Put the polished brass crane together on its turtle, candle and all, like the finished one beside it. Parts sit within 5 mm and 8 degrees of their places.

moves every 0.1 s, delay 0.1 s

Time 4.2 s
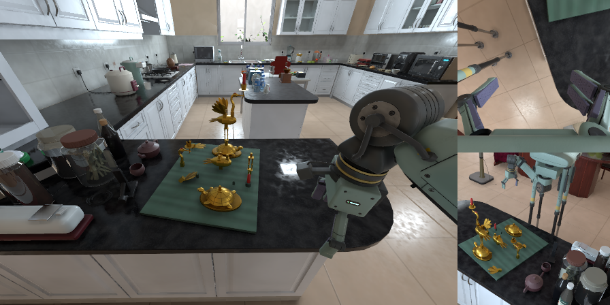C534 R551582308498600505536496593120e583558228

hold
R501505506501501501500e498495497
R502513514502503502494e496491496
R504522524504506504500e500500502
R505529532505507505491e507514510
R505532537506509506500e509518515
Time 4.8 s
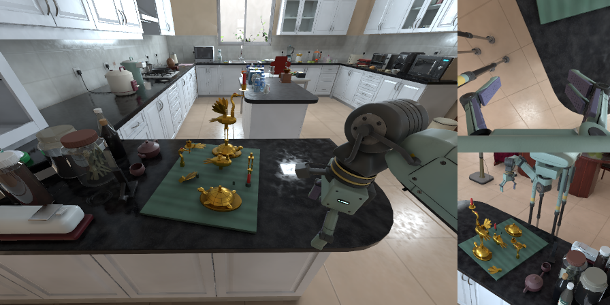C534 R553591317493599510544494590111e583558230

R504532539506510506492
R503531540506510506500
R502530541506511506490
R500528544507513506500
R497525545506514505486
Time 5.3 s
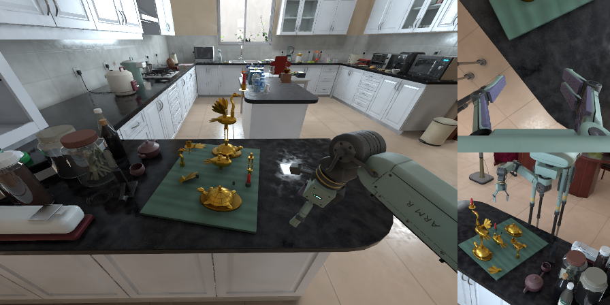C534 R554608339485596522562492578095e587568241

R495521546505516505500
R492516546505517504485
R488508543505517503500
R485501540504517503485
R483495538503518502500
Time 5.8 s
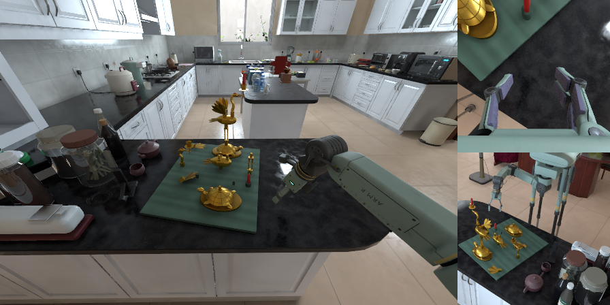C534 R549614363486593533583493555074e587569258

R481490535502518501483
R479486532502518501500
R478482530502518501489
R479480529501518500500
R478480529501518500500
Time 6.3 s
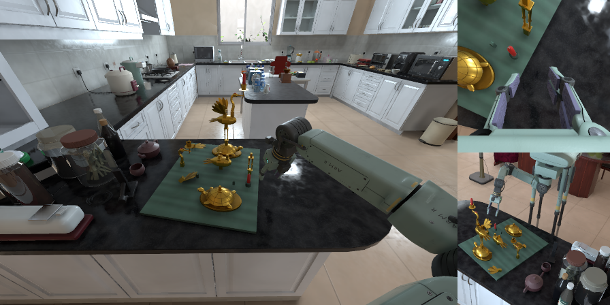C534 R538607381497592538597493524052e581558277

R479482529501517501500
R480483531501517501500e478487536
R484488533501517502500e480502539
R486493534501516503500e481507536
R491498529501513504500
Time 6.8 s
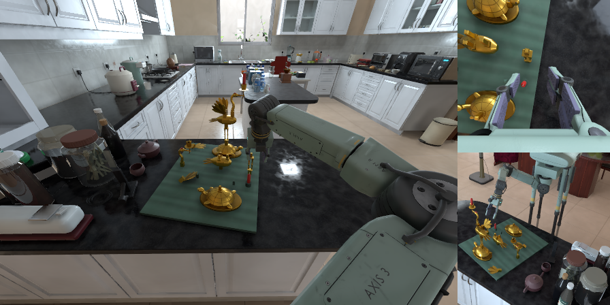C534 R528599398506592538600497492052e570554297

R494500523501510503500
R497501514501506502500
R499501506
hold
hold
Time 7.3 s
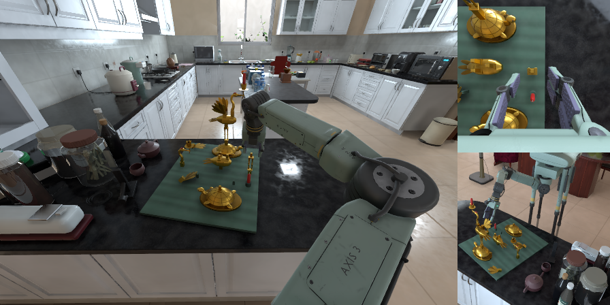C534 R526599405507592538598500482052e565555303

R500502500500500500496
R500509503
R500516506500500500492
R500520508
R501520508501500500495
R500518507
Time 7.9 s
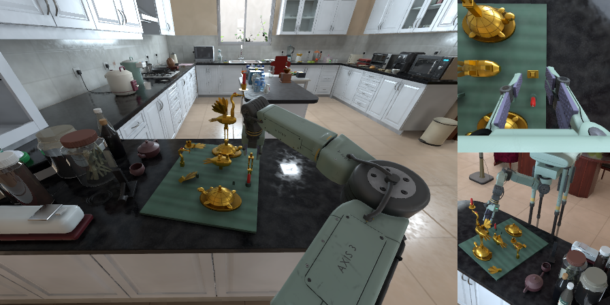C534 R526606407507592538598500482043e565559305

R500516506
R500509504
hold
hold
R500500500500500500460
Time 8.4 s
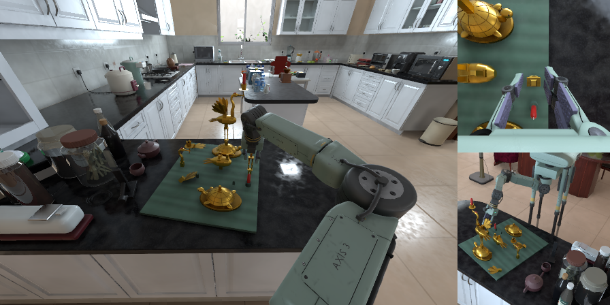C534 R526611410507592539598500482039e565561306

hold
hold
hold
hold
hold
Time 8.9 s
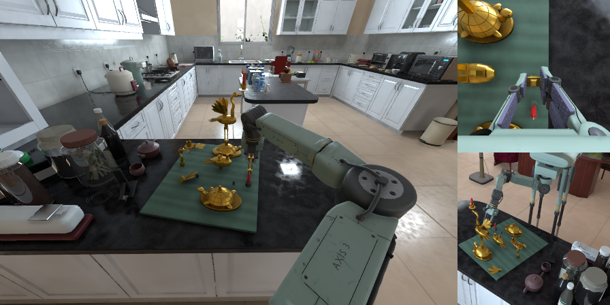C534 R526611410507592539598500482023e565561306

hold
hold
hold
hold
R500492499
R500483499
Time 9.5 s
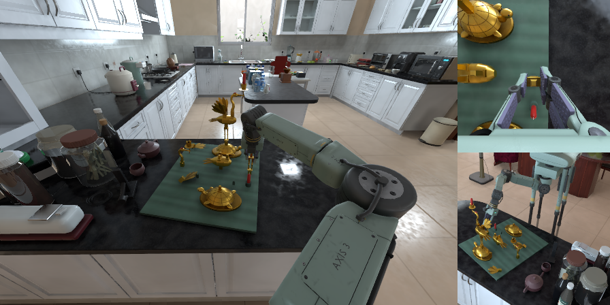C534 R526611410507592539598500482023e565561306

R500476500
R498474499499498499500
R495479497498490496500
R492486495497482493500
R490492493496477492500
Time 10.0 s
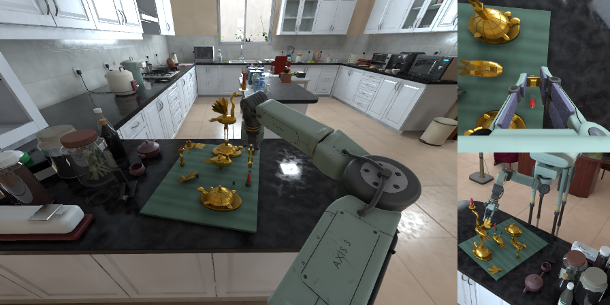C534 R524599408506593537600494496023e563555306

R489495492496476491500
R489496492496476492500
R489496492495476493500
R490496491495475493500
R491497491496476493500
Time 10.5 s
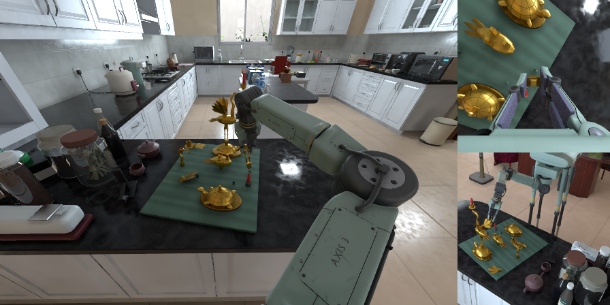C534 R519597404504595532589482542023e561554307

R491498491496475493500
R491498491496476493500
R491498491495476494500
R491498490495475495500
R491498490495475495500
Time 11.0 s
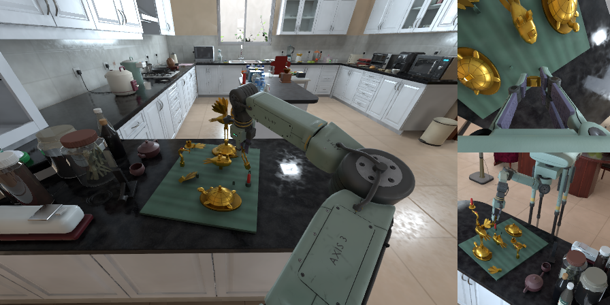C534 R513596399502597526557478579023e560553308

R491498490495475495500
R491498490495476496500
R492499489495475496500
R492499489495475497500
R492498489494475497500
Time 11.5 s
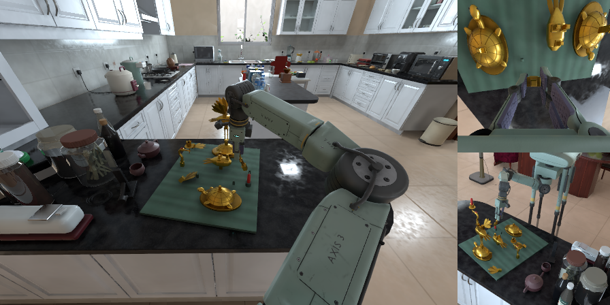C534 R509595393500598517512483598023e559554310

R492498490494475497500
R492498490494475498500
R492497489493475499500
R492497489493476500500
R491497488493475501500
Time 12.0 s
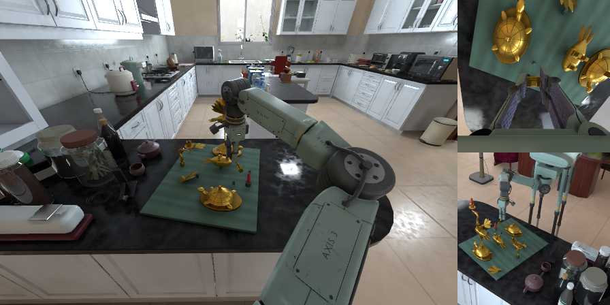C534 R504594387497600504465495594023e557555313

R491497488493475501500
R492496489492475502500
R492495489491475503500e490493506
R492495489491476504500e490492505
R492494488492476504500e490492505
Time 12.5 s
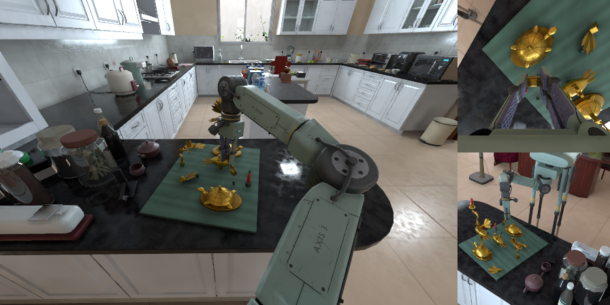C534 R500592380494599487426505568023e553555316

R491494489491477505500e489493505
R491493489490478506500e487496508
R492492490490479507500e487496507
R492492490491480507500e487495507
R493493492492484506500e488494505
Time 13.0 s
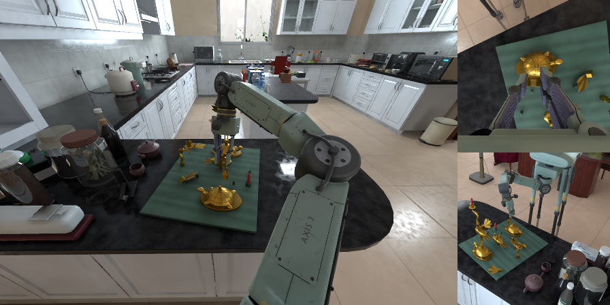C534 R495588374492594467405503531023e546552320

R496496495494489505500e491492502
R498498497497494503500e495493500
hold
hold
hold
R498504494501500499500
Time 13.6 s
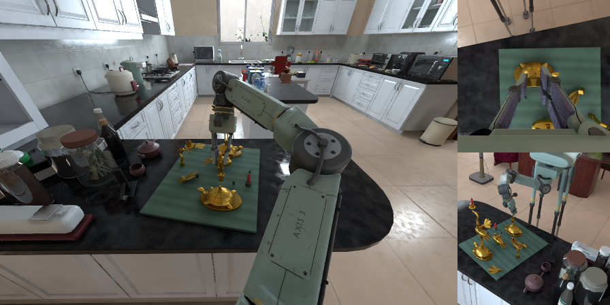C534 R494587373492592461402500520023e543549320

R495509488501499499500
R496510491
R499511497
R500512500
R500512500
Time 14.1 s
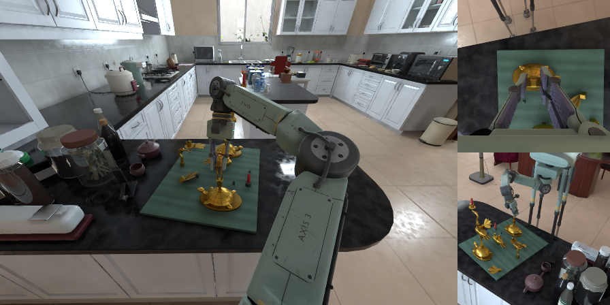C534 R493592369493592462402500519023e547551319

R500512500
R500512500
R500508500
hold
hold
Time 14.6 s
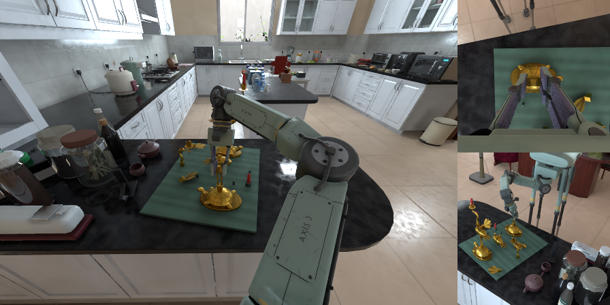C534 R492597370493592462402500519023e548554319

R500501500
R500501500500500500517
hold
hold
R500499500
hold
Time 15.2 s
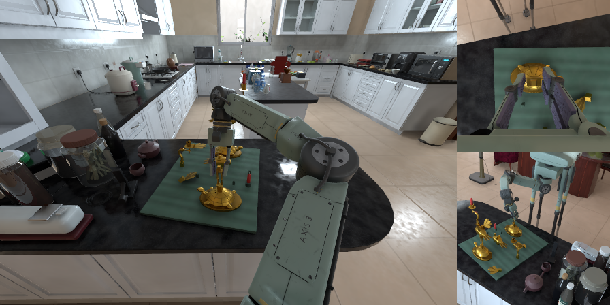C534 R492597369493592462402500519039e548554319

hold
R500498501
R501489505
R501480509
R501477513502503499500
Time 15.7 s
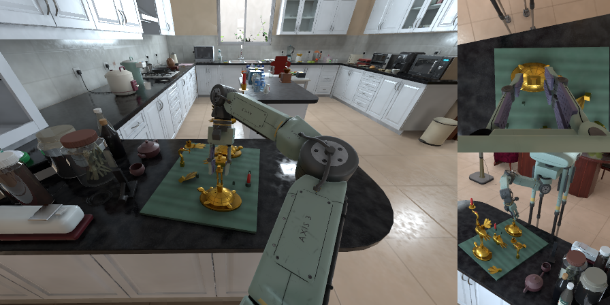C534 R493594371493592462402500519040e545552320

R501479516505507498507
R500491518509514497500
R499505519513521497510
R499512521513525498500e512492488
R499512523512526499508
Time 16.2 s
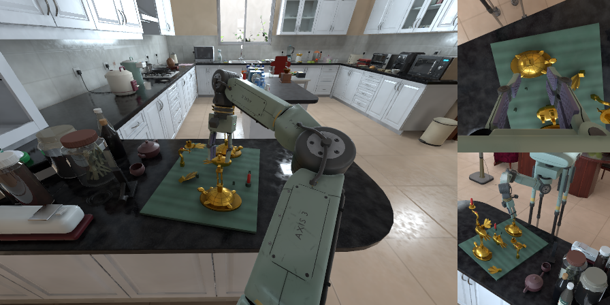C534 R493589381489597479410499544051e546547317

R500512525510527501500e511505495
R501513526509528502510e511514499
R503514528506528504500
R504514529504527505511
R505515530501528506500
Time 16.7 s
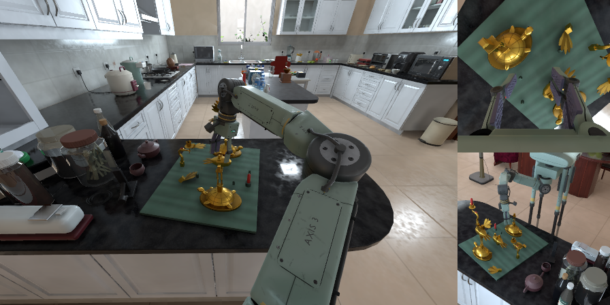C534 R493596395481598501444488582065e550552317

R505517530499527507508
R506518531496527508500
R507520531494527508500
R505521527493524508500
R505521524493522508500
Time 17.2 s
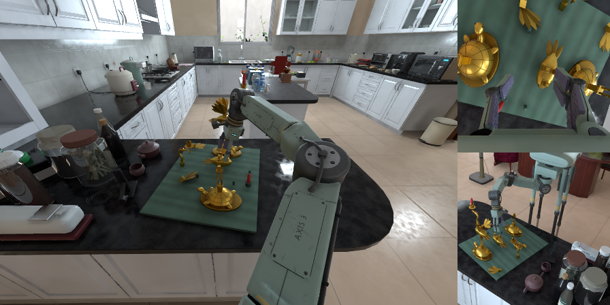C534 R497606412470595507494491599076e545560324

R504517519494517506500
R502513513496513504500
R500507506498507502500
hold
hold
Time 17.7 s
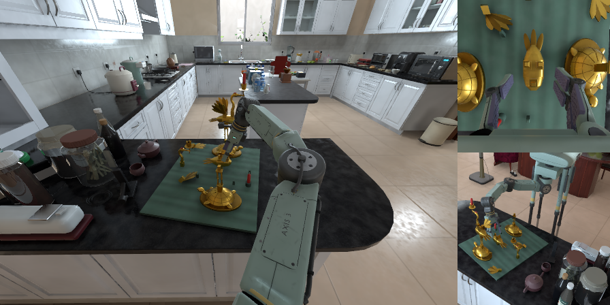C534 R498613419464593507518500598076e541565327

hold
R496507501500499500495
R493515501500499500491
R492520502
R492520501501500500492
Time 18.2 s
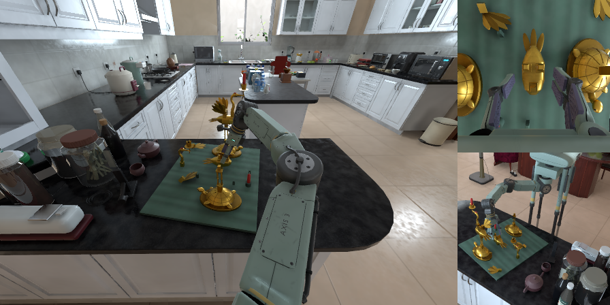C534 R496618419464593507517500598067e541568328

R492519501
R493516501
R495509501
hold
hold
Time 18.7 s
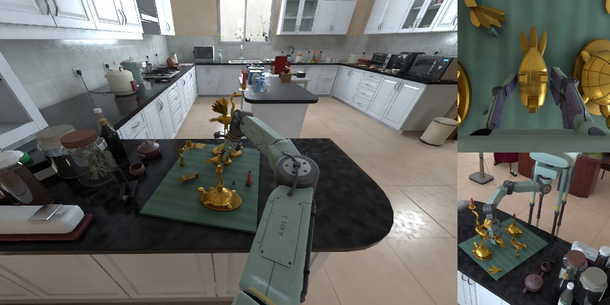C534 R493625420464593507517499598062e540571329

R501499500500500500460
R501499500500500500460
R500500500500500500460
hold
hold
hold
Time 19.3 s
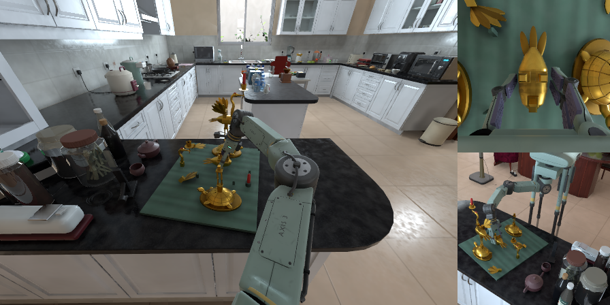C534 R493625420464593507517499598060e540571329

R500500500500500500460
R500500500500500500460
R500500500500500500460
R500500500500500500490
R500500500500500500490
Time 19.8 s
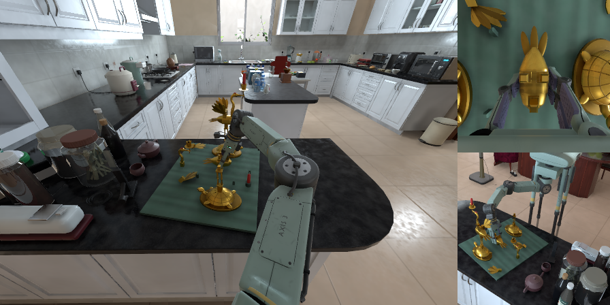C534 R493625420464593507517499599047e541571329

R500500500500500500490
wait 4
R500492500
R500483500
R500476500
R501473499501502499500
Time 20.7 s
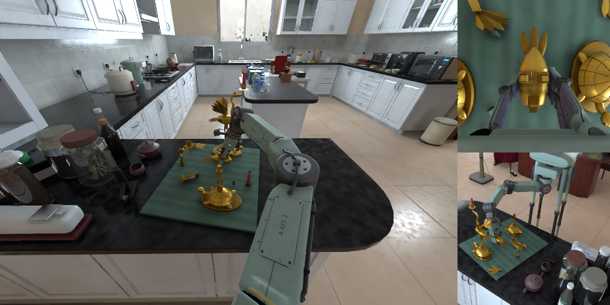C534 R493619420464593507517499599047e540568329

R505467496501507496500
R510460493501513493500
R513458490502519492500
R514462489503522492500
R515466489504522493500e512474482
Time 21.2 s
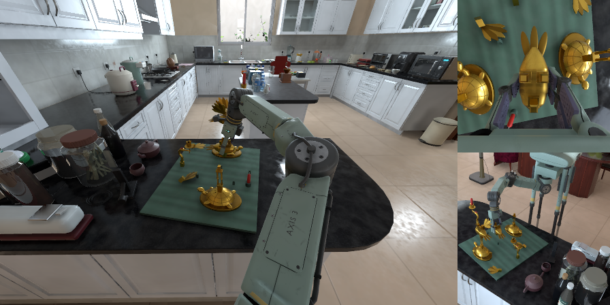C534 R498600416479596518543492590047e544552321

R514467490504523494500e512485485
R513470490505523495500e511491488
R513471490506523495500e509493490
R513473491506524497500e509496491
R511474492507523499500e508499493
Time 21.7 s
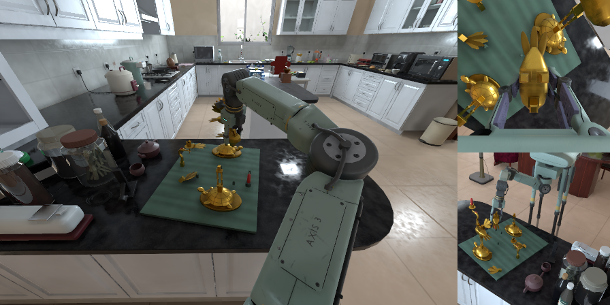C534 R505584410500594533576479562047e550547314

R510476492508523499500e508502494
R510477492509523499500e506505498
R509477493509522500500e505503497
R508477493510522501500e503496495
R507478493510521502500e502498497
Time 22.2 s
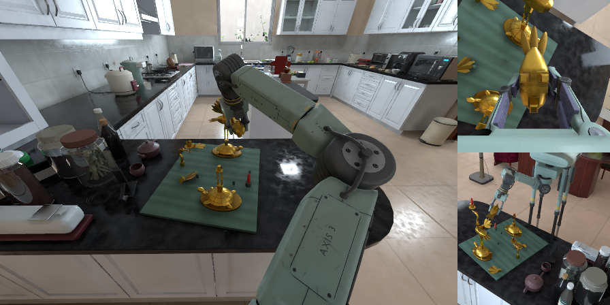C534 R511571406517587546594471520047e554547311

R506480494510519502500e501498498
R505484496508515502500e500497498
R503488497506510501500
R501493498503506501500
R500497499501502500500
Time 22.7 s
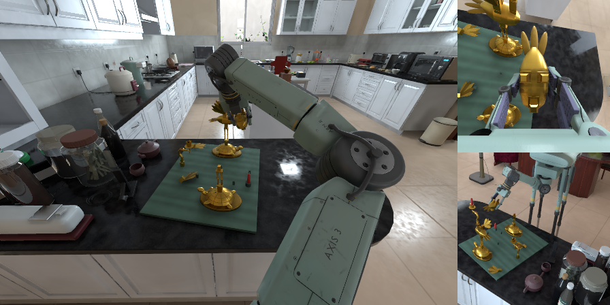C534 R513564404526582551596474492047e554546310

hold
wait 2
B500501500
B501504499
B502508498
B503511497
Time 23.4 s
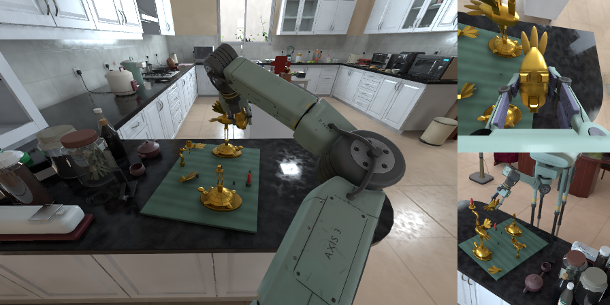C534 R513564404527582551596473493047e553546310

B504513496
B505516495
B506519494
B506521494
B507523494
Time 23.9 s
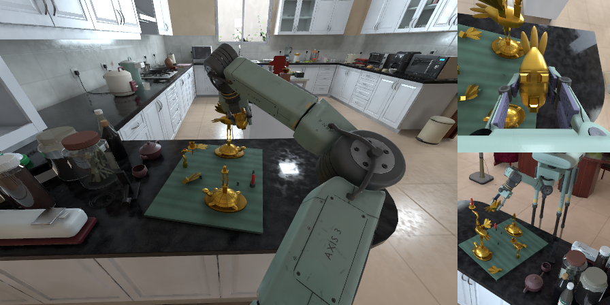C534 R513564404527582551596473493047e553545310

B508526493
B509529491
B509532490
B510534490
B510535490
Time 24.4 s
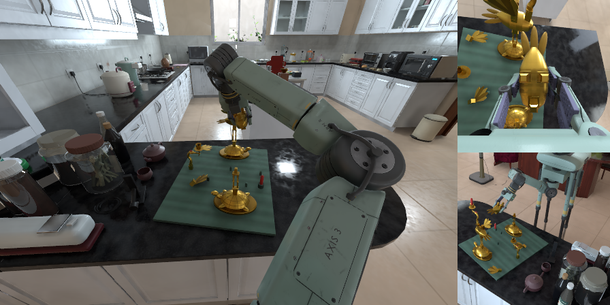C534 R513564404526582551596473493047e552545310

B511537490
B512539489
B512540488
B512541488
B512541488
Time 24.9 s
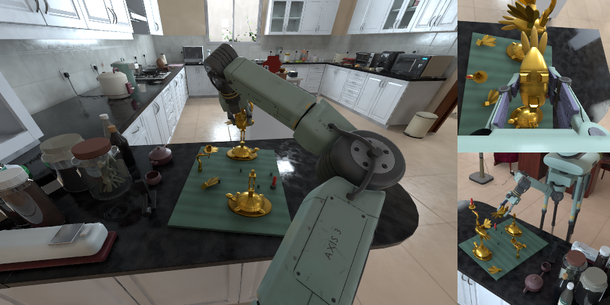C534 R513564404527582551596473493047e552545310

B513543488
B514544487
B513544487
B513545487
B513545487
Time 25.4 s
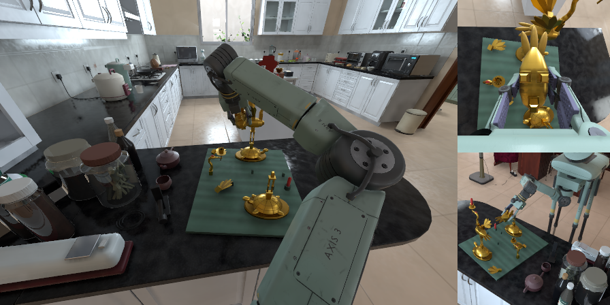C534 R513564404527582551596473493047e552545310

B514544487
B514544487
B513545487
B512543488
B513543488
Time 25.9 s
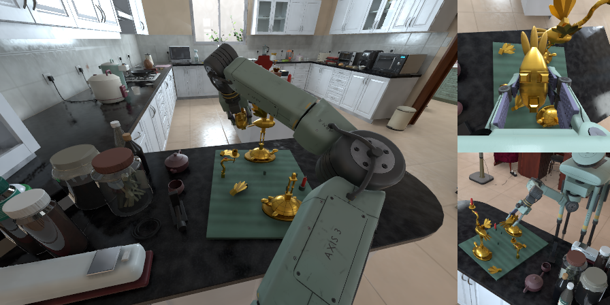C534 R513564404527582551596473493047e552545310

B513542488
B512540489
B512539489
B511536489
B510535489
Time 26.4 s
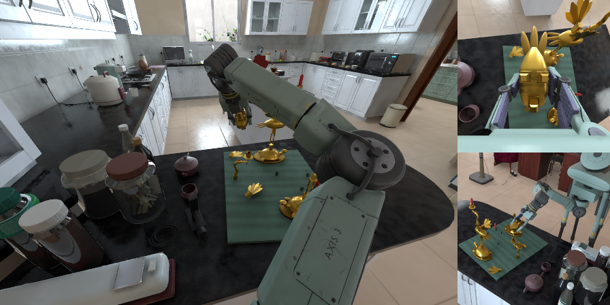C534 R513564404527582551596473493047e552545310

B510533490
B509532491
B509529492
B508527493
B507524493
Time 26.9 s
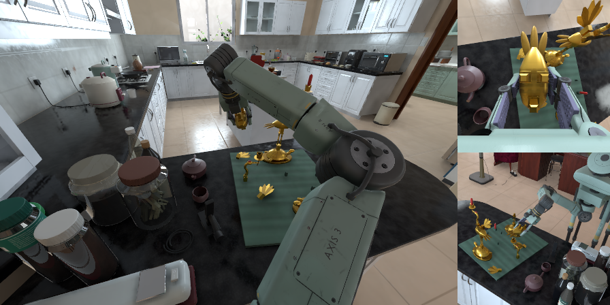C534 R513564404527582551596473493047e553545310

B506522493
B506520494
B505517496
B504513497
B503510497
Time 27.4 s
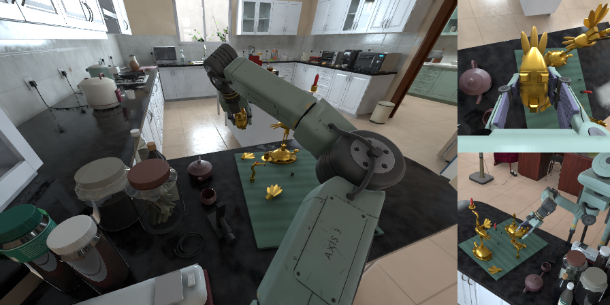C534 R513564404527582551596473493047e553545310

B502508497
B501505498
hold
hold
hold
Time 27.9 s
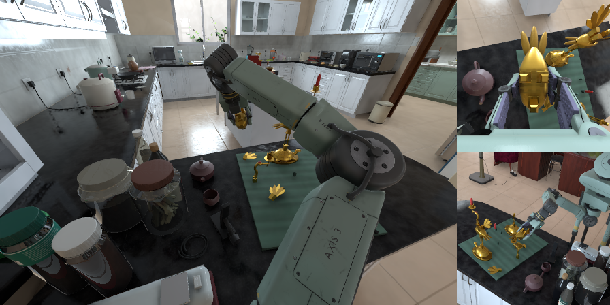C534 R513564404527582551596473493047e554545310

hold
R510501496501505503500
R522503493501511507500
R534505489502516509500
R540506487502519510500
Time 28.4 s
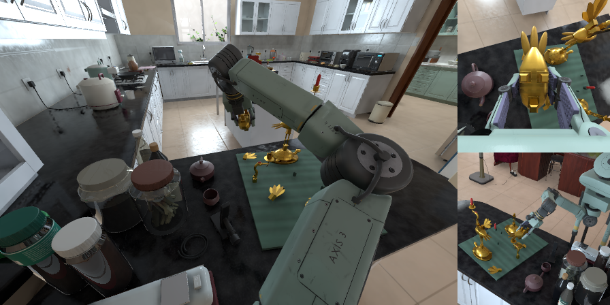C534 R519565402526583549596480482047e559547307

R543507485502521511500
R543507485502521511500
R544507483502523510500
R543506482501523509500
R542506480500523508500
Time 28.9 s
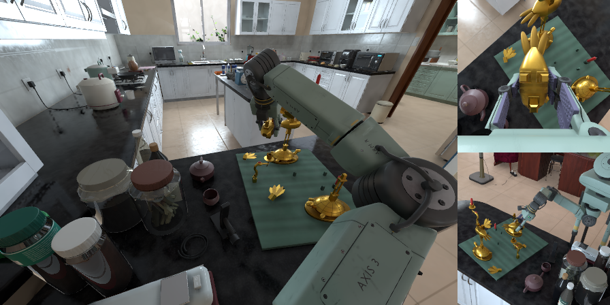C534 R543570394528586542583500444047e569552296

R541506480500523507500
R540506478499524506500
R538505476498524505500e509504486
R536504475497524504500e506496484
R534504473497524503500e503486482
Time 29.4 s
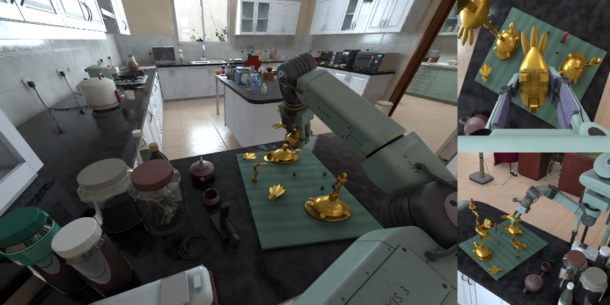C534 R565573382532591526550507413047e575553287

R531502472496523501500e502487484
R527502472495521500500
R520502478495516500500
R514500484497512500500
R507499491498507500500
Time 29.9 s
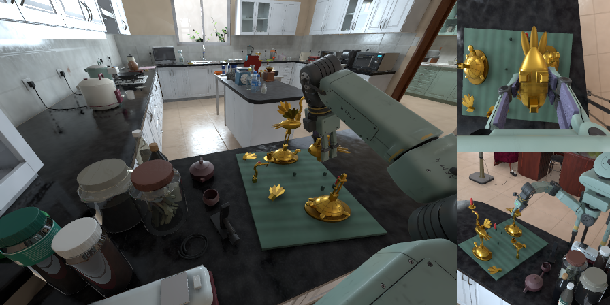C534 R579576368537593506514501401047e576549281

hold
hold
hold
R509499494
R518500487500499499500
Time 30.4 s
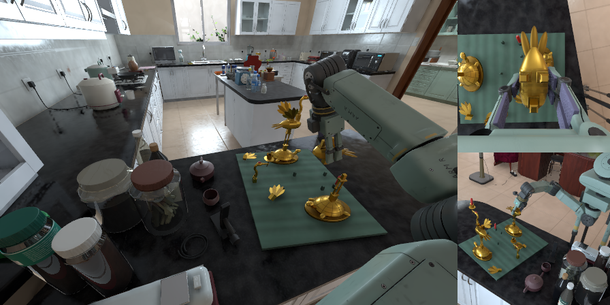C534 R581576367537593504510500401047e576549280

R524500483
R524500484500499500500
R520504487
R515507490
R508509495
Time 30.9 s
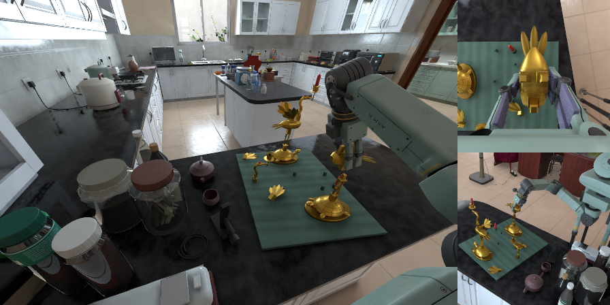C534 R593577359537593504511500401047e580551271

R502509498
R499509500
R499510500e500499497
R500511500e499495495
R500510500e500497495
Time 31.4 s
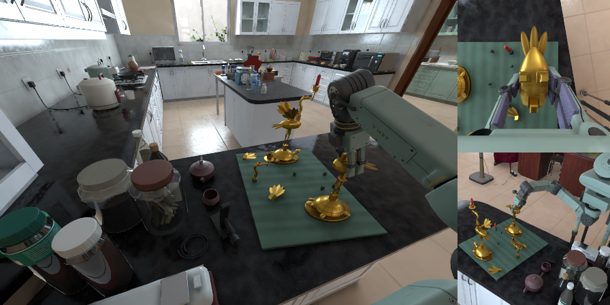C534 R594583358537593504511500401047e581552269

R500505500e500499498
R500502500e500499499
hold
hold
hold
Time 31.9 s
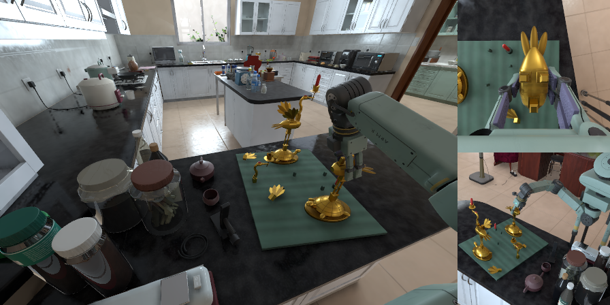C534 R594586358537593504511500401047e581552269

R500500500500500500516
hold
hold
hold
hold
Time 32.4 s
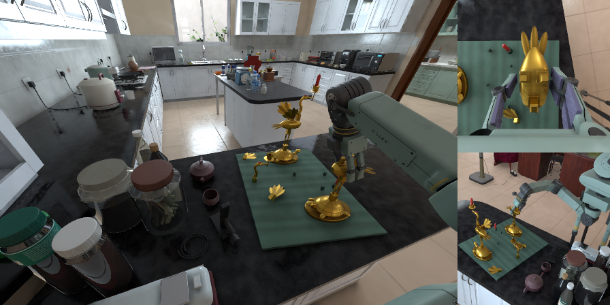C534 R594586358537593504511500401063e581552269

hold
R499498500
R495488499
R491477499
R488470499e494489506
R486471502500499501500e494493509
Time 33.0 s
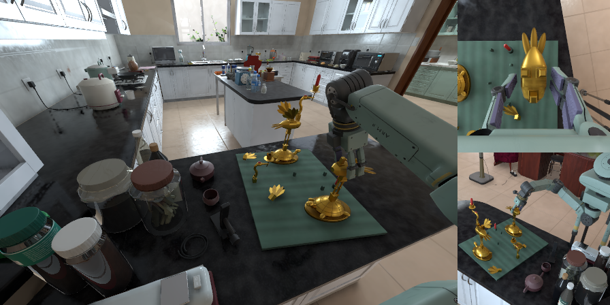C534 R591579358537593504511500401063e579548270

R481485516502495503500e495499515
R477501530505491504497
R475515539507489505500
R476522542507488506500
R474525545507487505500
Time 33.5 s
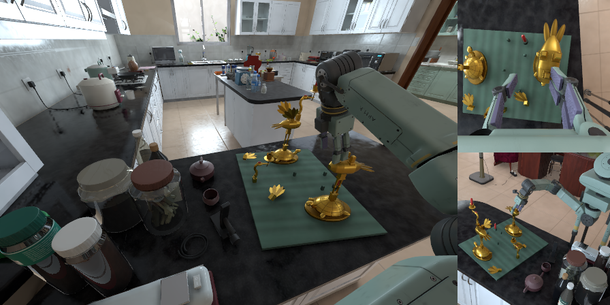C534 R580575371530594515524508403062e577551280

R474535547508486505496
R476537546508486505500
R476533542508486504495
R474528541508486503500
R473526541507486502495
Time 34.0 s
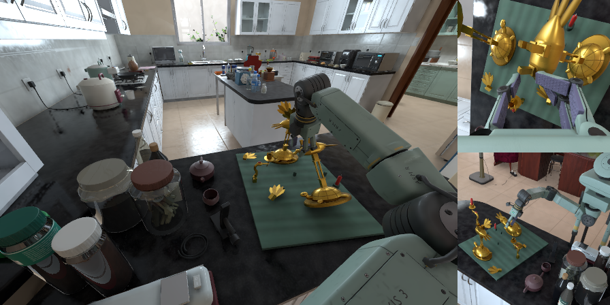C534 R566589394517593533547522415048e575562292

R472524540506485499500
R469523539505484498494
R469522535504484496500
R468522533502483494494
R468520528498483492500
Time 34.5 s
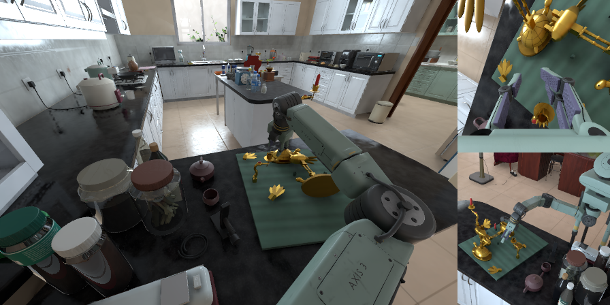C534 R549602415509589544570525434046e568570306

R469517523495485491500
R468517522494485491500
R468517522493486491500
R469519524493487493500
R469519527494487495500
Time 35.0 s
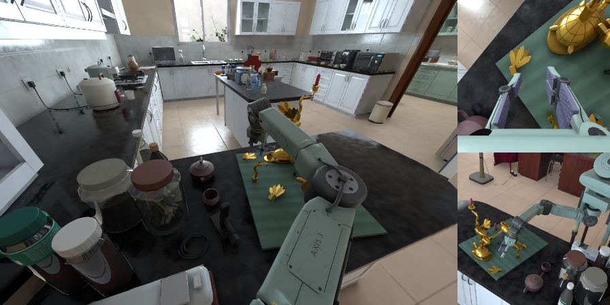C534 R532612428512592536589507455045e550570323

R475517524496490497500
R483512517498493498500
R492506509
hold
hold
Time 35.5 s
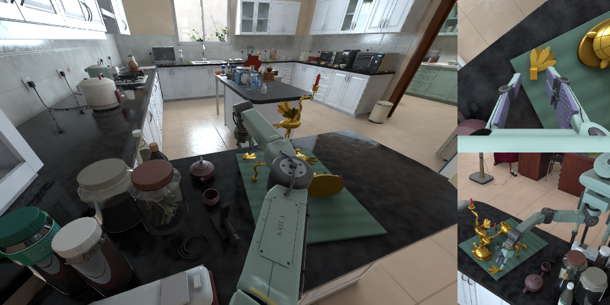C534 R522618437511594532595500468045e537573331

hold
R501508503501500500495
R502516506501500500490
R503520507500499500500
R503520506500499500492
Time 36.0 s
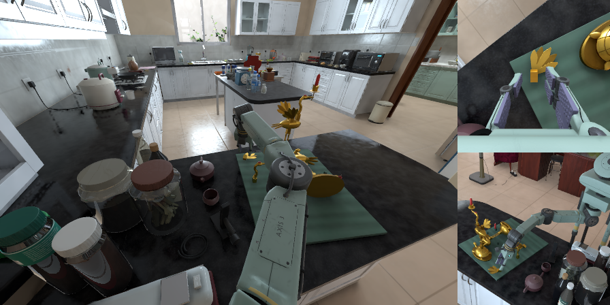C534 R523623439511594533595501468036e536575331

R502518505
R502516505
R501509504
R501503501
R500500500
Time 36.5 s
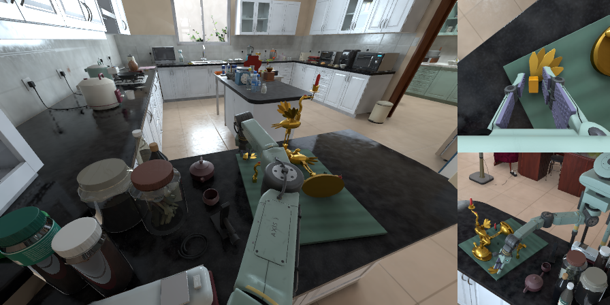C534 R524630441510594533595501468032e534579332

R500500500500500500468
hold
hold
hold
hold
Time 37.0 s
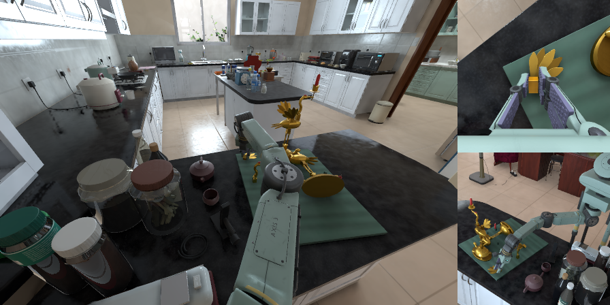C534 R524630441510594533595501468016e534579332

hold
hold
hold
hold
hold
R500500500500500500515
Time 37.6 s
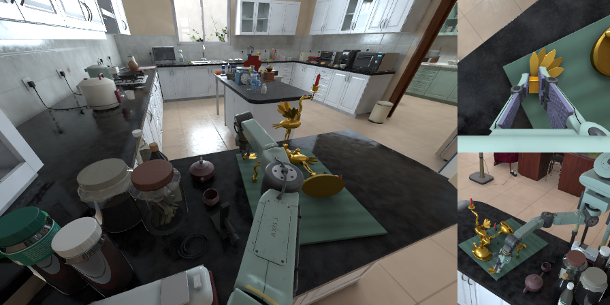C534 R524630441510594533595501468016e534579332

hold
hold
hold
hold
hold
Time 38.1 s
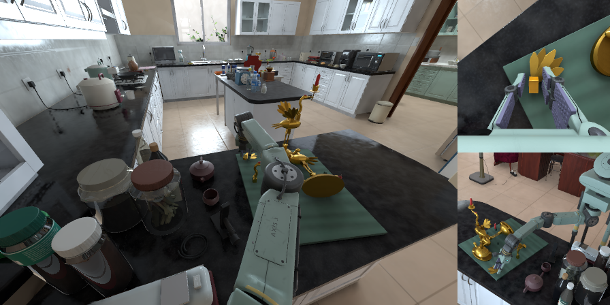C534 R524630441510594533595501468031e534579332

R499494498
R498484494
R497475491
R497471488500499500500
R498472481500494499511
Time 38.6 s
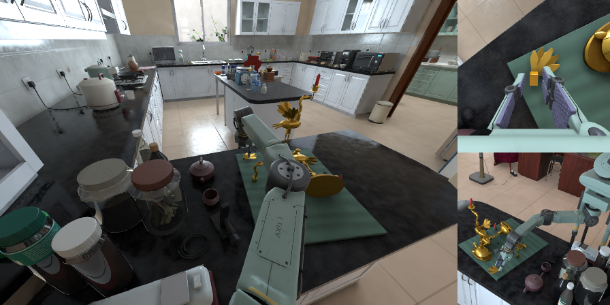C534 R522621438510594534595501469031e538574330

R502474472500487497500
R503475464500481495517e539491474
R503478461499479495500
R503482467498482496500
R502484477498487498500
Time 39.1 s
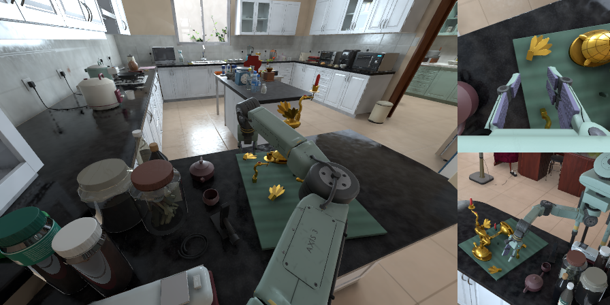C534 R524608420507593536600493499049e557568317

R500489486499492500500
hold
R500500499499499500500
hold
hold
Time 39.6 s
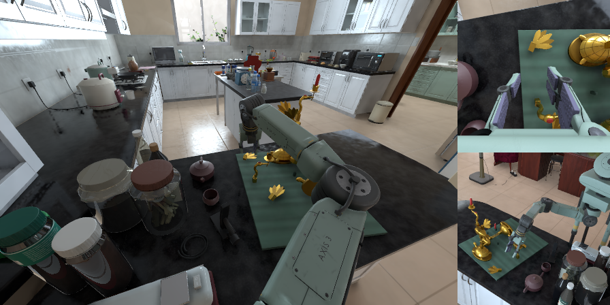C534 R524605416505593536599492507049e559567315

B501500496
B502499485
B504497470
B507496456
B509495445
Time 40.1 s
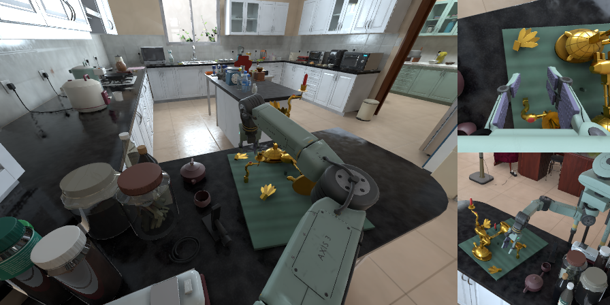C534 R524605416505593536599492507049e559567315

B510495437
B510494434
R500499500 B510494435
B509495442
B508496451
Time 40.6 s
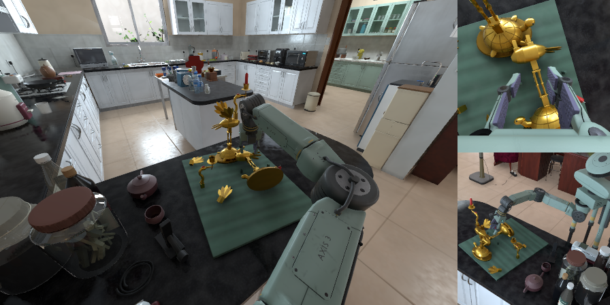C534 R524605416505593535599492507049e559567315

B506497464
B503498479
hold
hold
hold
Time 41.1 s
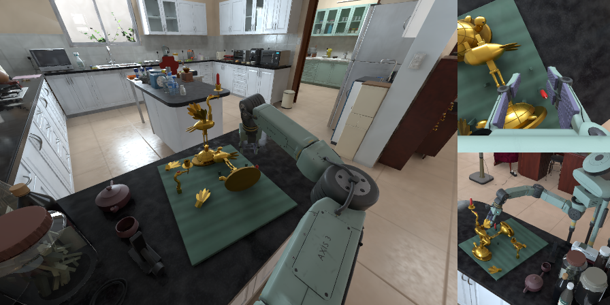C534 R524605416505593536599492507049e559567315

hold
hold
hold
R489504497495496500500
R478508495489491499500
R471511495484486499500
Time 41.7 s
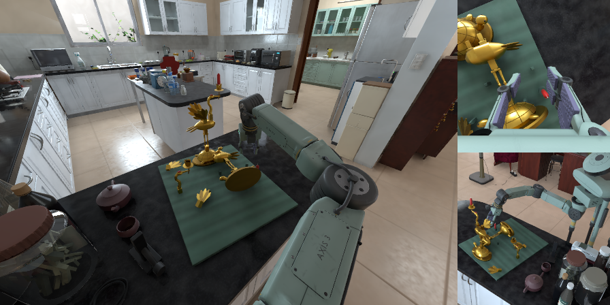C534 R520606416503595531599493511049e555567318

R470512495480484500500
R474511497479485501500
R478509498480487502500
R483506498483489503500
R489504499488492502500
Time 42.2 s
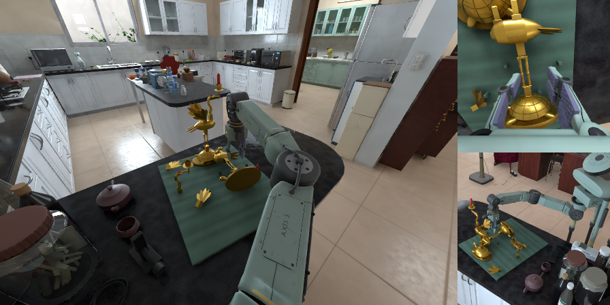C534 R506612414498600495592504539049e531568332

R495502500494496501500
hold
hold
hold
R500508499501500500496
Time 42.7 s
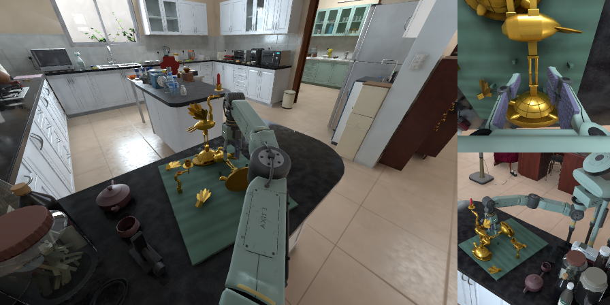C534 R504613413496599487590509543049e525568335

R500516497501500501492
R500520497501500501500
R499519497501499501493
R499518497501499501500
R500516498501500501500
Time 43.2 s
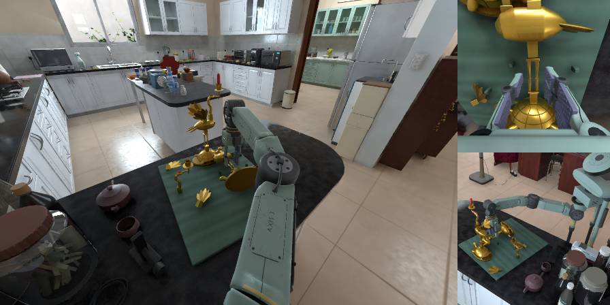C534 R504621412495599488589509544038e532574333

R500509499
R500503499
hold
R500500500500499500462
hold
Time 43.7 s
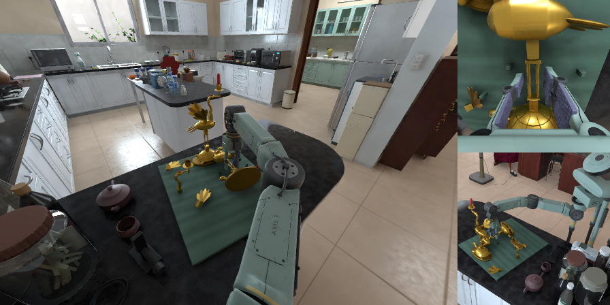C534 R504625411495599489589510544038e534575332

R500500500500500500500
hold
hold
hold
hold
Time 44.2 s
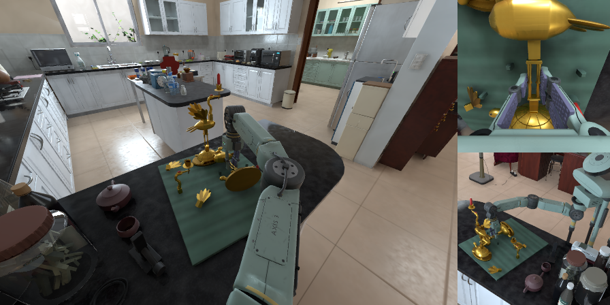C534 R504625411495599489589510545022e534575332

hold
R501497499503500501500
R502494498506500502500
R503489496509500504500
R504485494511499506500
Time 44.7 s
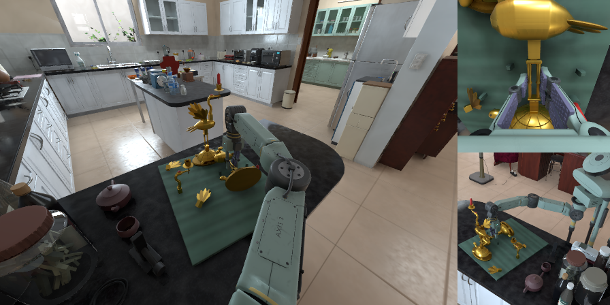C534 R504624411493600495589509544022e541575329

R505480491514499507500
R506478489516499508500
R507478487516499508500
R508479486516499508500
R508481485516499508500
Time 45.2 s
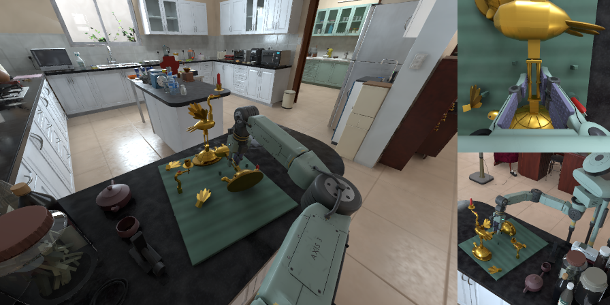C534 R506615406479595523588508547022e563578312

R509483484515499508500e531519465
R509485483515500508500
R509487483515500508500
R510488482515500508500
R510490481515500508500
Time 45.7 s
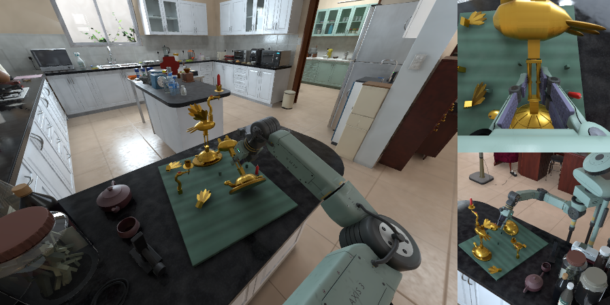C534 R511608397466579550587506549022e578591292

R510492481515500507500
R510494481515500507500
R510495481515500508500
R510497481515500508500
R509499482515500507500
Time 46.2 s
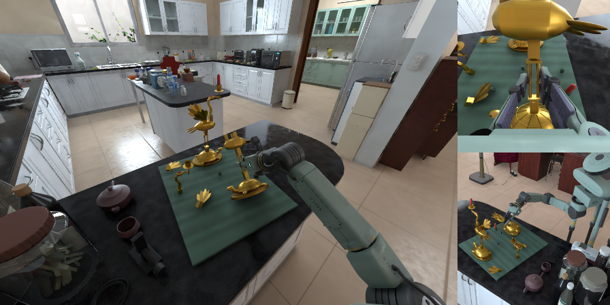C534 R516605387456555571586504550022e582612269

R509500482515500507500
R509502482515500508500
R509503483515500508500
R508504485514500507500
R507504487513500506500
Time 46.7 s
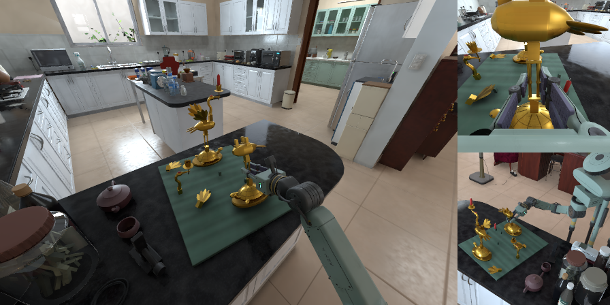C534 R521605377450525583586502551021e572637248

R505504489511500505500
R504504491509500504500
R503503493507500504500
R502501495506500503500
R502500496505500502500
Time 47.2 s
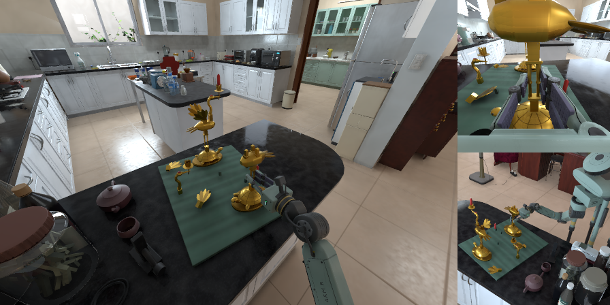C534 R524607371449504586586500551022e559650239

R502501497503500501500
R501500498501500501500
R501500498
hold
hold
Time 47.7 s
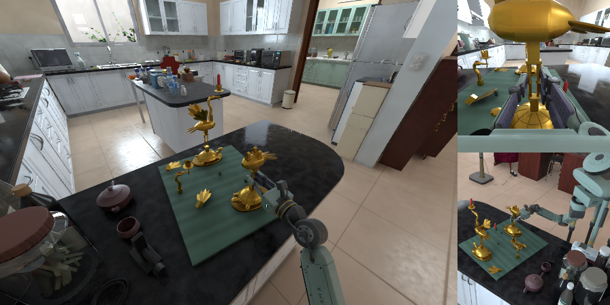C534 R524608370449500586586499551022e557652239

R500500499
R500500500500500500519
R500500500
hold
hold
hold
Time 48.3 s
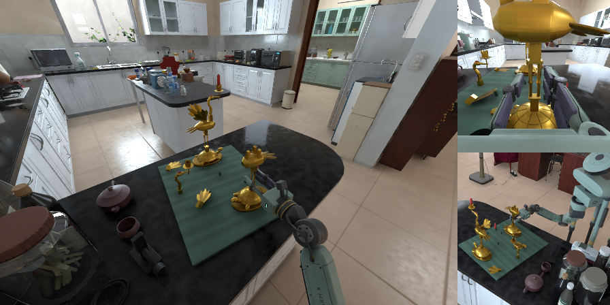C534 R524608370449500586586499551041e557652239

hold
hold
Re496508505
Re489514508
Re485514510
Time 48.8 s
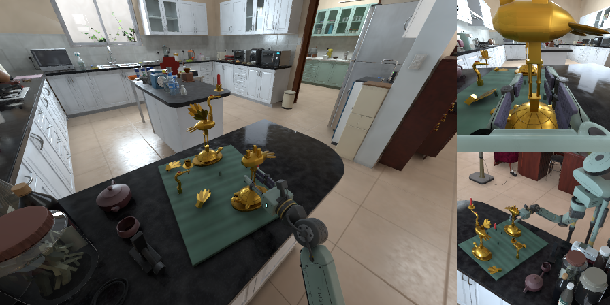C534 R524607370449500586586500551041e554654241

R502499496e485511505
R508498486e487508495
R513497477e482511492
R515496472499499500500e474515496
R507497473496498500500e479512499
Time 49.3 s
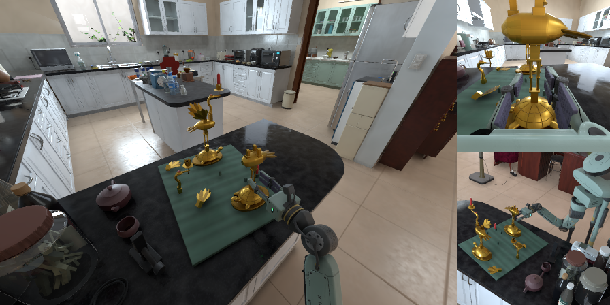C534 R529606362449500586586500551041e544661240

R489499480490496501500e496502502
R473501488485495501500e517491503
R465500493483494500500
R463497496483494500500
R461495499482495499500
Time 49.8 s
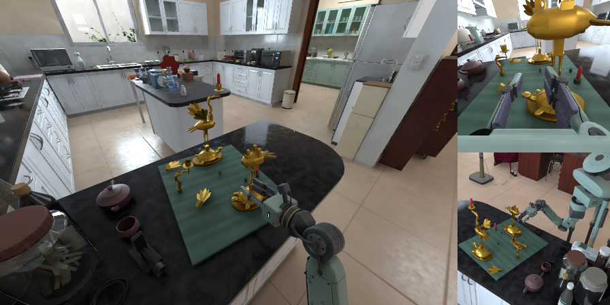C534 R515605355442522578581515556041e554655242

R461492503482497498503
R460489507482498497500
R460486511483499496500
R460482517483500495500
R460480522484502494500
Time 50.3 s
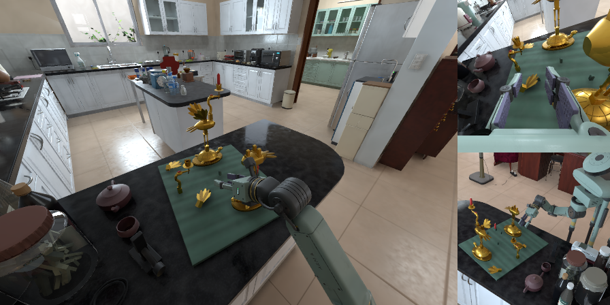C534 R494598360442551564581527552044e577625270

R461479526486503493500
R463481529488504492500
R463482532489505491500
R464485534491506490500
R465489536492506489500
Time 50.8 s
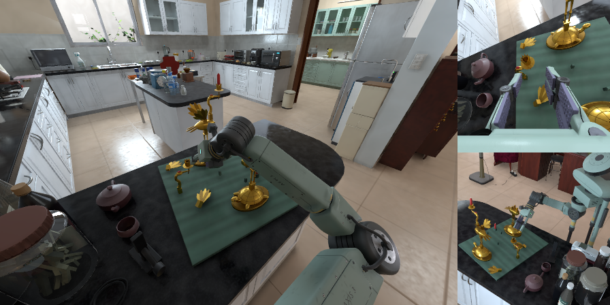C534 R473588376457573553589524538044e568588307

R465494538492507489500
R465501538493507490500
R465508537494507491500
R466515536494507491500
R467521533495507492500
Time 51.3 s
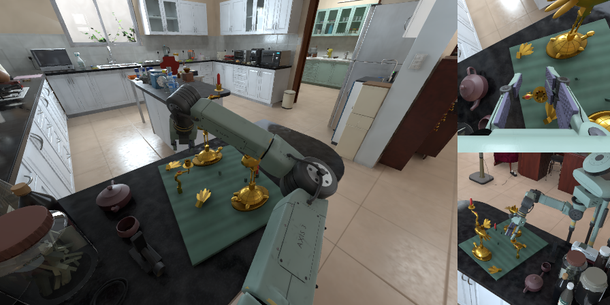C534 R453588396479586546596511524044e540568328

R466528531495507493500
R468533527496507494500
R470538523496506495500
R471540520496505496500
R473541517496505497500
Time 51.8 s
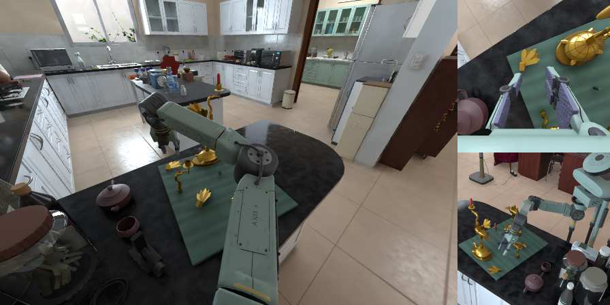C534 R434605410493592539599502512044e512569338

R477539514496504498500
R483533510497503499500
R489524506
R497513503
hold
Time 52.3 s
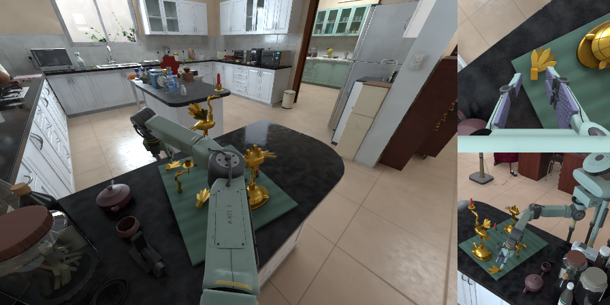C534 R425618415497594535600501507044e499574339

R502502501499500500500
hold
R500501500
R500504501500500500496
R500511504
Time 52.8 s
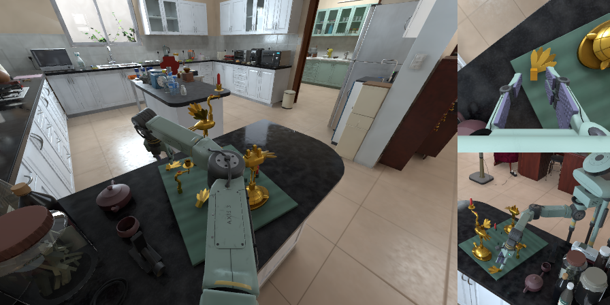C534 R426619415497594535600501507044e499575340

R500518506500500500492
R500520507
R500518507500501500496
R500518506
R499515505
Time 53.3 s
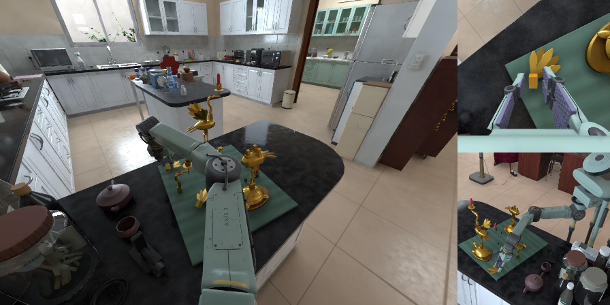C534 R426629418497594534600501506032e496579340

R500507503
hold
hold
R500501500501500500468
hold
hold
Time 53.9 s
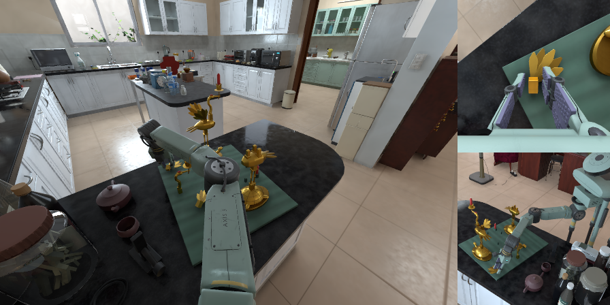C534 R426631419498594535600500506031e496580340

hold
hold
hold
hold
hold
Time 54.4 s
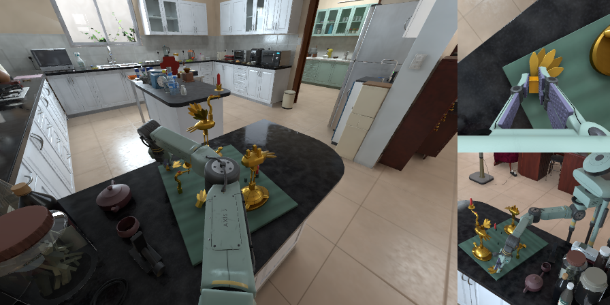C534 R426631419498594535600500506016e496580340

hold
hold
R500490500
R500479500
R501470496500499499500
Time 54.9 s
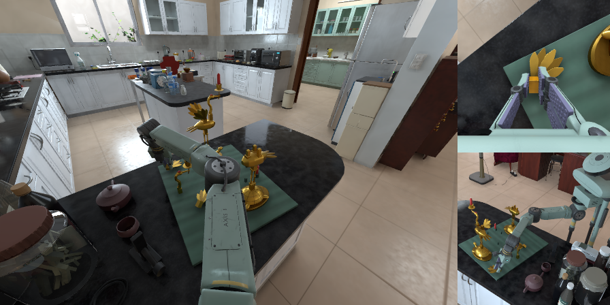C534 R426626419497594535600500506016e496578340

R504468491501498497500
R509464484503496496500e517483498
R514459478505494495500e526481497
R520458477506492496500e535481495
R524460478507492498500
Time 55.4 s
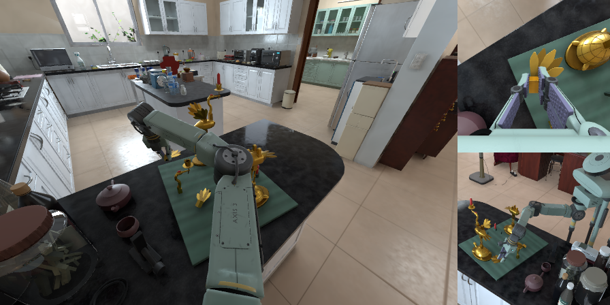C534 R432606410500591542599493515016e507568338

R528462478508493500500
R531462479509493502500
R534464480510493503500
R535467481511493503500
R537469482511493504500
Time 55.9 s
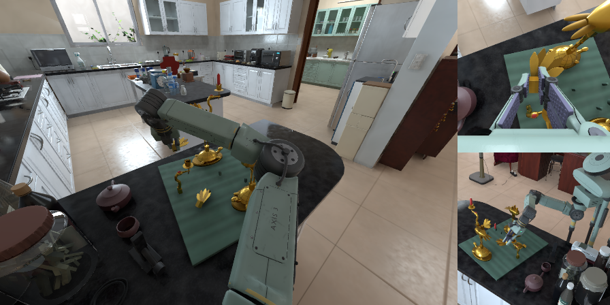C534 R449586399490581558596492527016e535562329

R540470483512493506500
R542472484513493507500
R542474484513493507500
R544477484514493507500
R545479484515494508500e546539458
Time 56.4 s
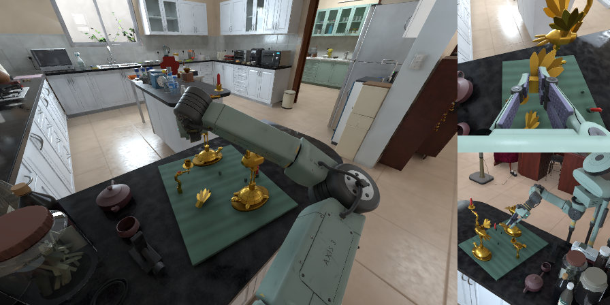C534 R471572389473562574592495538016e564570310

R546481485515494509500e541545455
R546484486515494509500
R547487486515495509500
R548490485515496509500
R546493486515496509500
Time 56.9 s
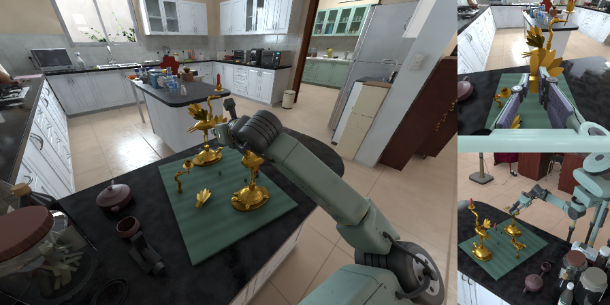C534 R497564381457533584589498546016e581597284

R546496486515496509500
R545500487514496509500
R544503487514497509500
R534505490511498507500
R525505493508498505500
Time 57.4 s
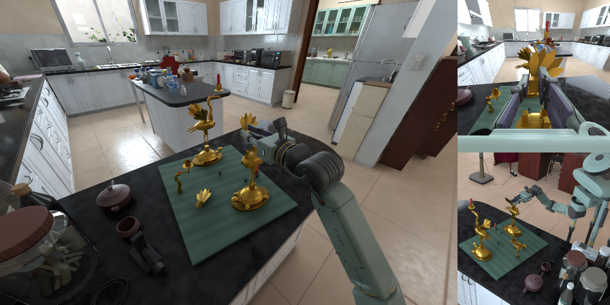C534 R521564373449503586586500551016e576627263

R512503497
hold
hold
R499500500500500500500
hold
R500503500
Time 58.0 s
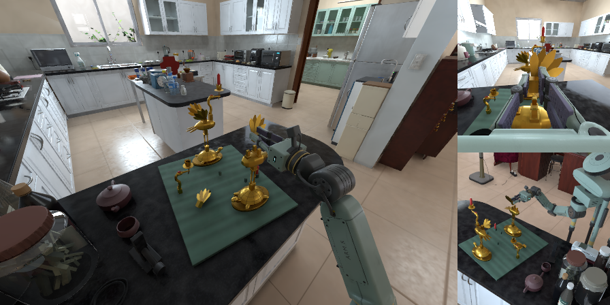C534 R524565372448499585585500552016e575631261

R500507501501500499500
R501510501
R501511500
R500511500
R500511500
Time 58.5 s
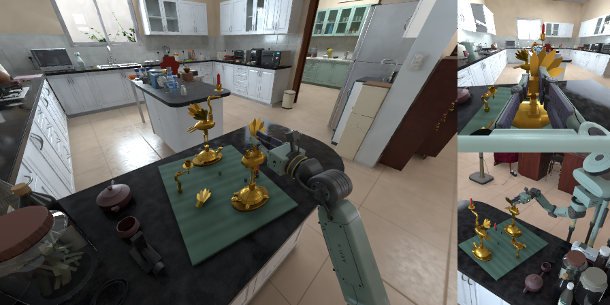C534 R524569373448499585585499552016e572636260

R500511500
R500512500
R499510500
hold
hold
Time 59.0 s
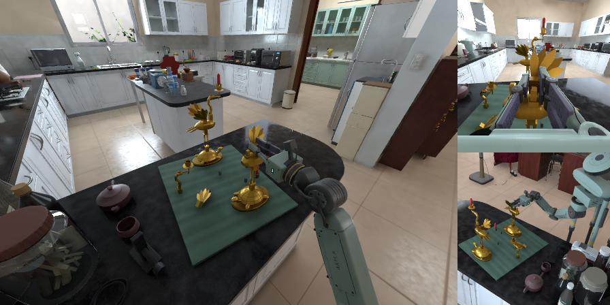C534 R524575373448499585585498552016e569640258

hold
hold
R501501501499500500510
hold
hold
hold
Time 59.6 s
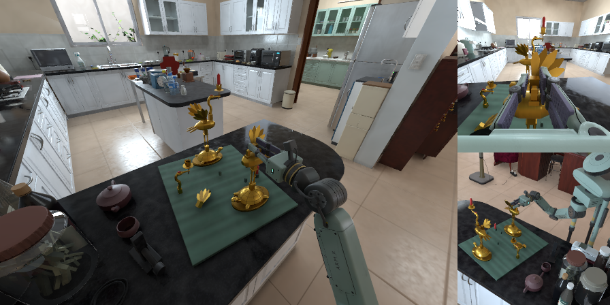C534 R524575373448499585585499552026e569639258

R501499498
R506500489
R512499480
R514492478497500500500
R510483482493499501508
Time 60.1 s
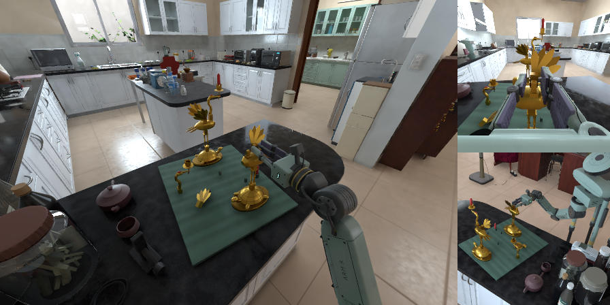C534 R528573366448501585585500552026e570640253

R501472490485500502500e532452506
R490464498478503502512e541425517
R476468504474506501500
R465480507473509501504
R457495509474511500500
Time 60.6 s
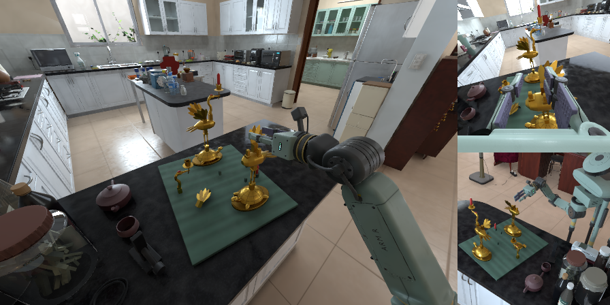C534 R520558365454534582589521541042e587600262

R453507510477513499503
R453515510480514498500
R453519510483514498503
R456521510485514497500
R456523510486514496503
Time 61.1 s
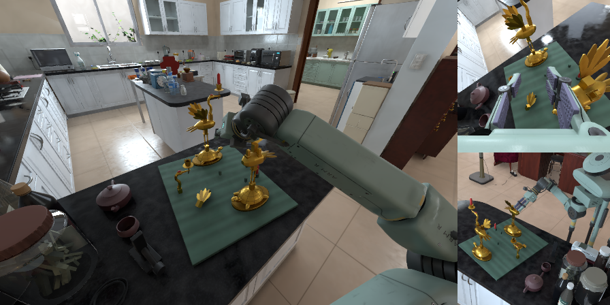C534 R494566371476565572596527507048e580562283

R458523510488514496500
R457525510488515496500e455476557
R458525510489516495500e448497566
R457526510490516494500e442495558
R458525509490517493500e436485546
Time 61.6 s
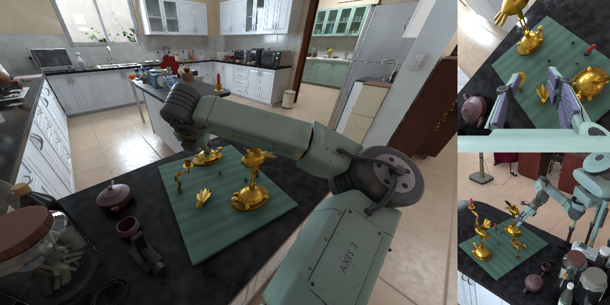C534 R471580376503580559595516474051e553549312

R461521508491518493500e435484537
R469516507492516494500
R478511506494512495500
R489504503497506497500
hold
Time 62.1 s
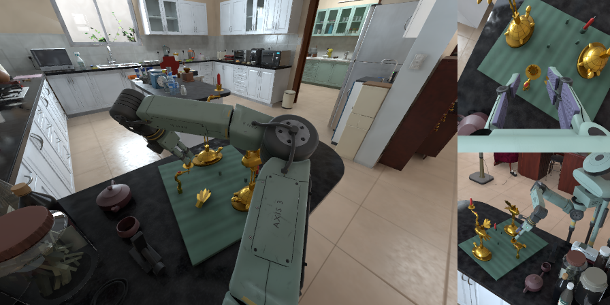C534 R457588380525586545586501450051e527545326

R500500499
hold
R500501501500500500497
R502507504
R504514507500500500493
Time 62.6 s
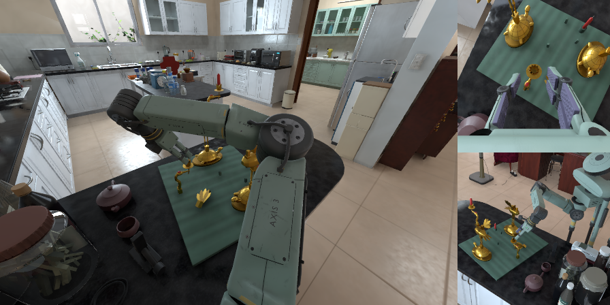C534 R457589380525586545586501450048e527545326

R506517509
R506517509500500500494
R506517509
R505515508
R503509505
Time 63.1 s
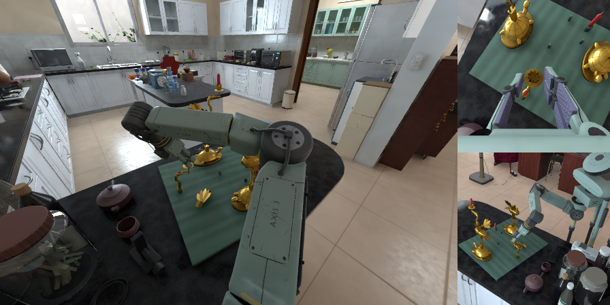C534 R460598385525586545586501450038e529550327

hold
hold
R500500500501500500461
hold
hold
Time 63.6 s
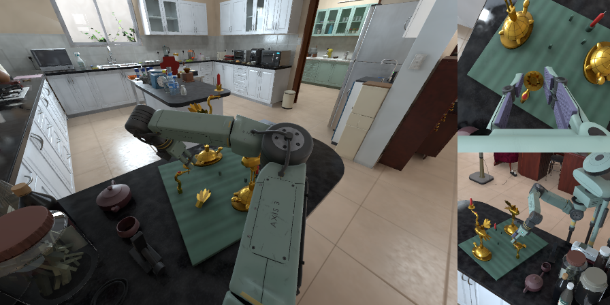C534 R460599385525585545586501450033e530550327

hold
hold
hold
hold
hold
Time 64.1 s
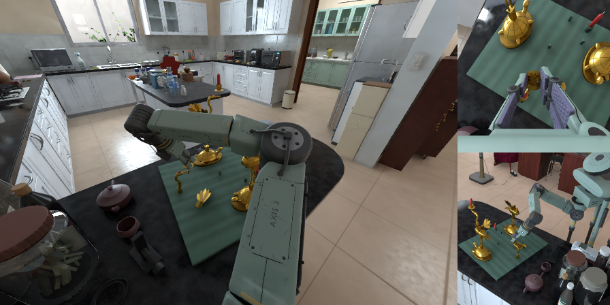C534 R460599385526586545586500450024e529550328

R500493501
R500485500
R500478500
R500474498500499501500
R497470489497493501500
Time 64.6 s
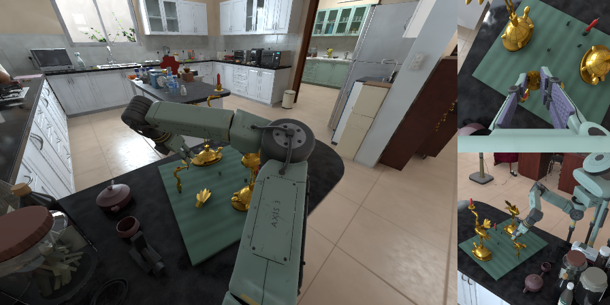C534 R460590385525586545587501450024e529546326

R493466478495486501500
R489464469494480501500
R486466465494477501500
R483467463494476501500
R482467462495476500500e500496497
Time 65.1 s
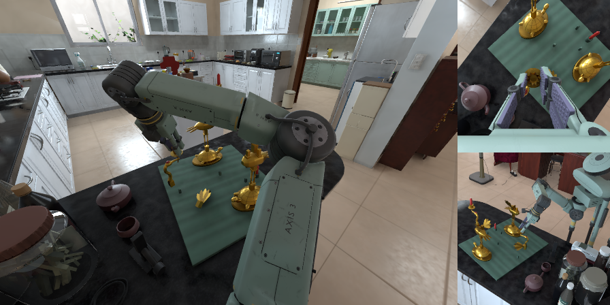C534 R454571368507590542599500485024e534541321

R480469462495476499500
R479469462496475499500
R479469463497475500500
R479469464497475500500
R480469466497474499500
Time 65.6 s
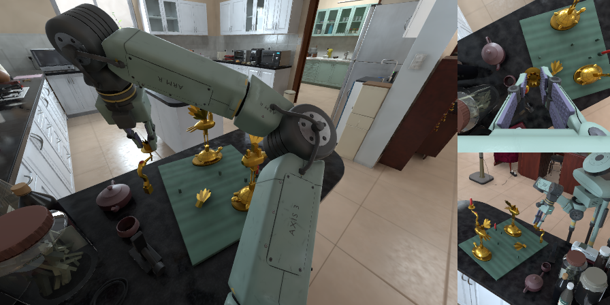C534 R443554348490593535595499531024e530537321

R481470469498474499500
R483471473499476500500
R486473476499478501500
R490478482499482501500e488500504
R493485488500487501500e490501504
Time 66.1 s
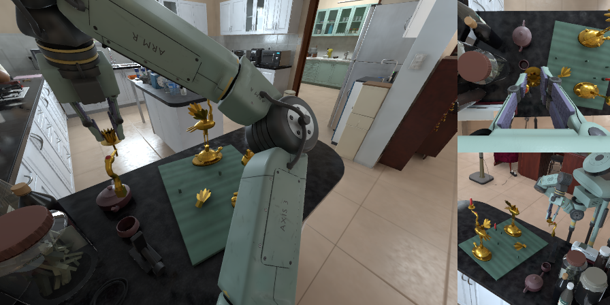C534 R435539334477594526573499568024e522535322

R497492495
R499497499
R500500500499500500500
R500500500
hold
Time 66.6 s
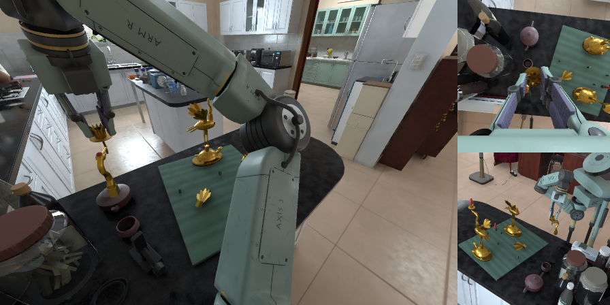C534 R434537333475594524569500572024e521535322

hold
B500499501
B500497502
B501494503
B502491504
B502488505
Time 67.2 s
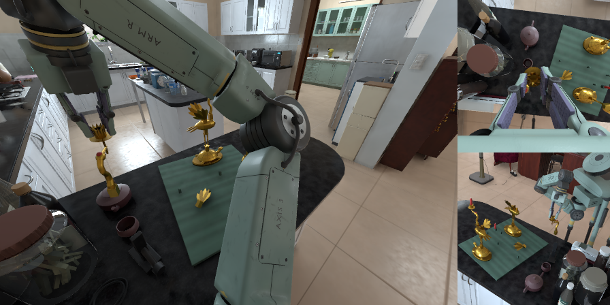C534 R434537333475594525569500572024e521535323

B502486507
B502484508
B503482509
B504479510
B504477511
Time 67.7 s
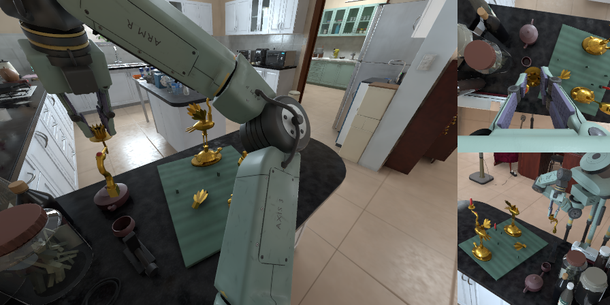C534 R434537333475594525569500572024e522535323

B504475512
B504473514
B505471514
B505468515
B505467516
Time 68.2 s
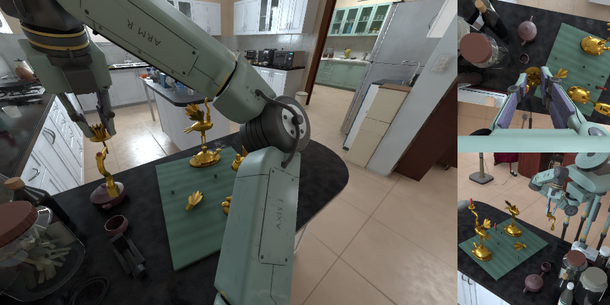C534 R434537333475594525569500572024e522535323

B506465517
B506464518
B506462519
B507461519
B507460519
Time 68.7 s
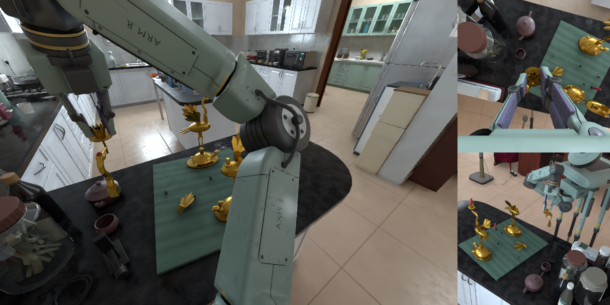C534 R434537333475594524569500572024e522535323

B507459520
B507458521
B507457521
R500500500 B508457521
B508456521
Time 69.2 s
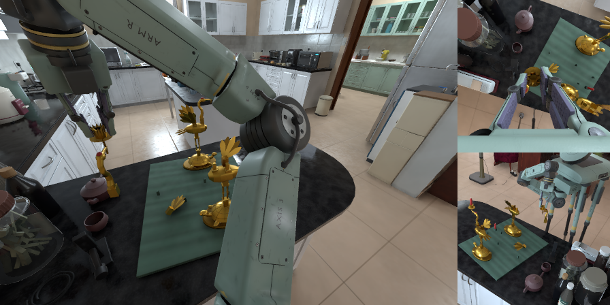C534 R434537333475594524569500572024e522535323

B508455522
B508454522
B508455522
B507455522
B507454523
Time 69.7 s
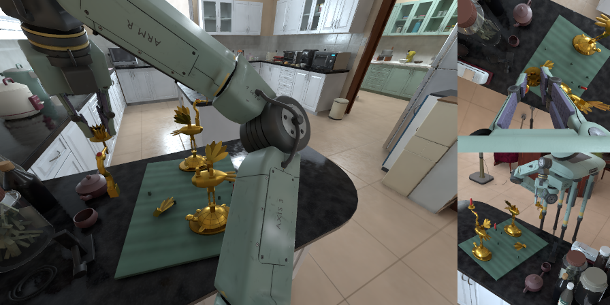C534 R434537333475594524569500572024e522535323

B508455522
B508455522
B508456522
B507457521
B507458520
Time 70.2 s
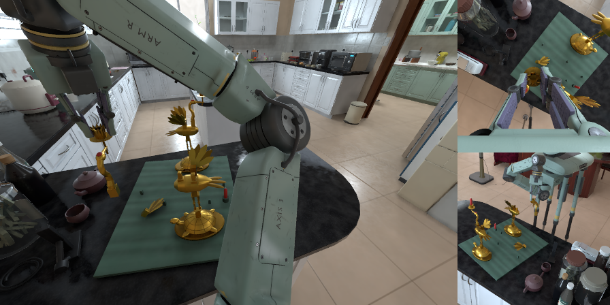C534 R434537333475594524569500572024e522535323

B507459519
B507460520
B507461520
B506463518
B506464517
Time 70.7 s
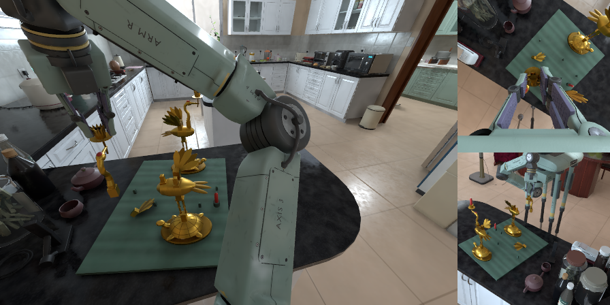C534 R434537333475594524569500572024e522535323

B506466516
B505467516
B505470515
B505471515
B504473513
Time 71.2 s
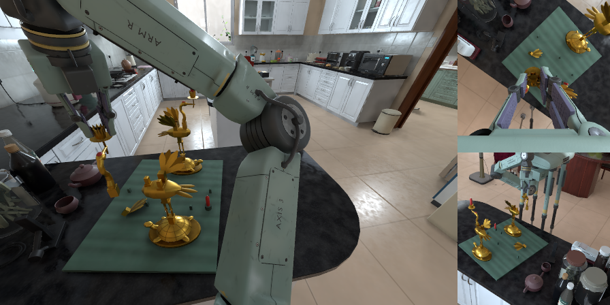C534 R434537333475594525569500572024e522535323

B504475512
B504477511
B503480510
B503482509
B503484508
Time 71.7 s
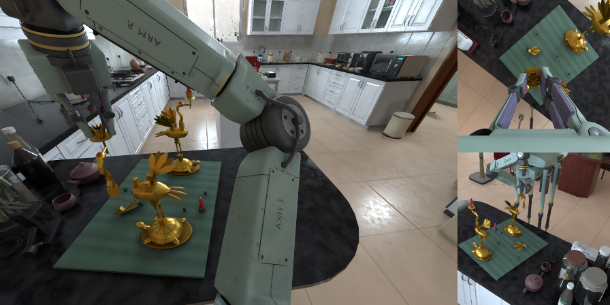C534 R434537333475594524569500572024e521535322

B502487506
B501490505
B501492504
B501494503
hold
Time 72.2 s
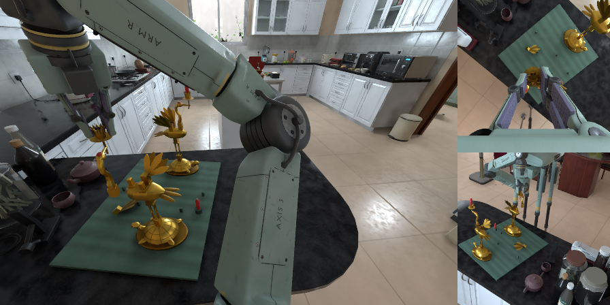C534 R434537333475594524569500572024e521535322

hold
hold
R497498498500494500500
R493497496500488499500
R489495494500482499500
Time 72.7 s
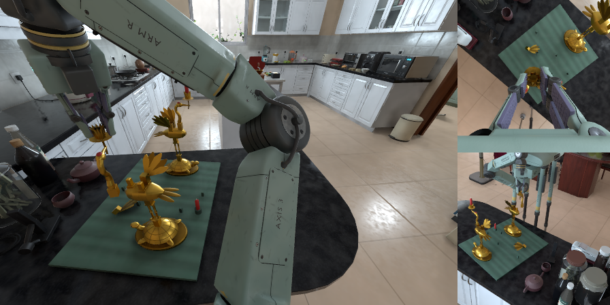C534 R433537332474594523565500576024e519535323

R487493493500479499500
R487491493500477500500
R488491493500476501500
R489491494499476502500
R490492495499476503500
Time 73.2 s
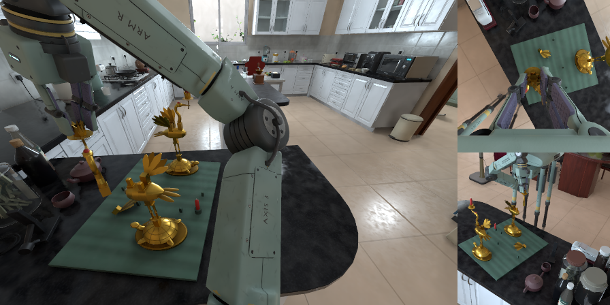C534 R426533329467594511528499596024e511538327

R491493497499476504500e494506504
R492494499499476505500e496506504
R494496502499477506500e494512507
R495499504499478507500e498512506
R497501506499478508500e502510505
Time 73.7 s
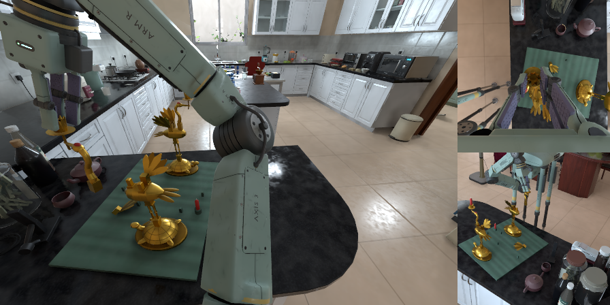C534 R422530328458590492484501599024e508543330

R498501507500480508500e500513506
R499502507500485506500e498513506
R500503506499490504500e501507503
R500501503499494503500e503502501
R500500501500498501500
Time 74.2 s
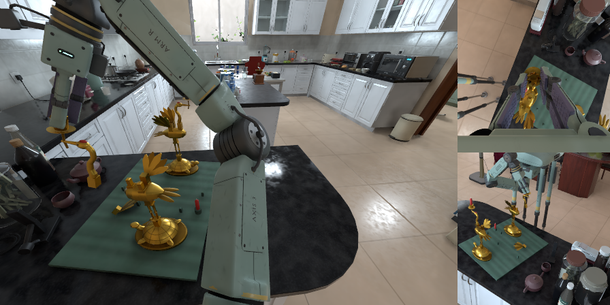C534 R421531332452585478456499590024e508548332

hold
hold
R507499504
R513499508
R515499510499501500500e512498497
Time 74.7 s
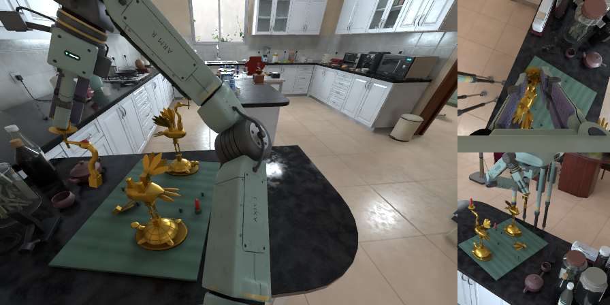C534 R423531333452585478455498589024e510548332

R514500511499501499500e516493494
R514499511499501499500e513494495
R515499510
R515500510499501499500
R513500509
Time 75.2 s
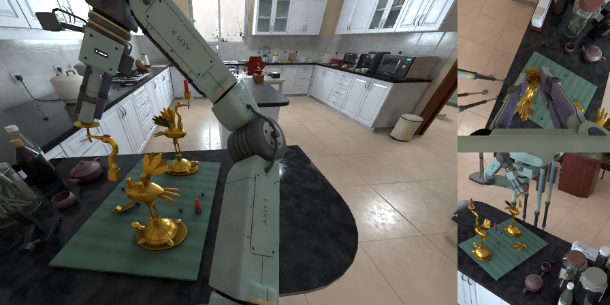C534 R430531338452585477456500590024e516546330

R509502507
R506504504
R503503502
hold
hold
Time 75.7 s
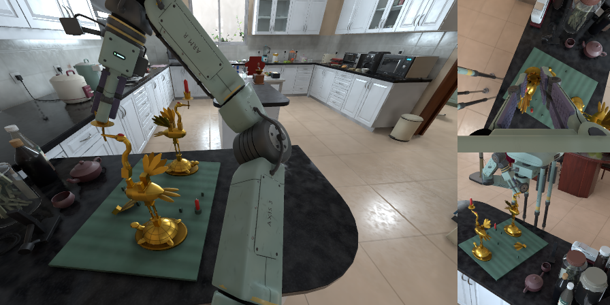C534 R435533341453585477457501590024e518548330

hold
R500502499
R500504499
R500505499
R500504499e508499497
R501503500e509495495
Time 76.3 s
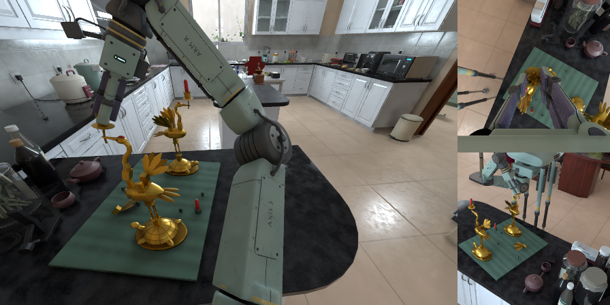C534 R434535341453585477457501590024e520548330

R501502500e507495496
R497501498502500498500
R495501496503500496500
R493500495503500495500
R493500495503500495500
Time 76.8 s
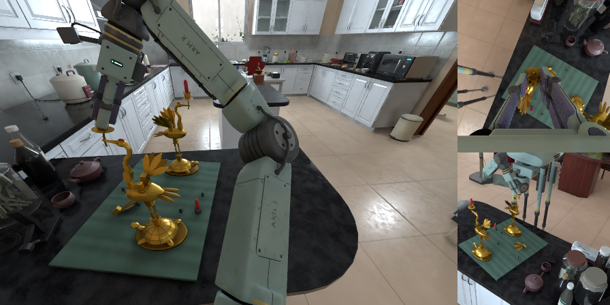C534 R433536340456587479457500590024e520545328

R495500497502500497500
hold
hold
R496500497502500497500
R491501494504500493500
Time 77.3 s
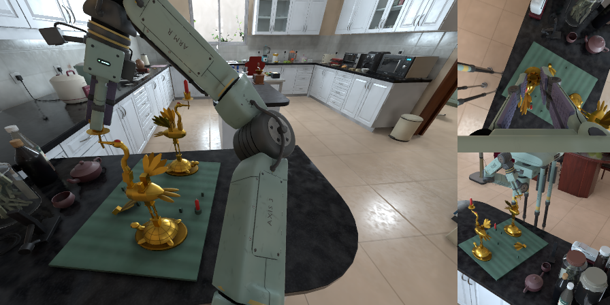C534 R431536339460590482457499590024e517542328

R489502492505500492500
R491502494504500494500
R493502496503500495500
R494503496503500496500
R496505497502500497500
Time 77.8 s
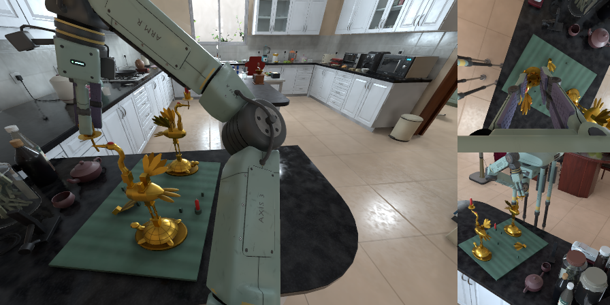C534 R426537336472595489457497590024e511537326

R498506498501500498500
R499507499
R500508500
R500505500
R500501500
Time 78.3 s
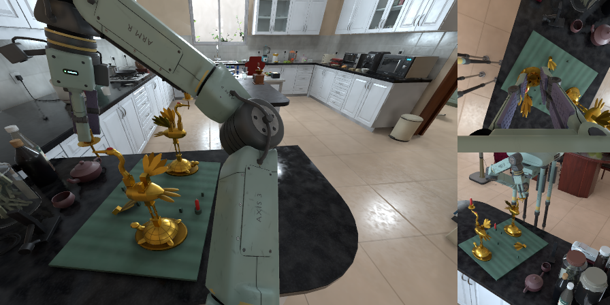C534 R425541335474596491456497590024e511538326

hold
hold
R500500500500500500516
hold
hold
hold
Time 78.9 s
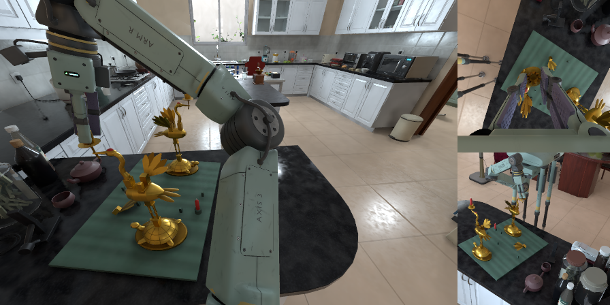C534 R425541335474596491456497590031e511538326

hold
hold
R502494501
R505483502
R508479505501500501500
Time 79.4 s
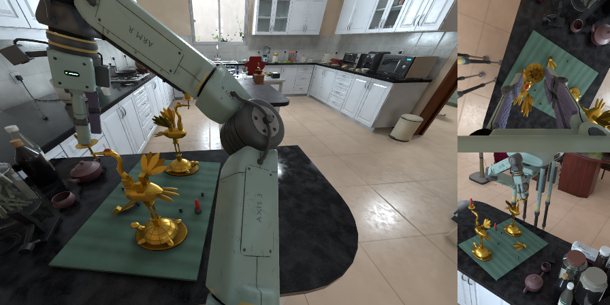C534 R426539335474596491457497590040e511536325

R510483510501500502500
R510499519502500504500
R509521528502500507500
R506536531501500507503
R502541529500501506500
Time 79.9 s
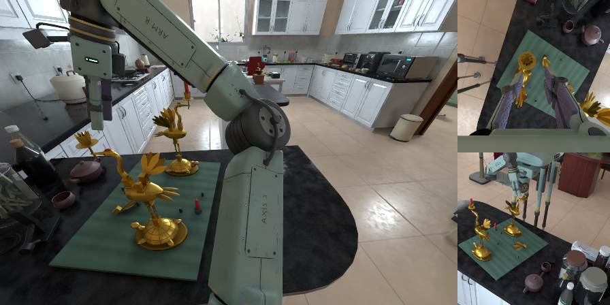C534 R431540345466594493457491590040e518543328

R495543523498503504500
R489545517496504502500
R484547513494505501500
R481547509493505500500
R479545505493505499500
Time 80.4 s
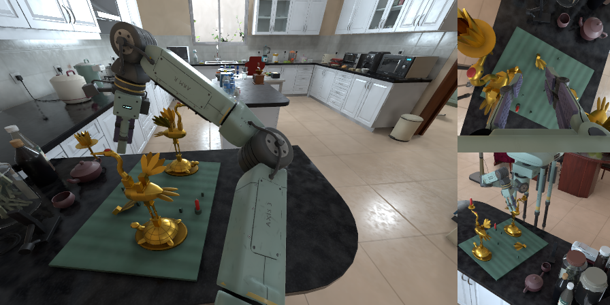C534 R426565356461591489464496593043e520559334

R478546503492506498500
R478546502491506499500
R478545502491506500500
R478546503491506500500
R479546503492506500500
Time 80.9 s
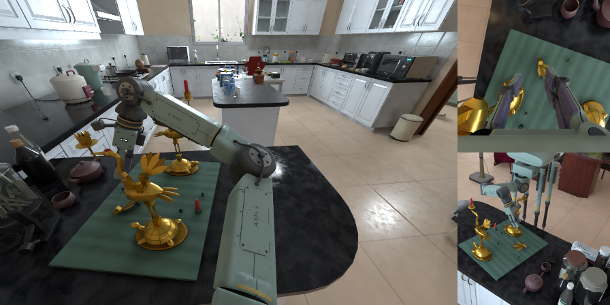C534 R413590357461589478474512596043e513572338

R481545504492505501500
R483543505493505502500
R486537506494504503500
R490528504496503503500
R494517503498502502500
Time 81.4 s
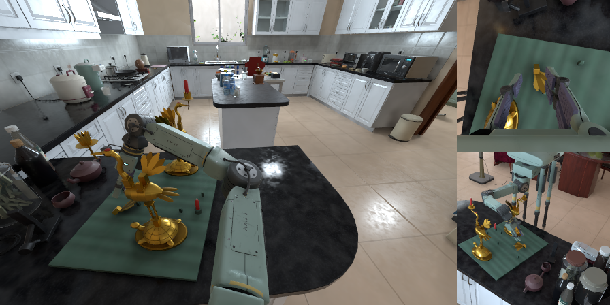C534 R404613360456585469481525595043e509586339

R498508501
hold
hold
hold
hold
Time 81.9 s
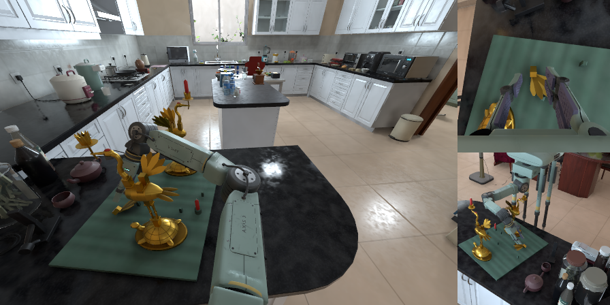C534 R403616360455584469482526595043e509587339

R496507498500500500497
R492514495499500500493
R490518493
R490517493500500500494
R490517493
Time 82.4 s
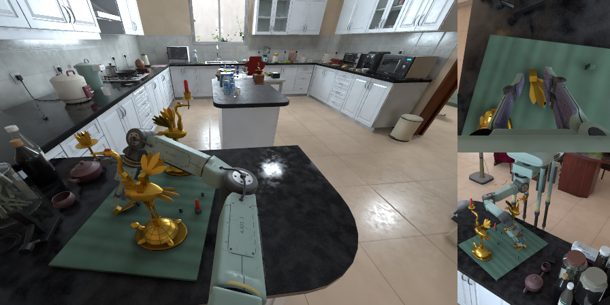C534 R399623358455583468482526595033e507591339

R492515494
R495508496
hold
R500500500499500500500
R501500500499500500468
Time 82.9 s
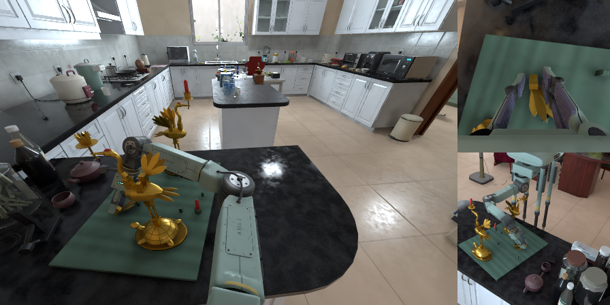C534 R397627356455583468482527595032e506593339

R500500500
hold
hold
hold
hold
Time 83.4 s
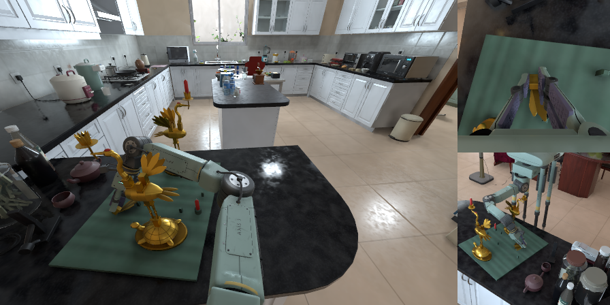C534 R397627356455583468482527595016e506593339

hold
hold
hold
hold
R500490500
R501479500
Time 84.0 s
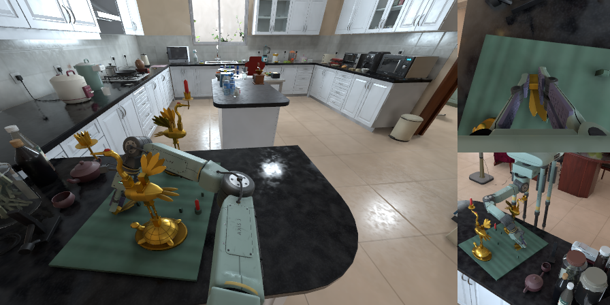C534 R397626356455583467482527595016e506592339

R505476502500503498500
R510480505499508495500
R518486508498514492500
R524490510497519490500
R528492511496521489500
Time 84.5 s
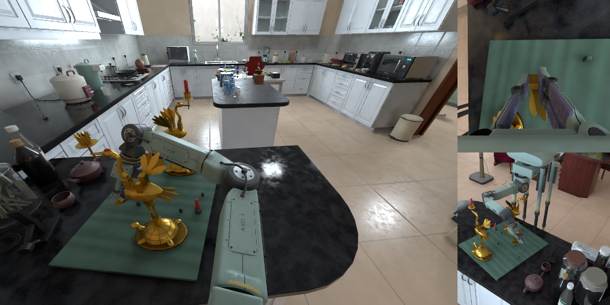C534 R404616359458587474504530595016e510583339

R529492511496523489500
R529492510497523490500
R531493510497523490500
R532494510496523490500
R532495510495523490500
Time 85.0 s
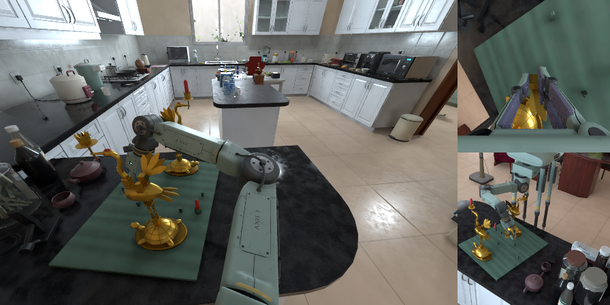C534 R421613365467593484550532581016e522573336

R533496510494523491500e516490494
R535497510494523491500
R538499511493523490500
R539501511493522489500
R539503512492521490500
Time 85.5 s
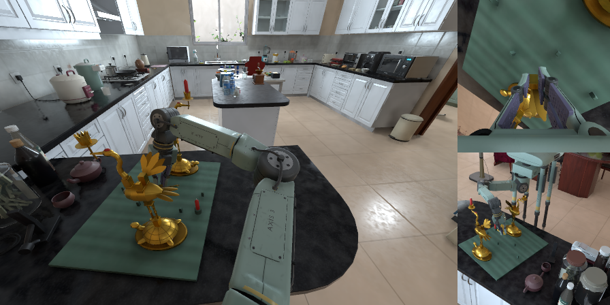C534 R441612370477596485584527547016e531567333

R540506512491521489500
R542507512491521488500
R543509512491520487500
R543510513490519487500
R539511512491516488500
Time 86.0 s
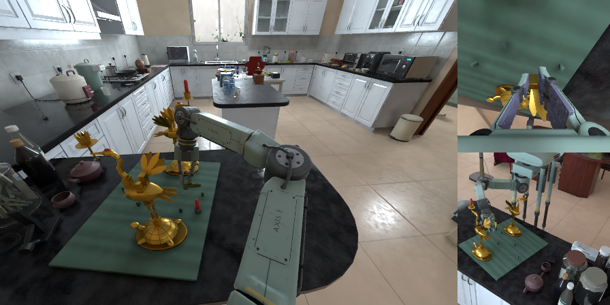C534 R464616377491596474599511507016e534565330

R532509510493513490500
R522506507495509493500
R511503503497504496500
R503501501499501498500
R500500500
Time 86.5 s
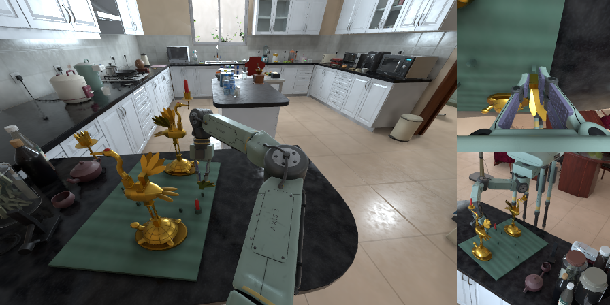C534 R474619380497594467600500492016e533565331

hold
R500501500
R500505499
R500510497500501501500
R500511498
R500510500
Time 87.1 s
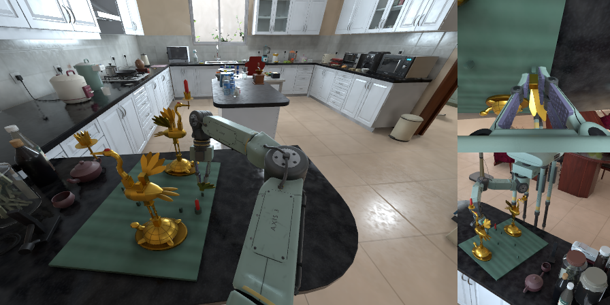C534 R474622380497594467600500491016e535567331

R500511500
R500511500
R500512500
R500511500
R500507500
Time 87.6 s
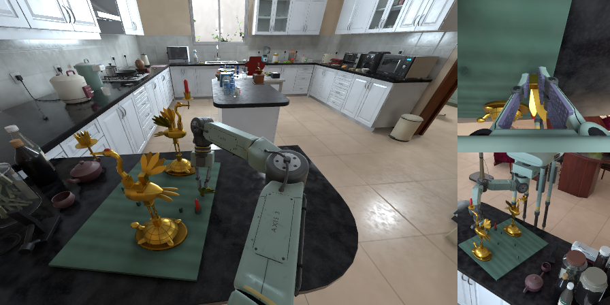C534 R474628380497594467600501491016e535570331

hold
hold
R500500500500500500516
hold
hold
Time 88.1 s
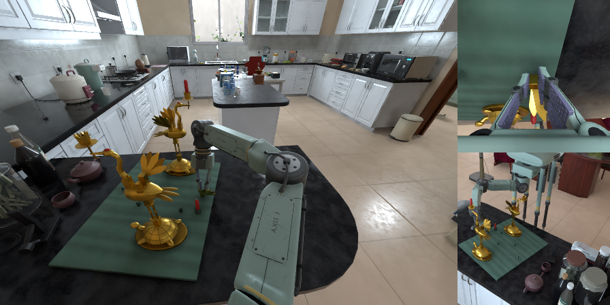C534 R474630380497594467600501491020e535570331

hold
hold
hold
R500498501
R500488504
R501477507
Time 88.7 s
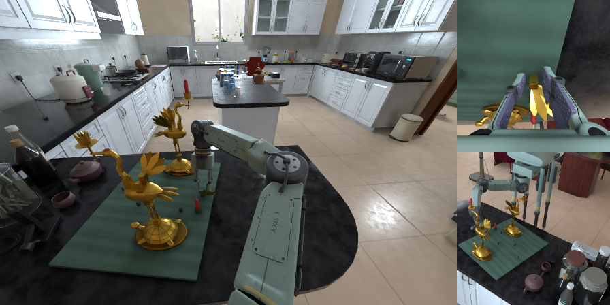C534 R474629380497594467600501491032e535569331

R501474507503496502500
R500478504508491504500
R500484497513484506500
R500488492516478508500
R501489489517476508500
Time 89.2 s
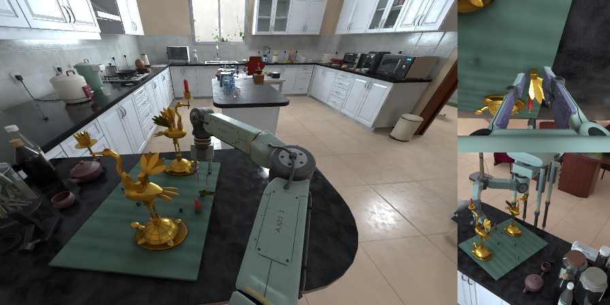C534 R474617381495598481599508510032e542563326

R502487489517476506500
R502484488516475505500
R502483487516474504500
R504483487516474502500
R505483486515474501500e524505480
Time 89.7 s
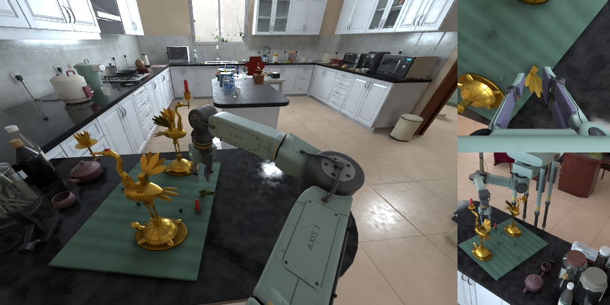C534 R475609374487599508581506558032e557561315

R505485486514474501500
R505488487514474500500
R507493488515474499500
R507500488514473498500
R507510490514474498500
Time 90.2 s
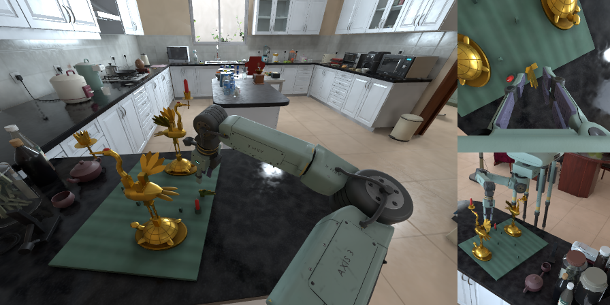C534 R479602367478593528543483589032e569567304

R507518492514476498500
R505521494511482498500
R503519496508487499500
R502512498504493500500
R501503500501498500500
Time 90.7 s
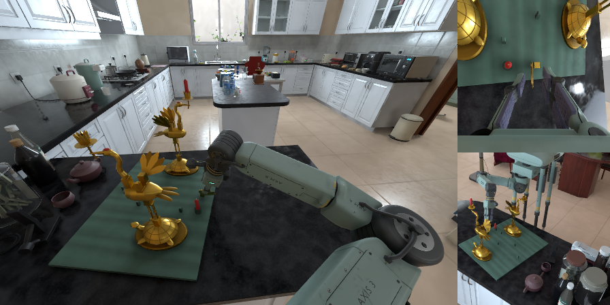C534 R482611364469587538510463592032e576579295

hold
hold
R498508504499500500494
R495516507499500500490
R493519508
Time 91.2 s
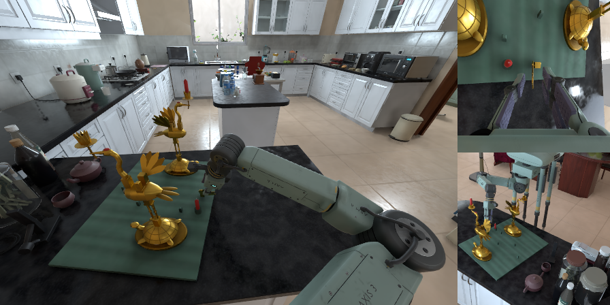C534 R481614365469587538509463593031e575580297

R494518508500500500489
R494517507
R494515506
R497509504
hold
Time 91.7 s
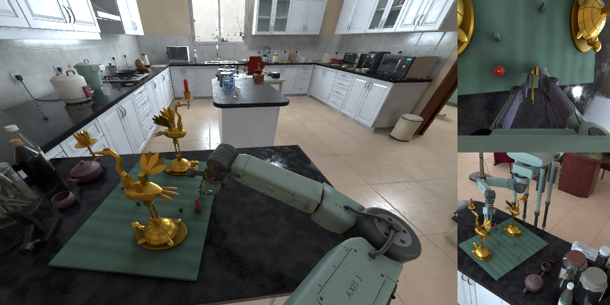C534 R478623369469587537509464593018e573584300

R500500500
R500500500500500500482
hold
hold
hold
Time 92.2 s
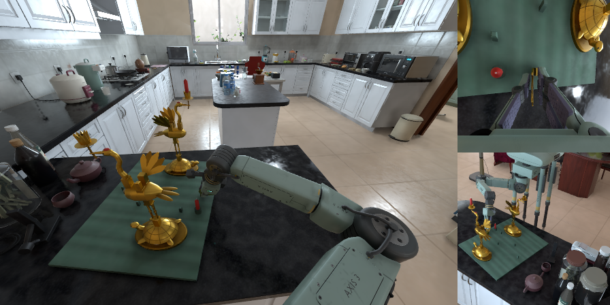C534 R478623369469587537509464593007e573584300

hold
hold
hold
hold
R500492500
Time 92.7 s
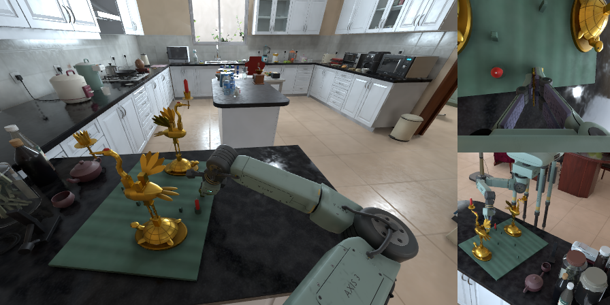C534 R478623369469587537509464593002e573584300

R500483500
R500478500
R500476499
R501468495499501499500
R501461489499502498500
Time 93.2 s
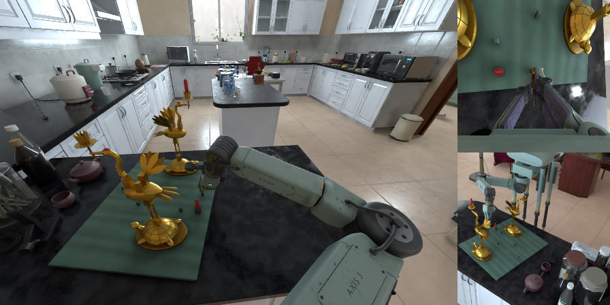C534 R478613368469588537509464593002e573577301

R501457482498502497500
R501457478497502496500
R500456475497501497500
R499457473498501497500
R498458472498501497500
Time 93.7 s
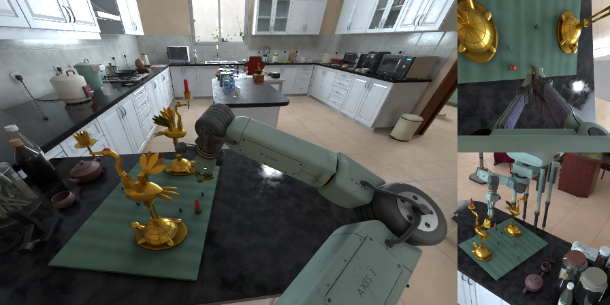C534 R478589357475590535510467594002e571560299

R496460471498500498500
R494462471498499499500
R492462470498499499500
R489462468498499499500
R485465469499498500500
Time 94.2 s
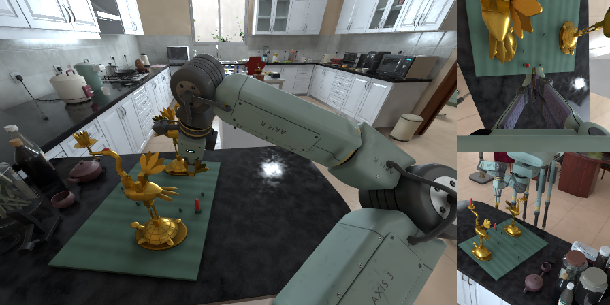C534 R475568341478592532508469595002e567546296

R478468470500498501500
R471474473501497502500e482481509
R464485480503496503500e477494524
R462496490504496504500e477500527
R467503497504497504500e481504524
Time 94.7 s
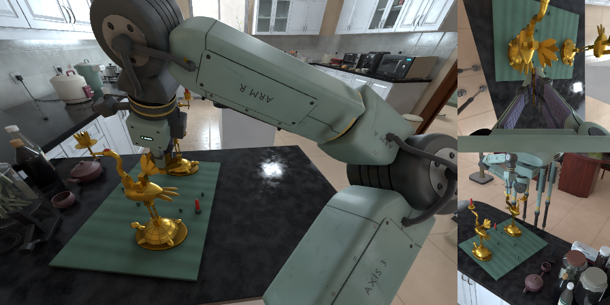C534 R460555327474591533504466594002e556539303

R477506501503498503500e485509522
R488504502e492508514
hold
hold
hold
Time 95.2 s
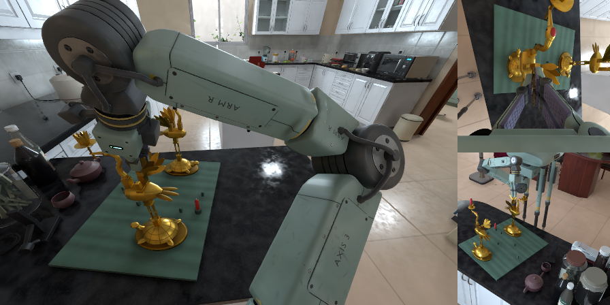C534 R451557327470588536503463593002e551541309

R494504495501500500500
R488508491
R490510492
R497511497
R500511500e500509506
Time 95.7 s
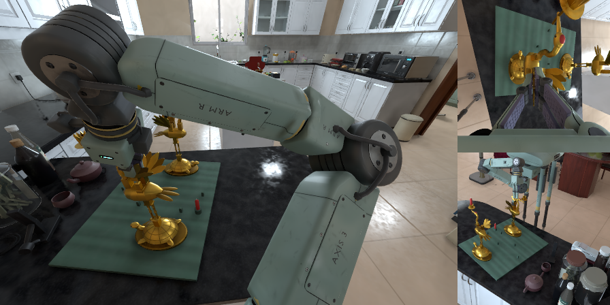C534 R448560324470588537503462593002e550540310

R501511500e499512509
R500513500e498513510
R501513500e498513509
R501508500e498508505
Re499503502
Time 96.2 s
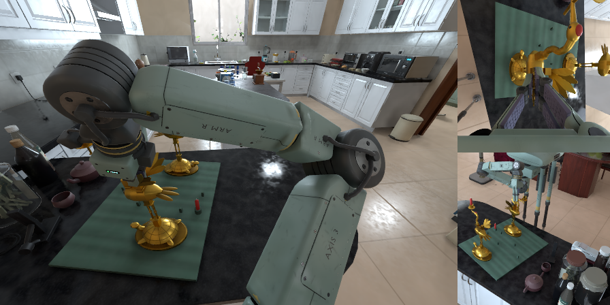C534 R448567324470588537503463593002e549546314

hold
hold
R500500500500500500513
hold
hold
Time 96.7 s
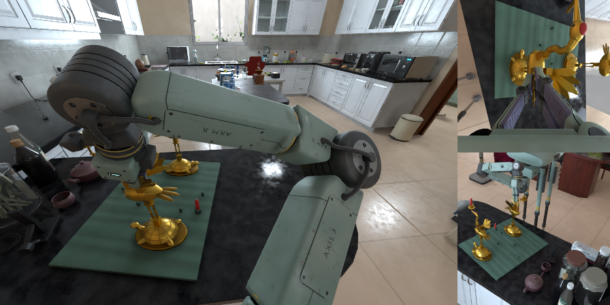C534 R448567324470588537503463593010e549546314

hold
hold
hold
R500498499
R503490496
R507480492
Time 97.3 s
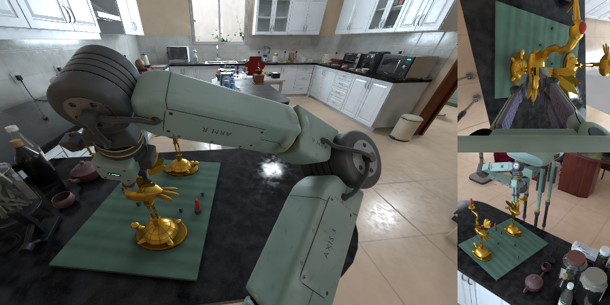C534 R448566324470588537503463593019e550546314

R509473491498500499500
R509471493495501499507
R511471500490503499500
R515475508486505498512
R523492517487506499500
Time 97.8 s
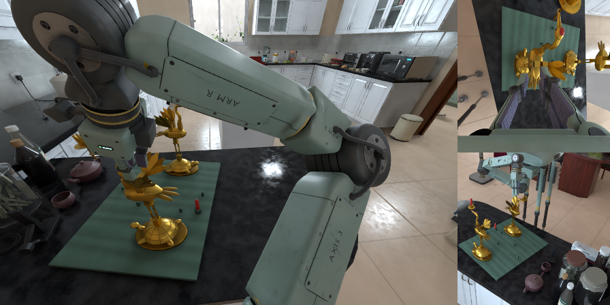C534 R454551322472592528506473596028e548540311

R530510523490508500503
R531525524494509502500
R527534523498508503500e528529490
R523539522500507503500e529530487
R521541520501507504505
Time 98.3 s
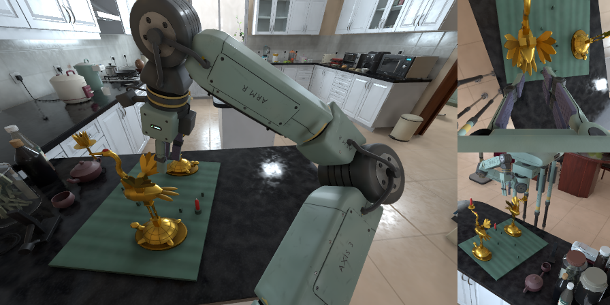C534 R468561334473594519520486597034e561554307

R519543519502508504500
R517543518502508505504
R515544518501508506500
R513545517501509506500
R509546516501509507500
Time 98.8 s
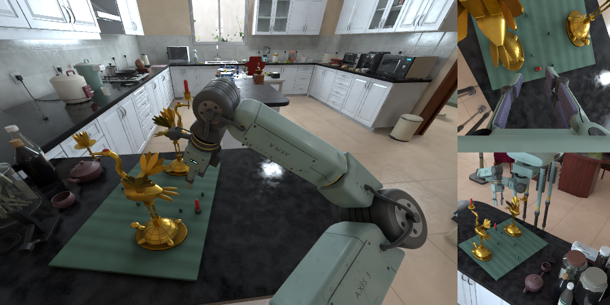C534 R478585344467591525535487593041e573576300

R506546515500510508500
R502543513498510508500
R498539512497510509500
R496530508497509508500
R496519504498506505500
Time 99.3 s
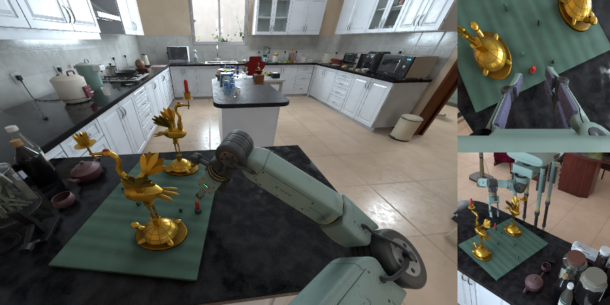C534 R479609351458586530553497585041e577596293

R497508502499503502500
hold
R500500500
hold
R499501500500500500496
R496507502e497508503
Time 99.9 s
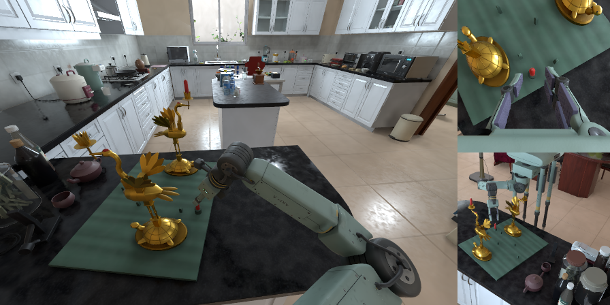C534 R478612352456585530557500582041e576598293

R493514504500500500492
R491517505
R491517505500500500495
R491516505
R492514504
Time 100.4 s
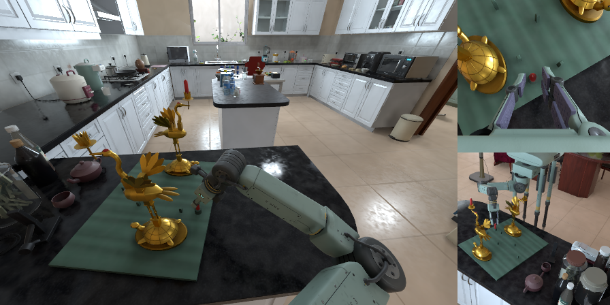C534 R474621355456585530557500582029e574603296

R495509502
hold
R500500500
R500500500500500500471
hold
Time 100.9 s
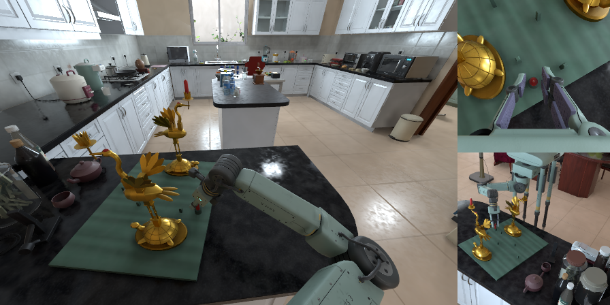C534 R472623355456585530557500582028e573604297

hold
hold
hold
hold
hold
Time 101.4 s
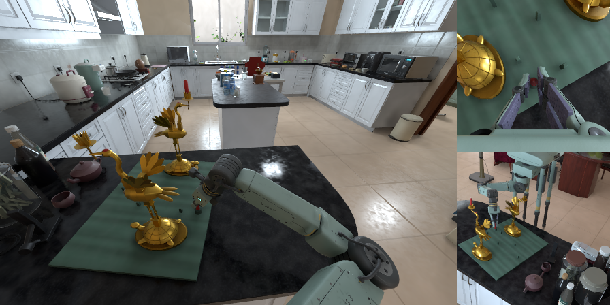C534 R472623355456585530557500582013e573604297

hold
hold
hold
R500492500
R500483500
R500479500
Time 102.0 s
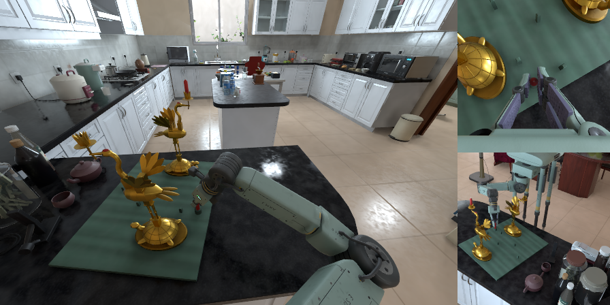C534 R472620355456585530557500582013e573602298

R500476501
R497468504500501499500
R494460508501502498500
R491456510501502496500
R488453509502502496500
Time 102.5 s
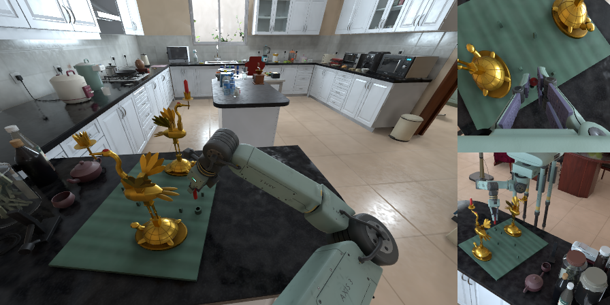C534 R470601358460586531558497581013e569586306

R486452508502502496500
R485452506502501496500
R483454503503501497500
R481453500503501497500
R480454496502500497500e475464511
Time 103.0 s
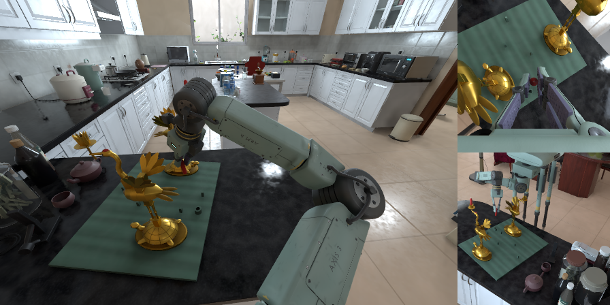C534 R461575360467587536560490579013e558563314

R478454494502500498500e473466510
R478456491502500499500
R478457488501499499500
R479459484500498500500
R479460482500498501500
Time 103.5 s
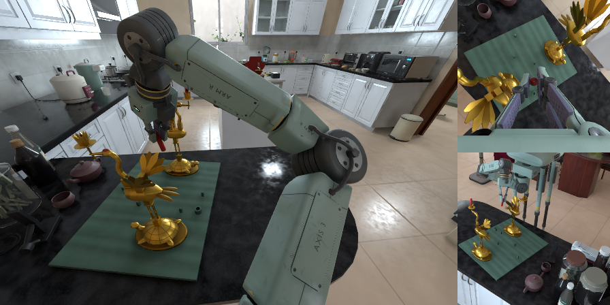C534 R449550355469587537558487580013e544545317

R479459479499497502500
R480459477498497503500
R482462476497497504500
R485466477496497505500
R489474482496498504500
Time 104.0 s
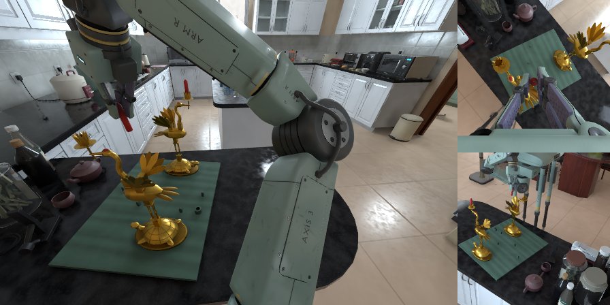C534 R439529342462587531555494584013e533532316

R492481487497498503500
R496490493
R499498498
R500500500
hold
R498500500
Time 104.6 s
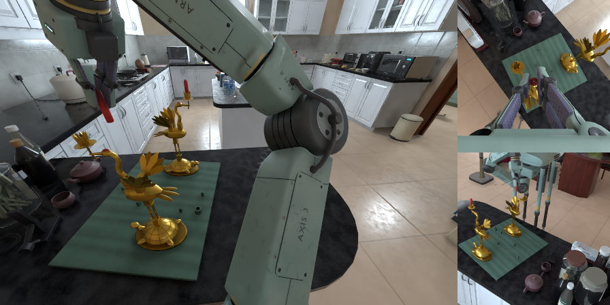C534 R437524338459587528553498585013e530530315

R489501498e490499504
R479502496e479500509
R472502494500500499500e472501511
R470502493e472497507
R474504494501500499500e479495503
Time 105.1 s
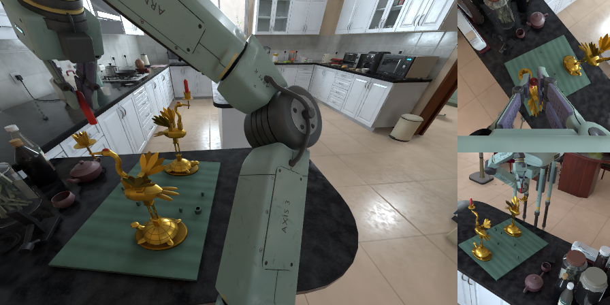C534 R426524336460587528553497585013e519529319

R479507495e485498503
R488509497500500500500e493503504
R497511500
R501511501
R502511500
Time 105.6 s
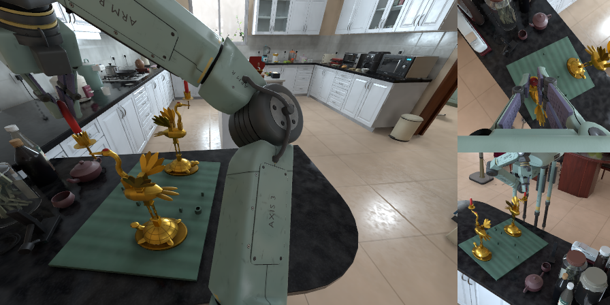C534 R420530335460587528553497585013e516530320

R505509499500500501500
R509507499500500503500
R515503500500500506500
R519501500500500507500
R519499499500500506500
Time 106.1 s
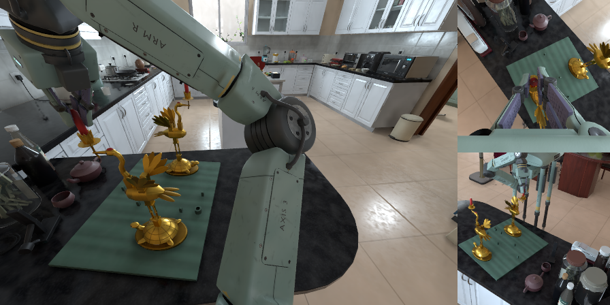C534 R426533334454584529553500585013e526537322

R516500499500500505500
R504501500500500501500
R492503501499500497500
R486504501499500495500
R487503500500500496500
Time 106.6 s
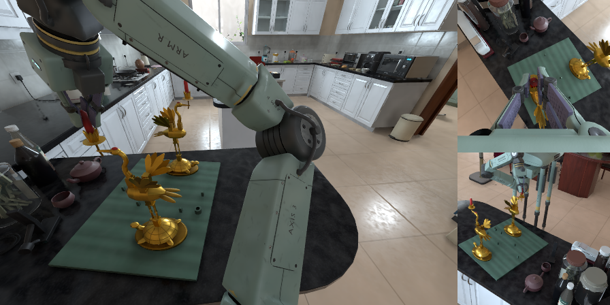C534 R427534334453584528553501585013e527537322

R491502500500500497500
R494501500500500498500
hold
hold
R500500500
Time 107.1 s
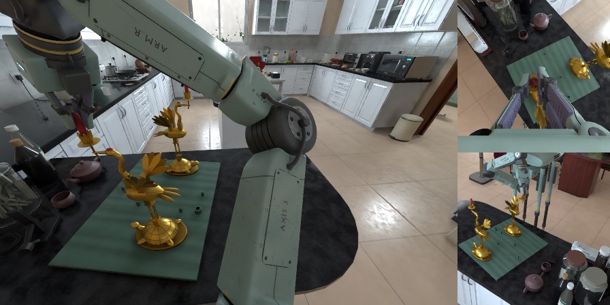C534 R424534334456585528553500585013e524535322

hold
R500500500500500500517
R500500500
hold
hold
hold
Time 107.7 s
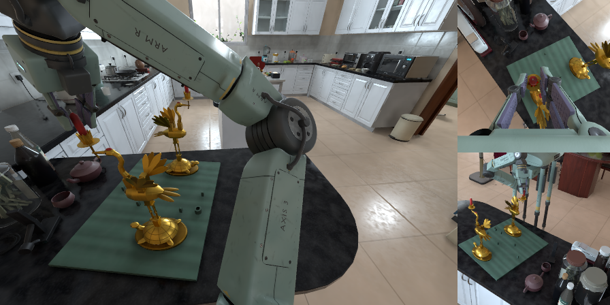C534 R424534334456585528553500585030e524535322

hold
R501498500
R505489496
R511479492500500500514
R517472486
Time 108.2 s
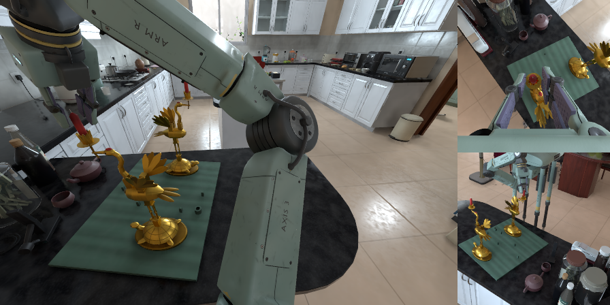C534 R426529333456585528553500585030e524533320

R521469481500500500540e504487489
R523470476500500499540e505488489
R524472472500500499540e505488489
R520478476500500500540e501493494
R515484482e497498499
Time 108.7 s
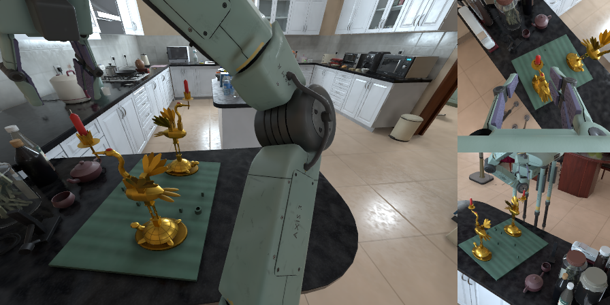C534 R438514320456585528553499585068e526528315

R507493492e496499500
R502498498e498499500
R500500500e499499500
Re499500500
hold
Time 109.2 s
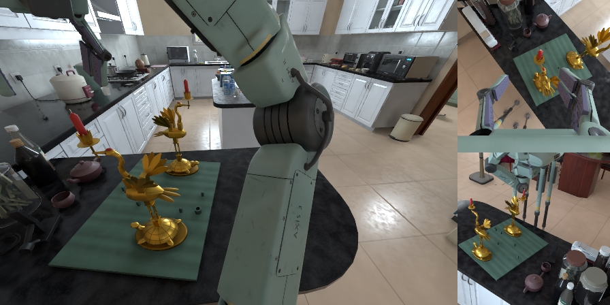C534 R440512318456585528553500585090e526527315

hold
hold
hold
hold
hold
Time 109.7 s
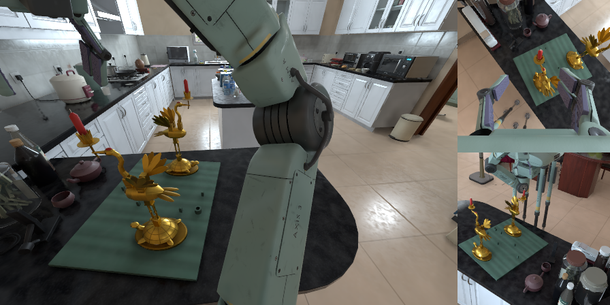C534 R440512318456585528553500585090e525527315

hold
hold
hold
hold
hold
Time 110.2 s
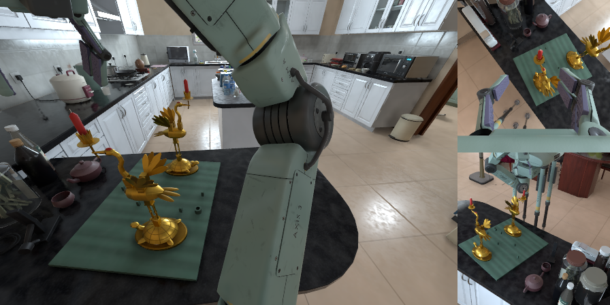C534 R440512318456585528553500585090e525527315

done
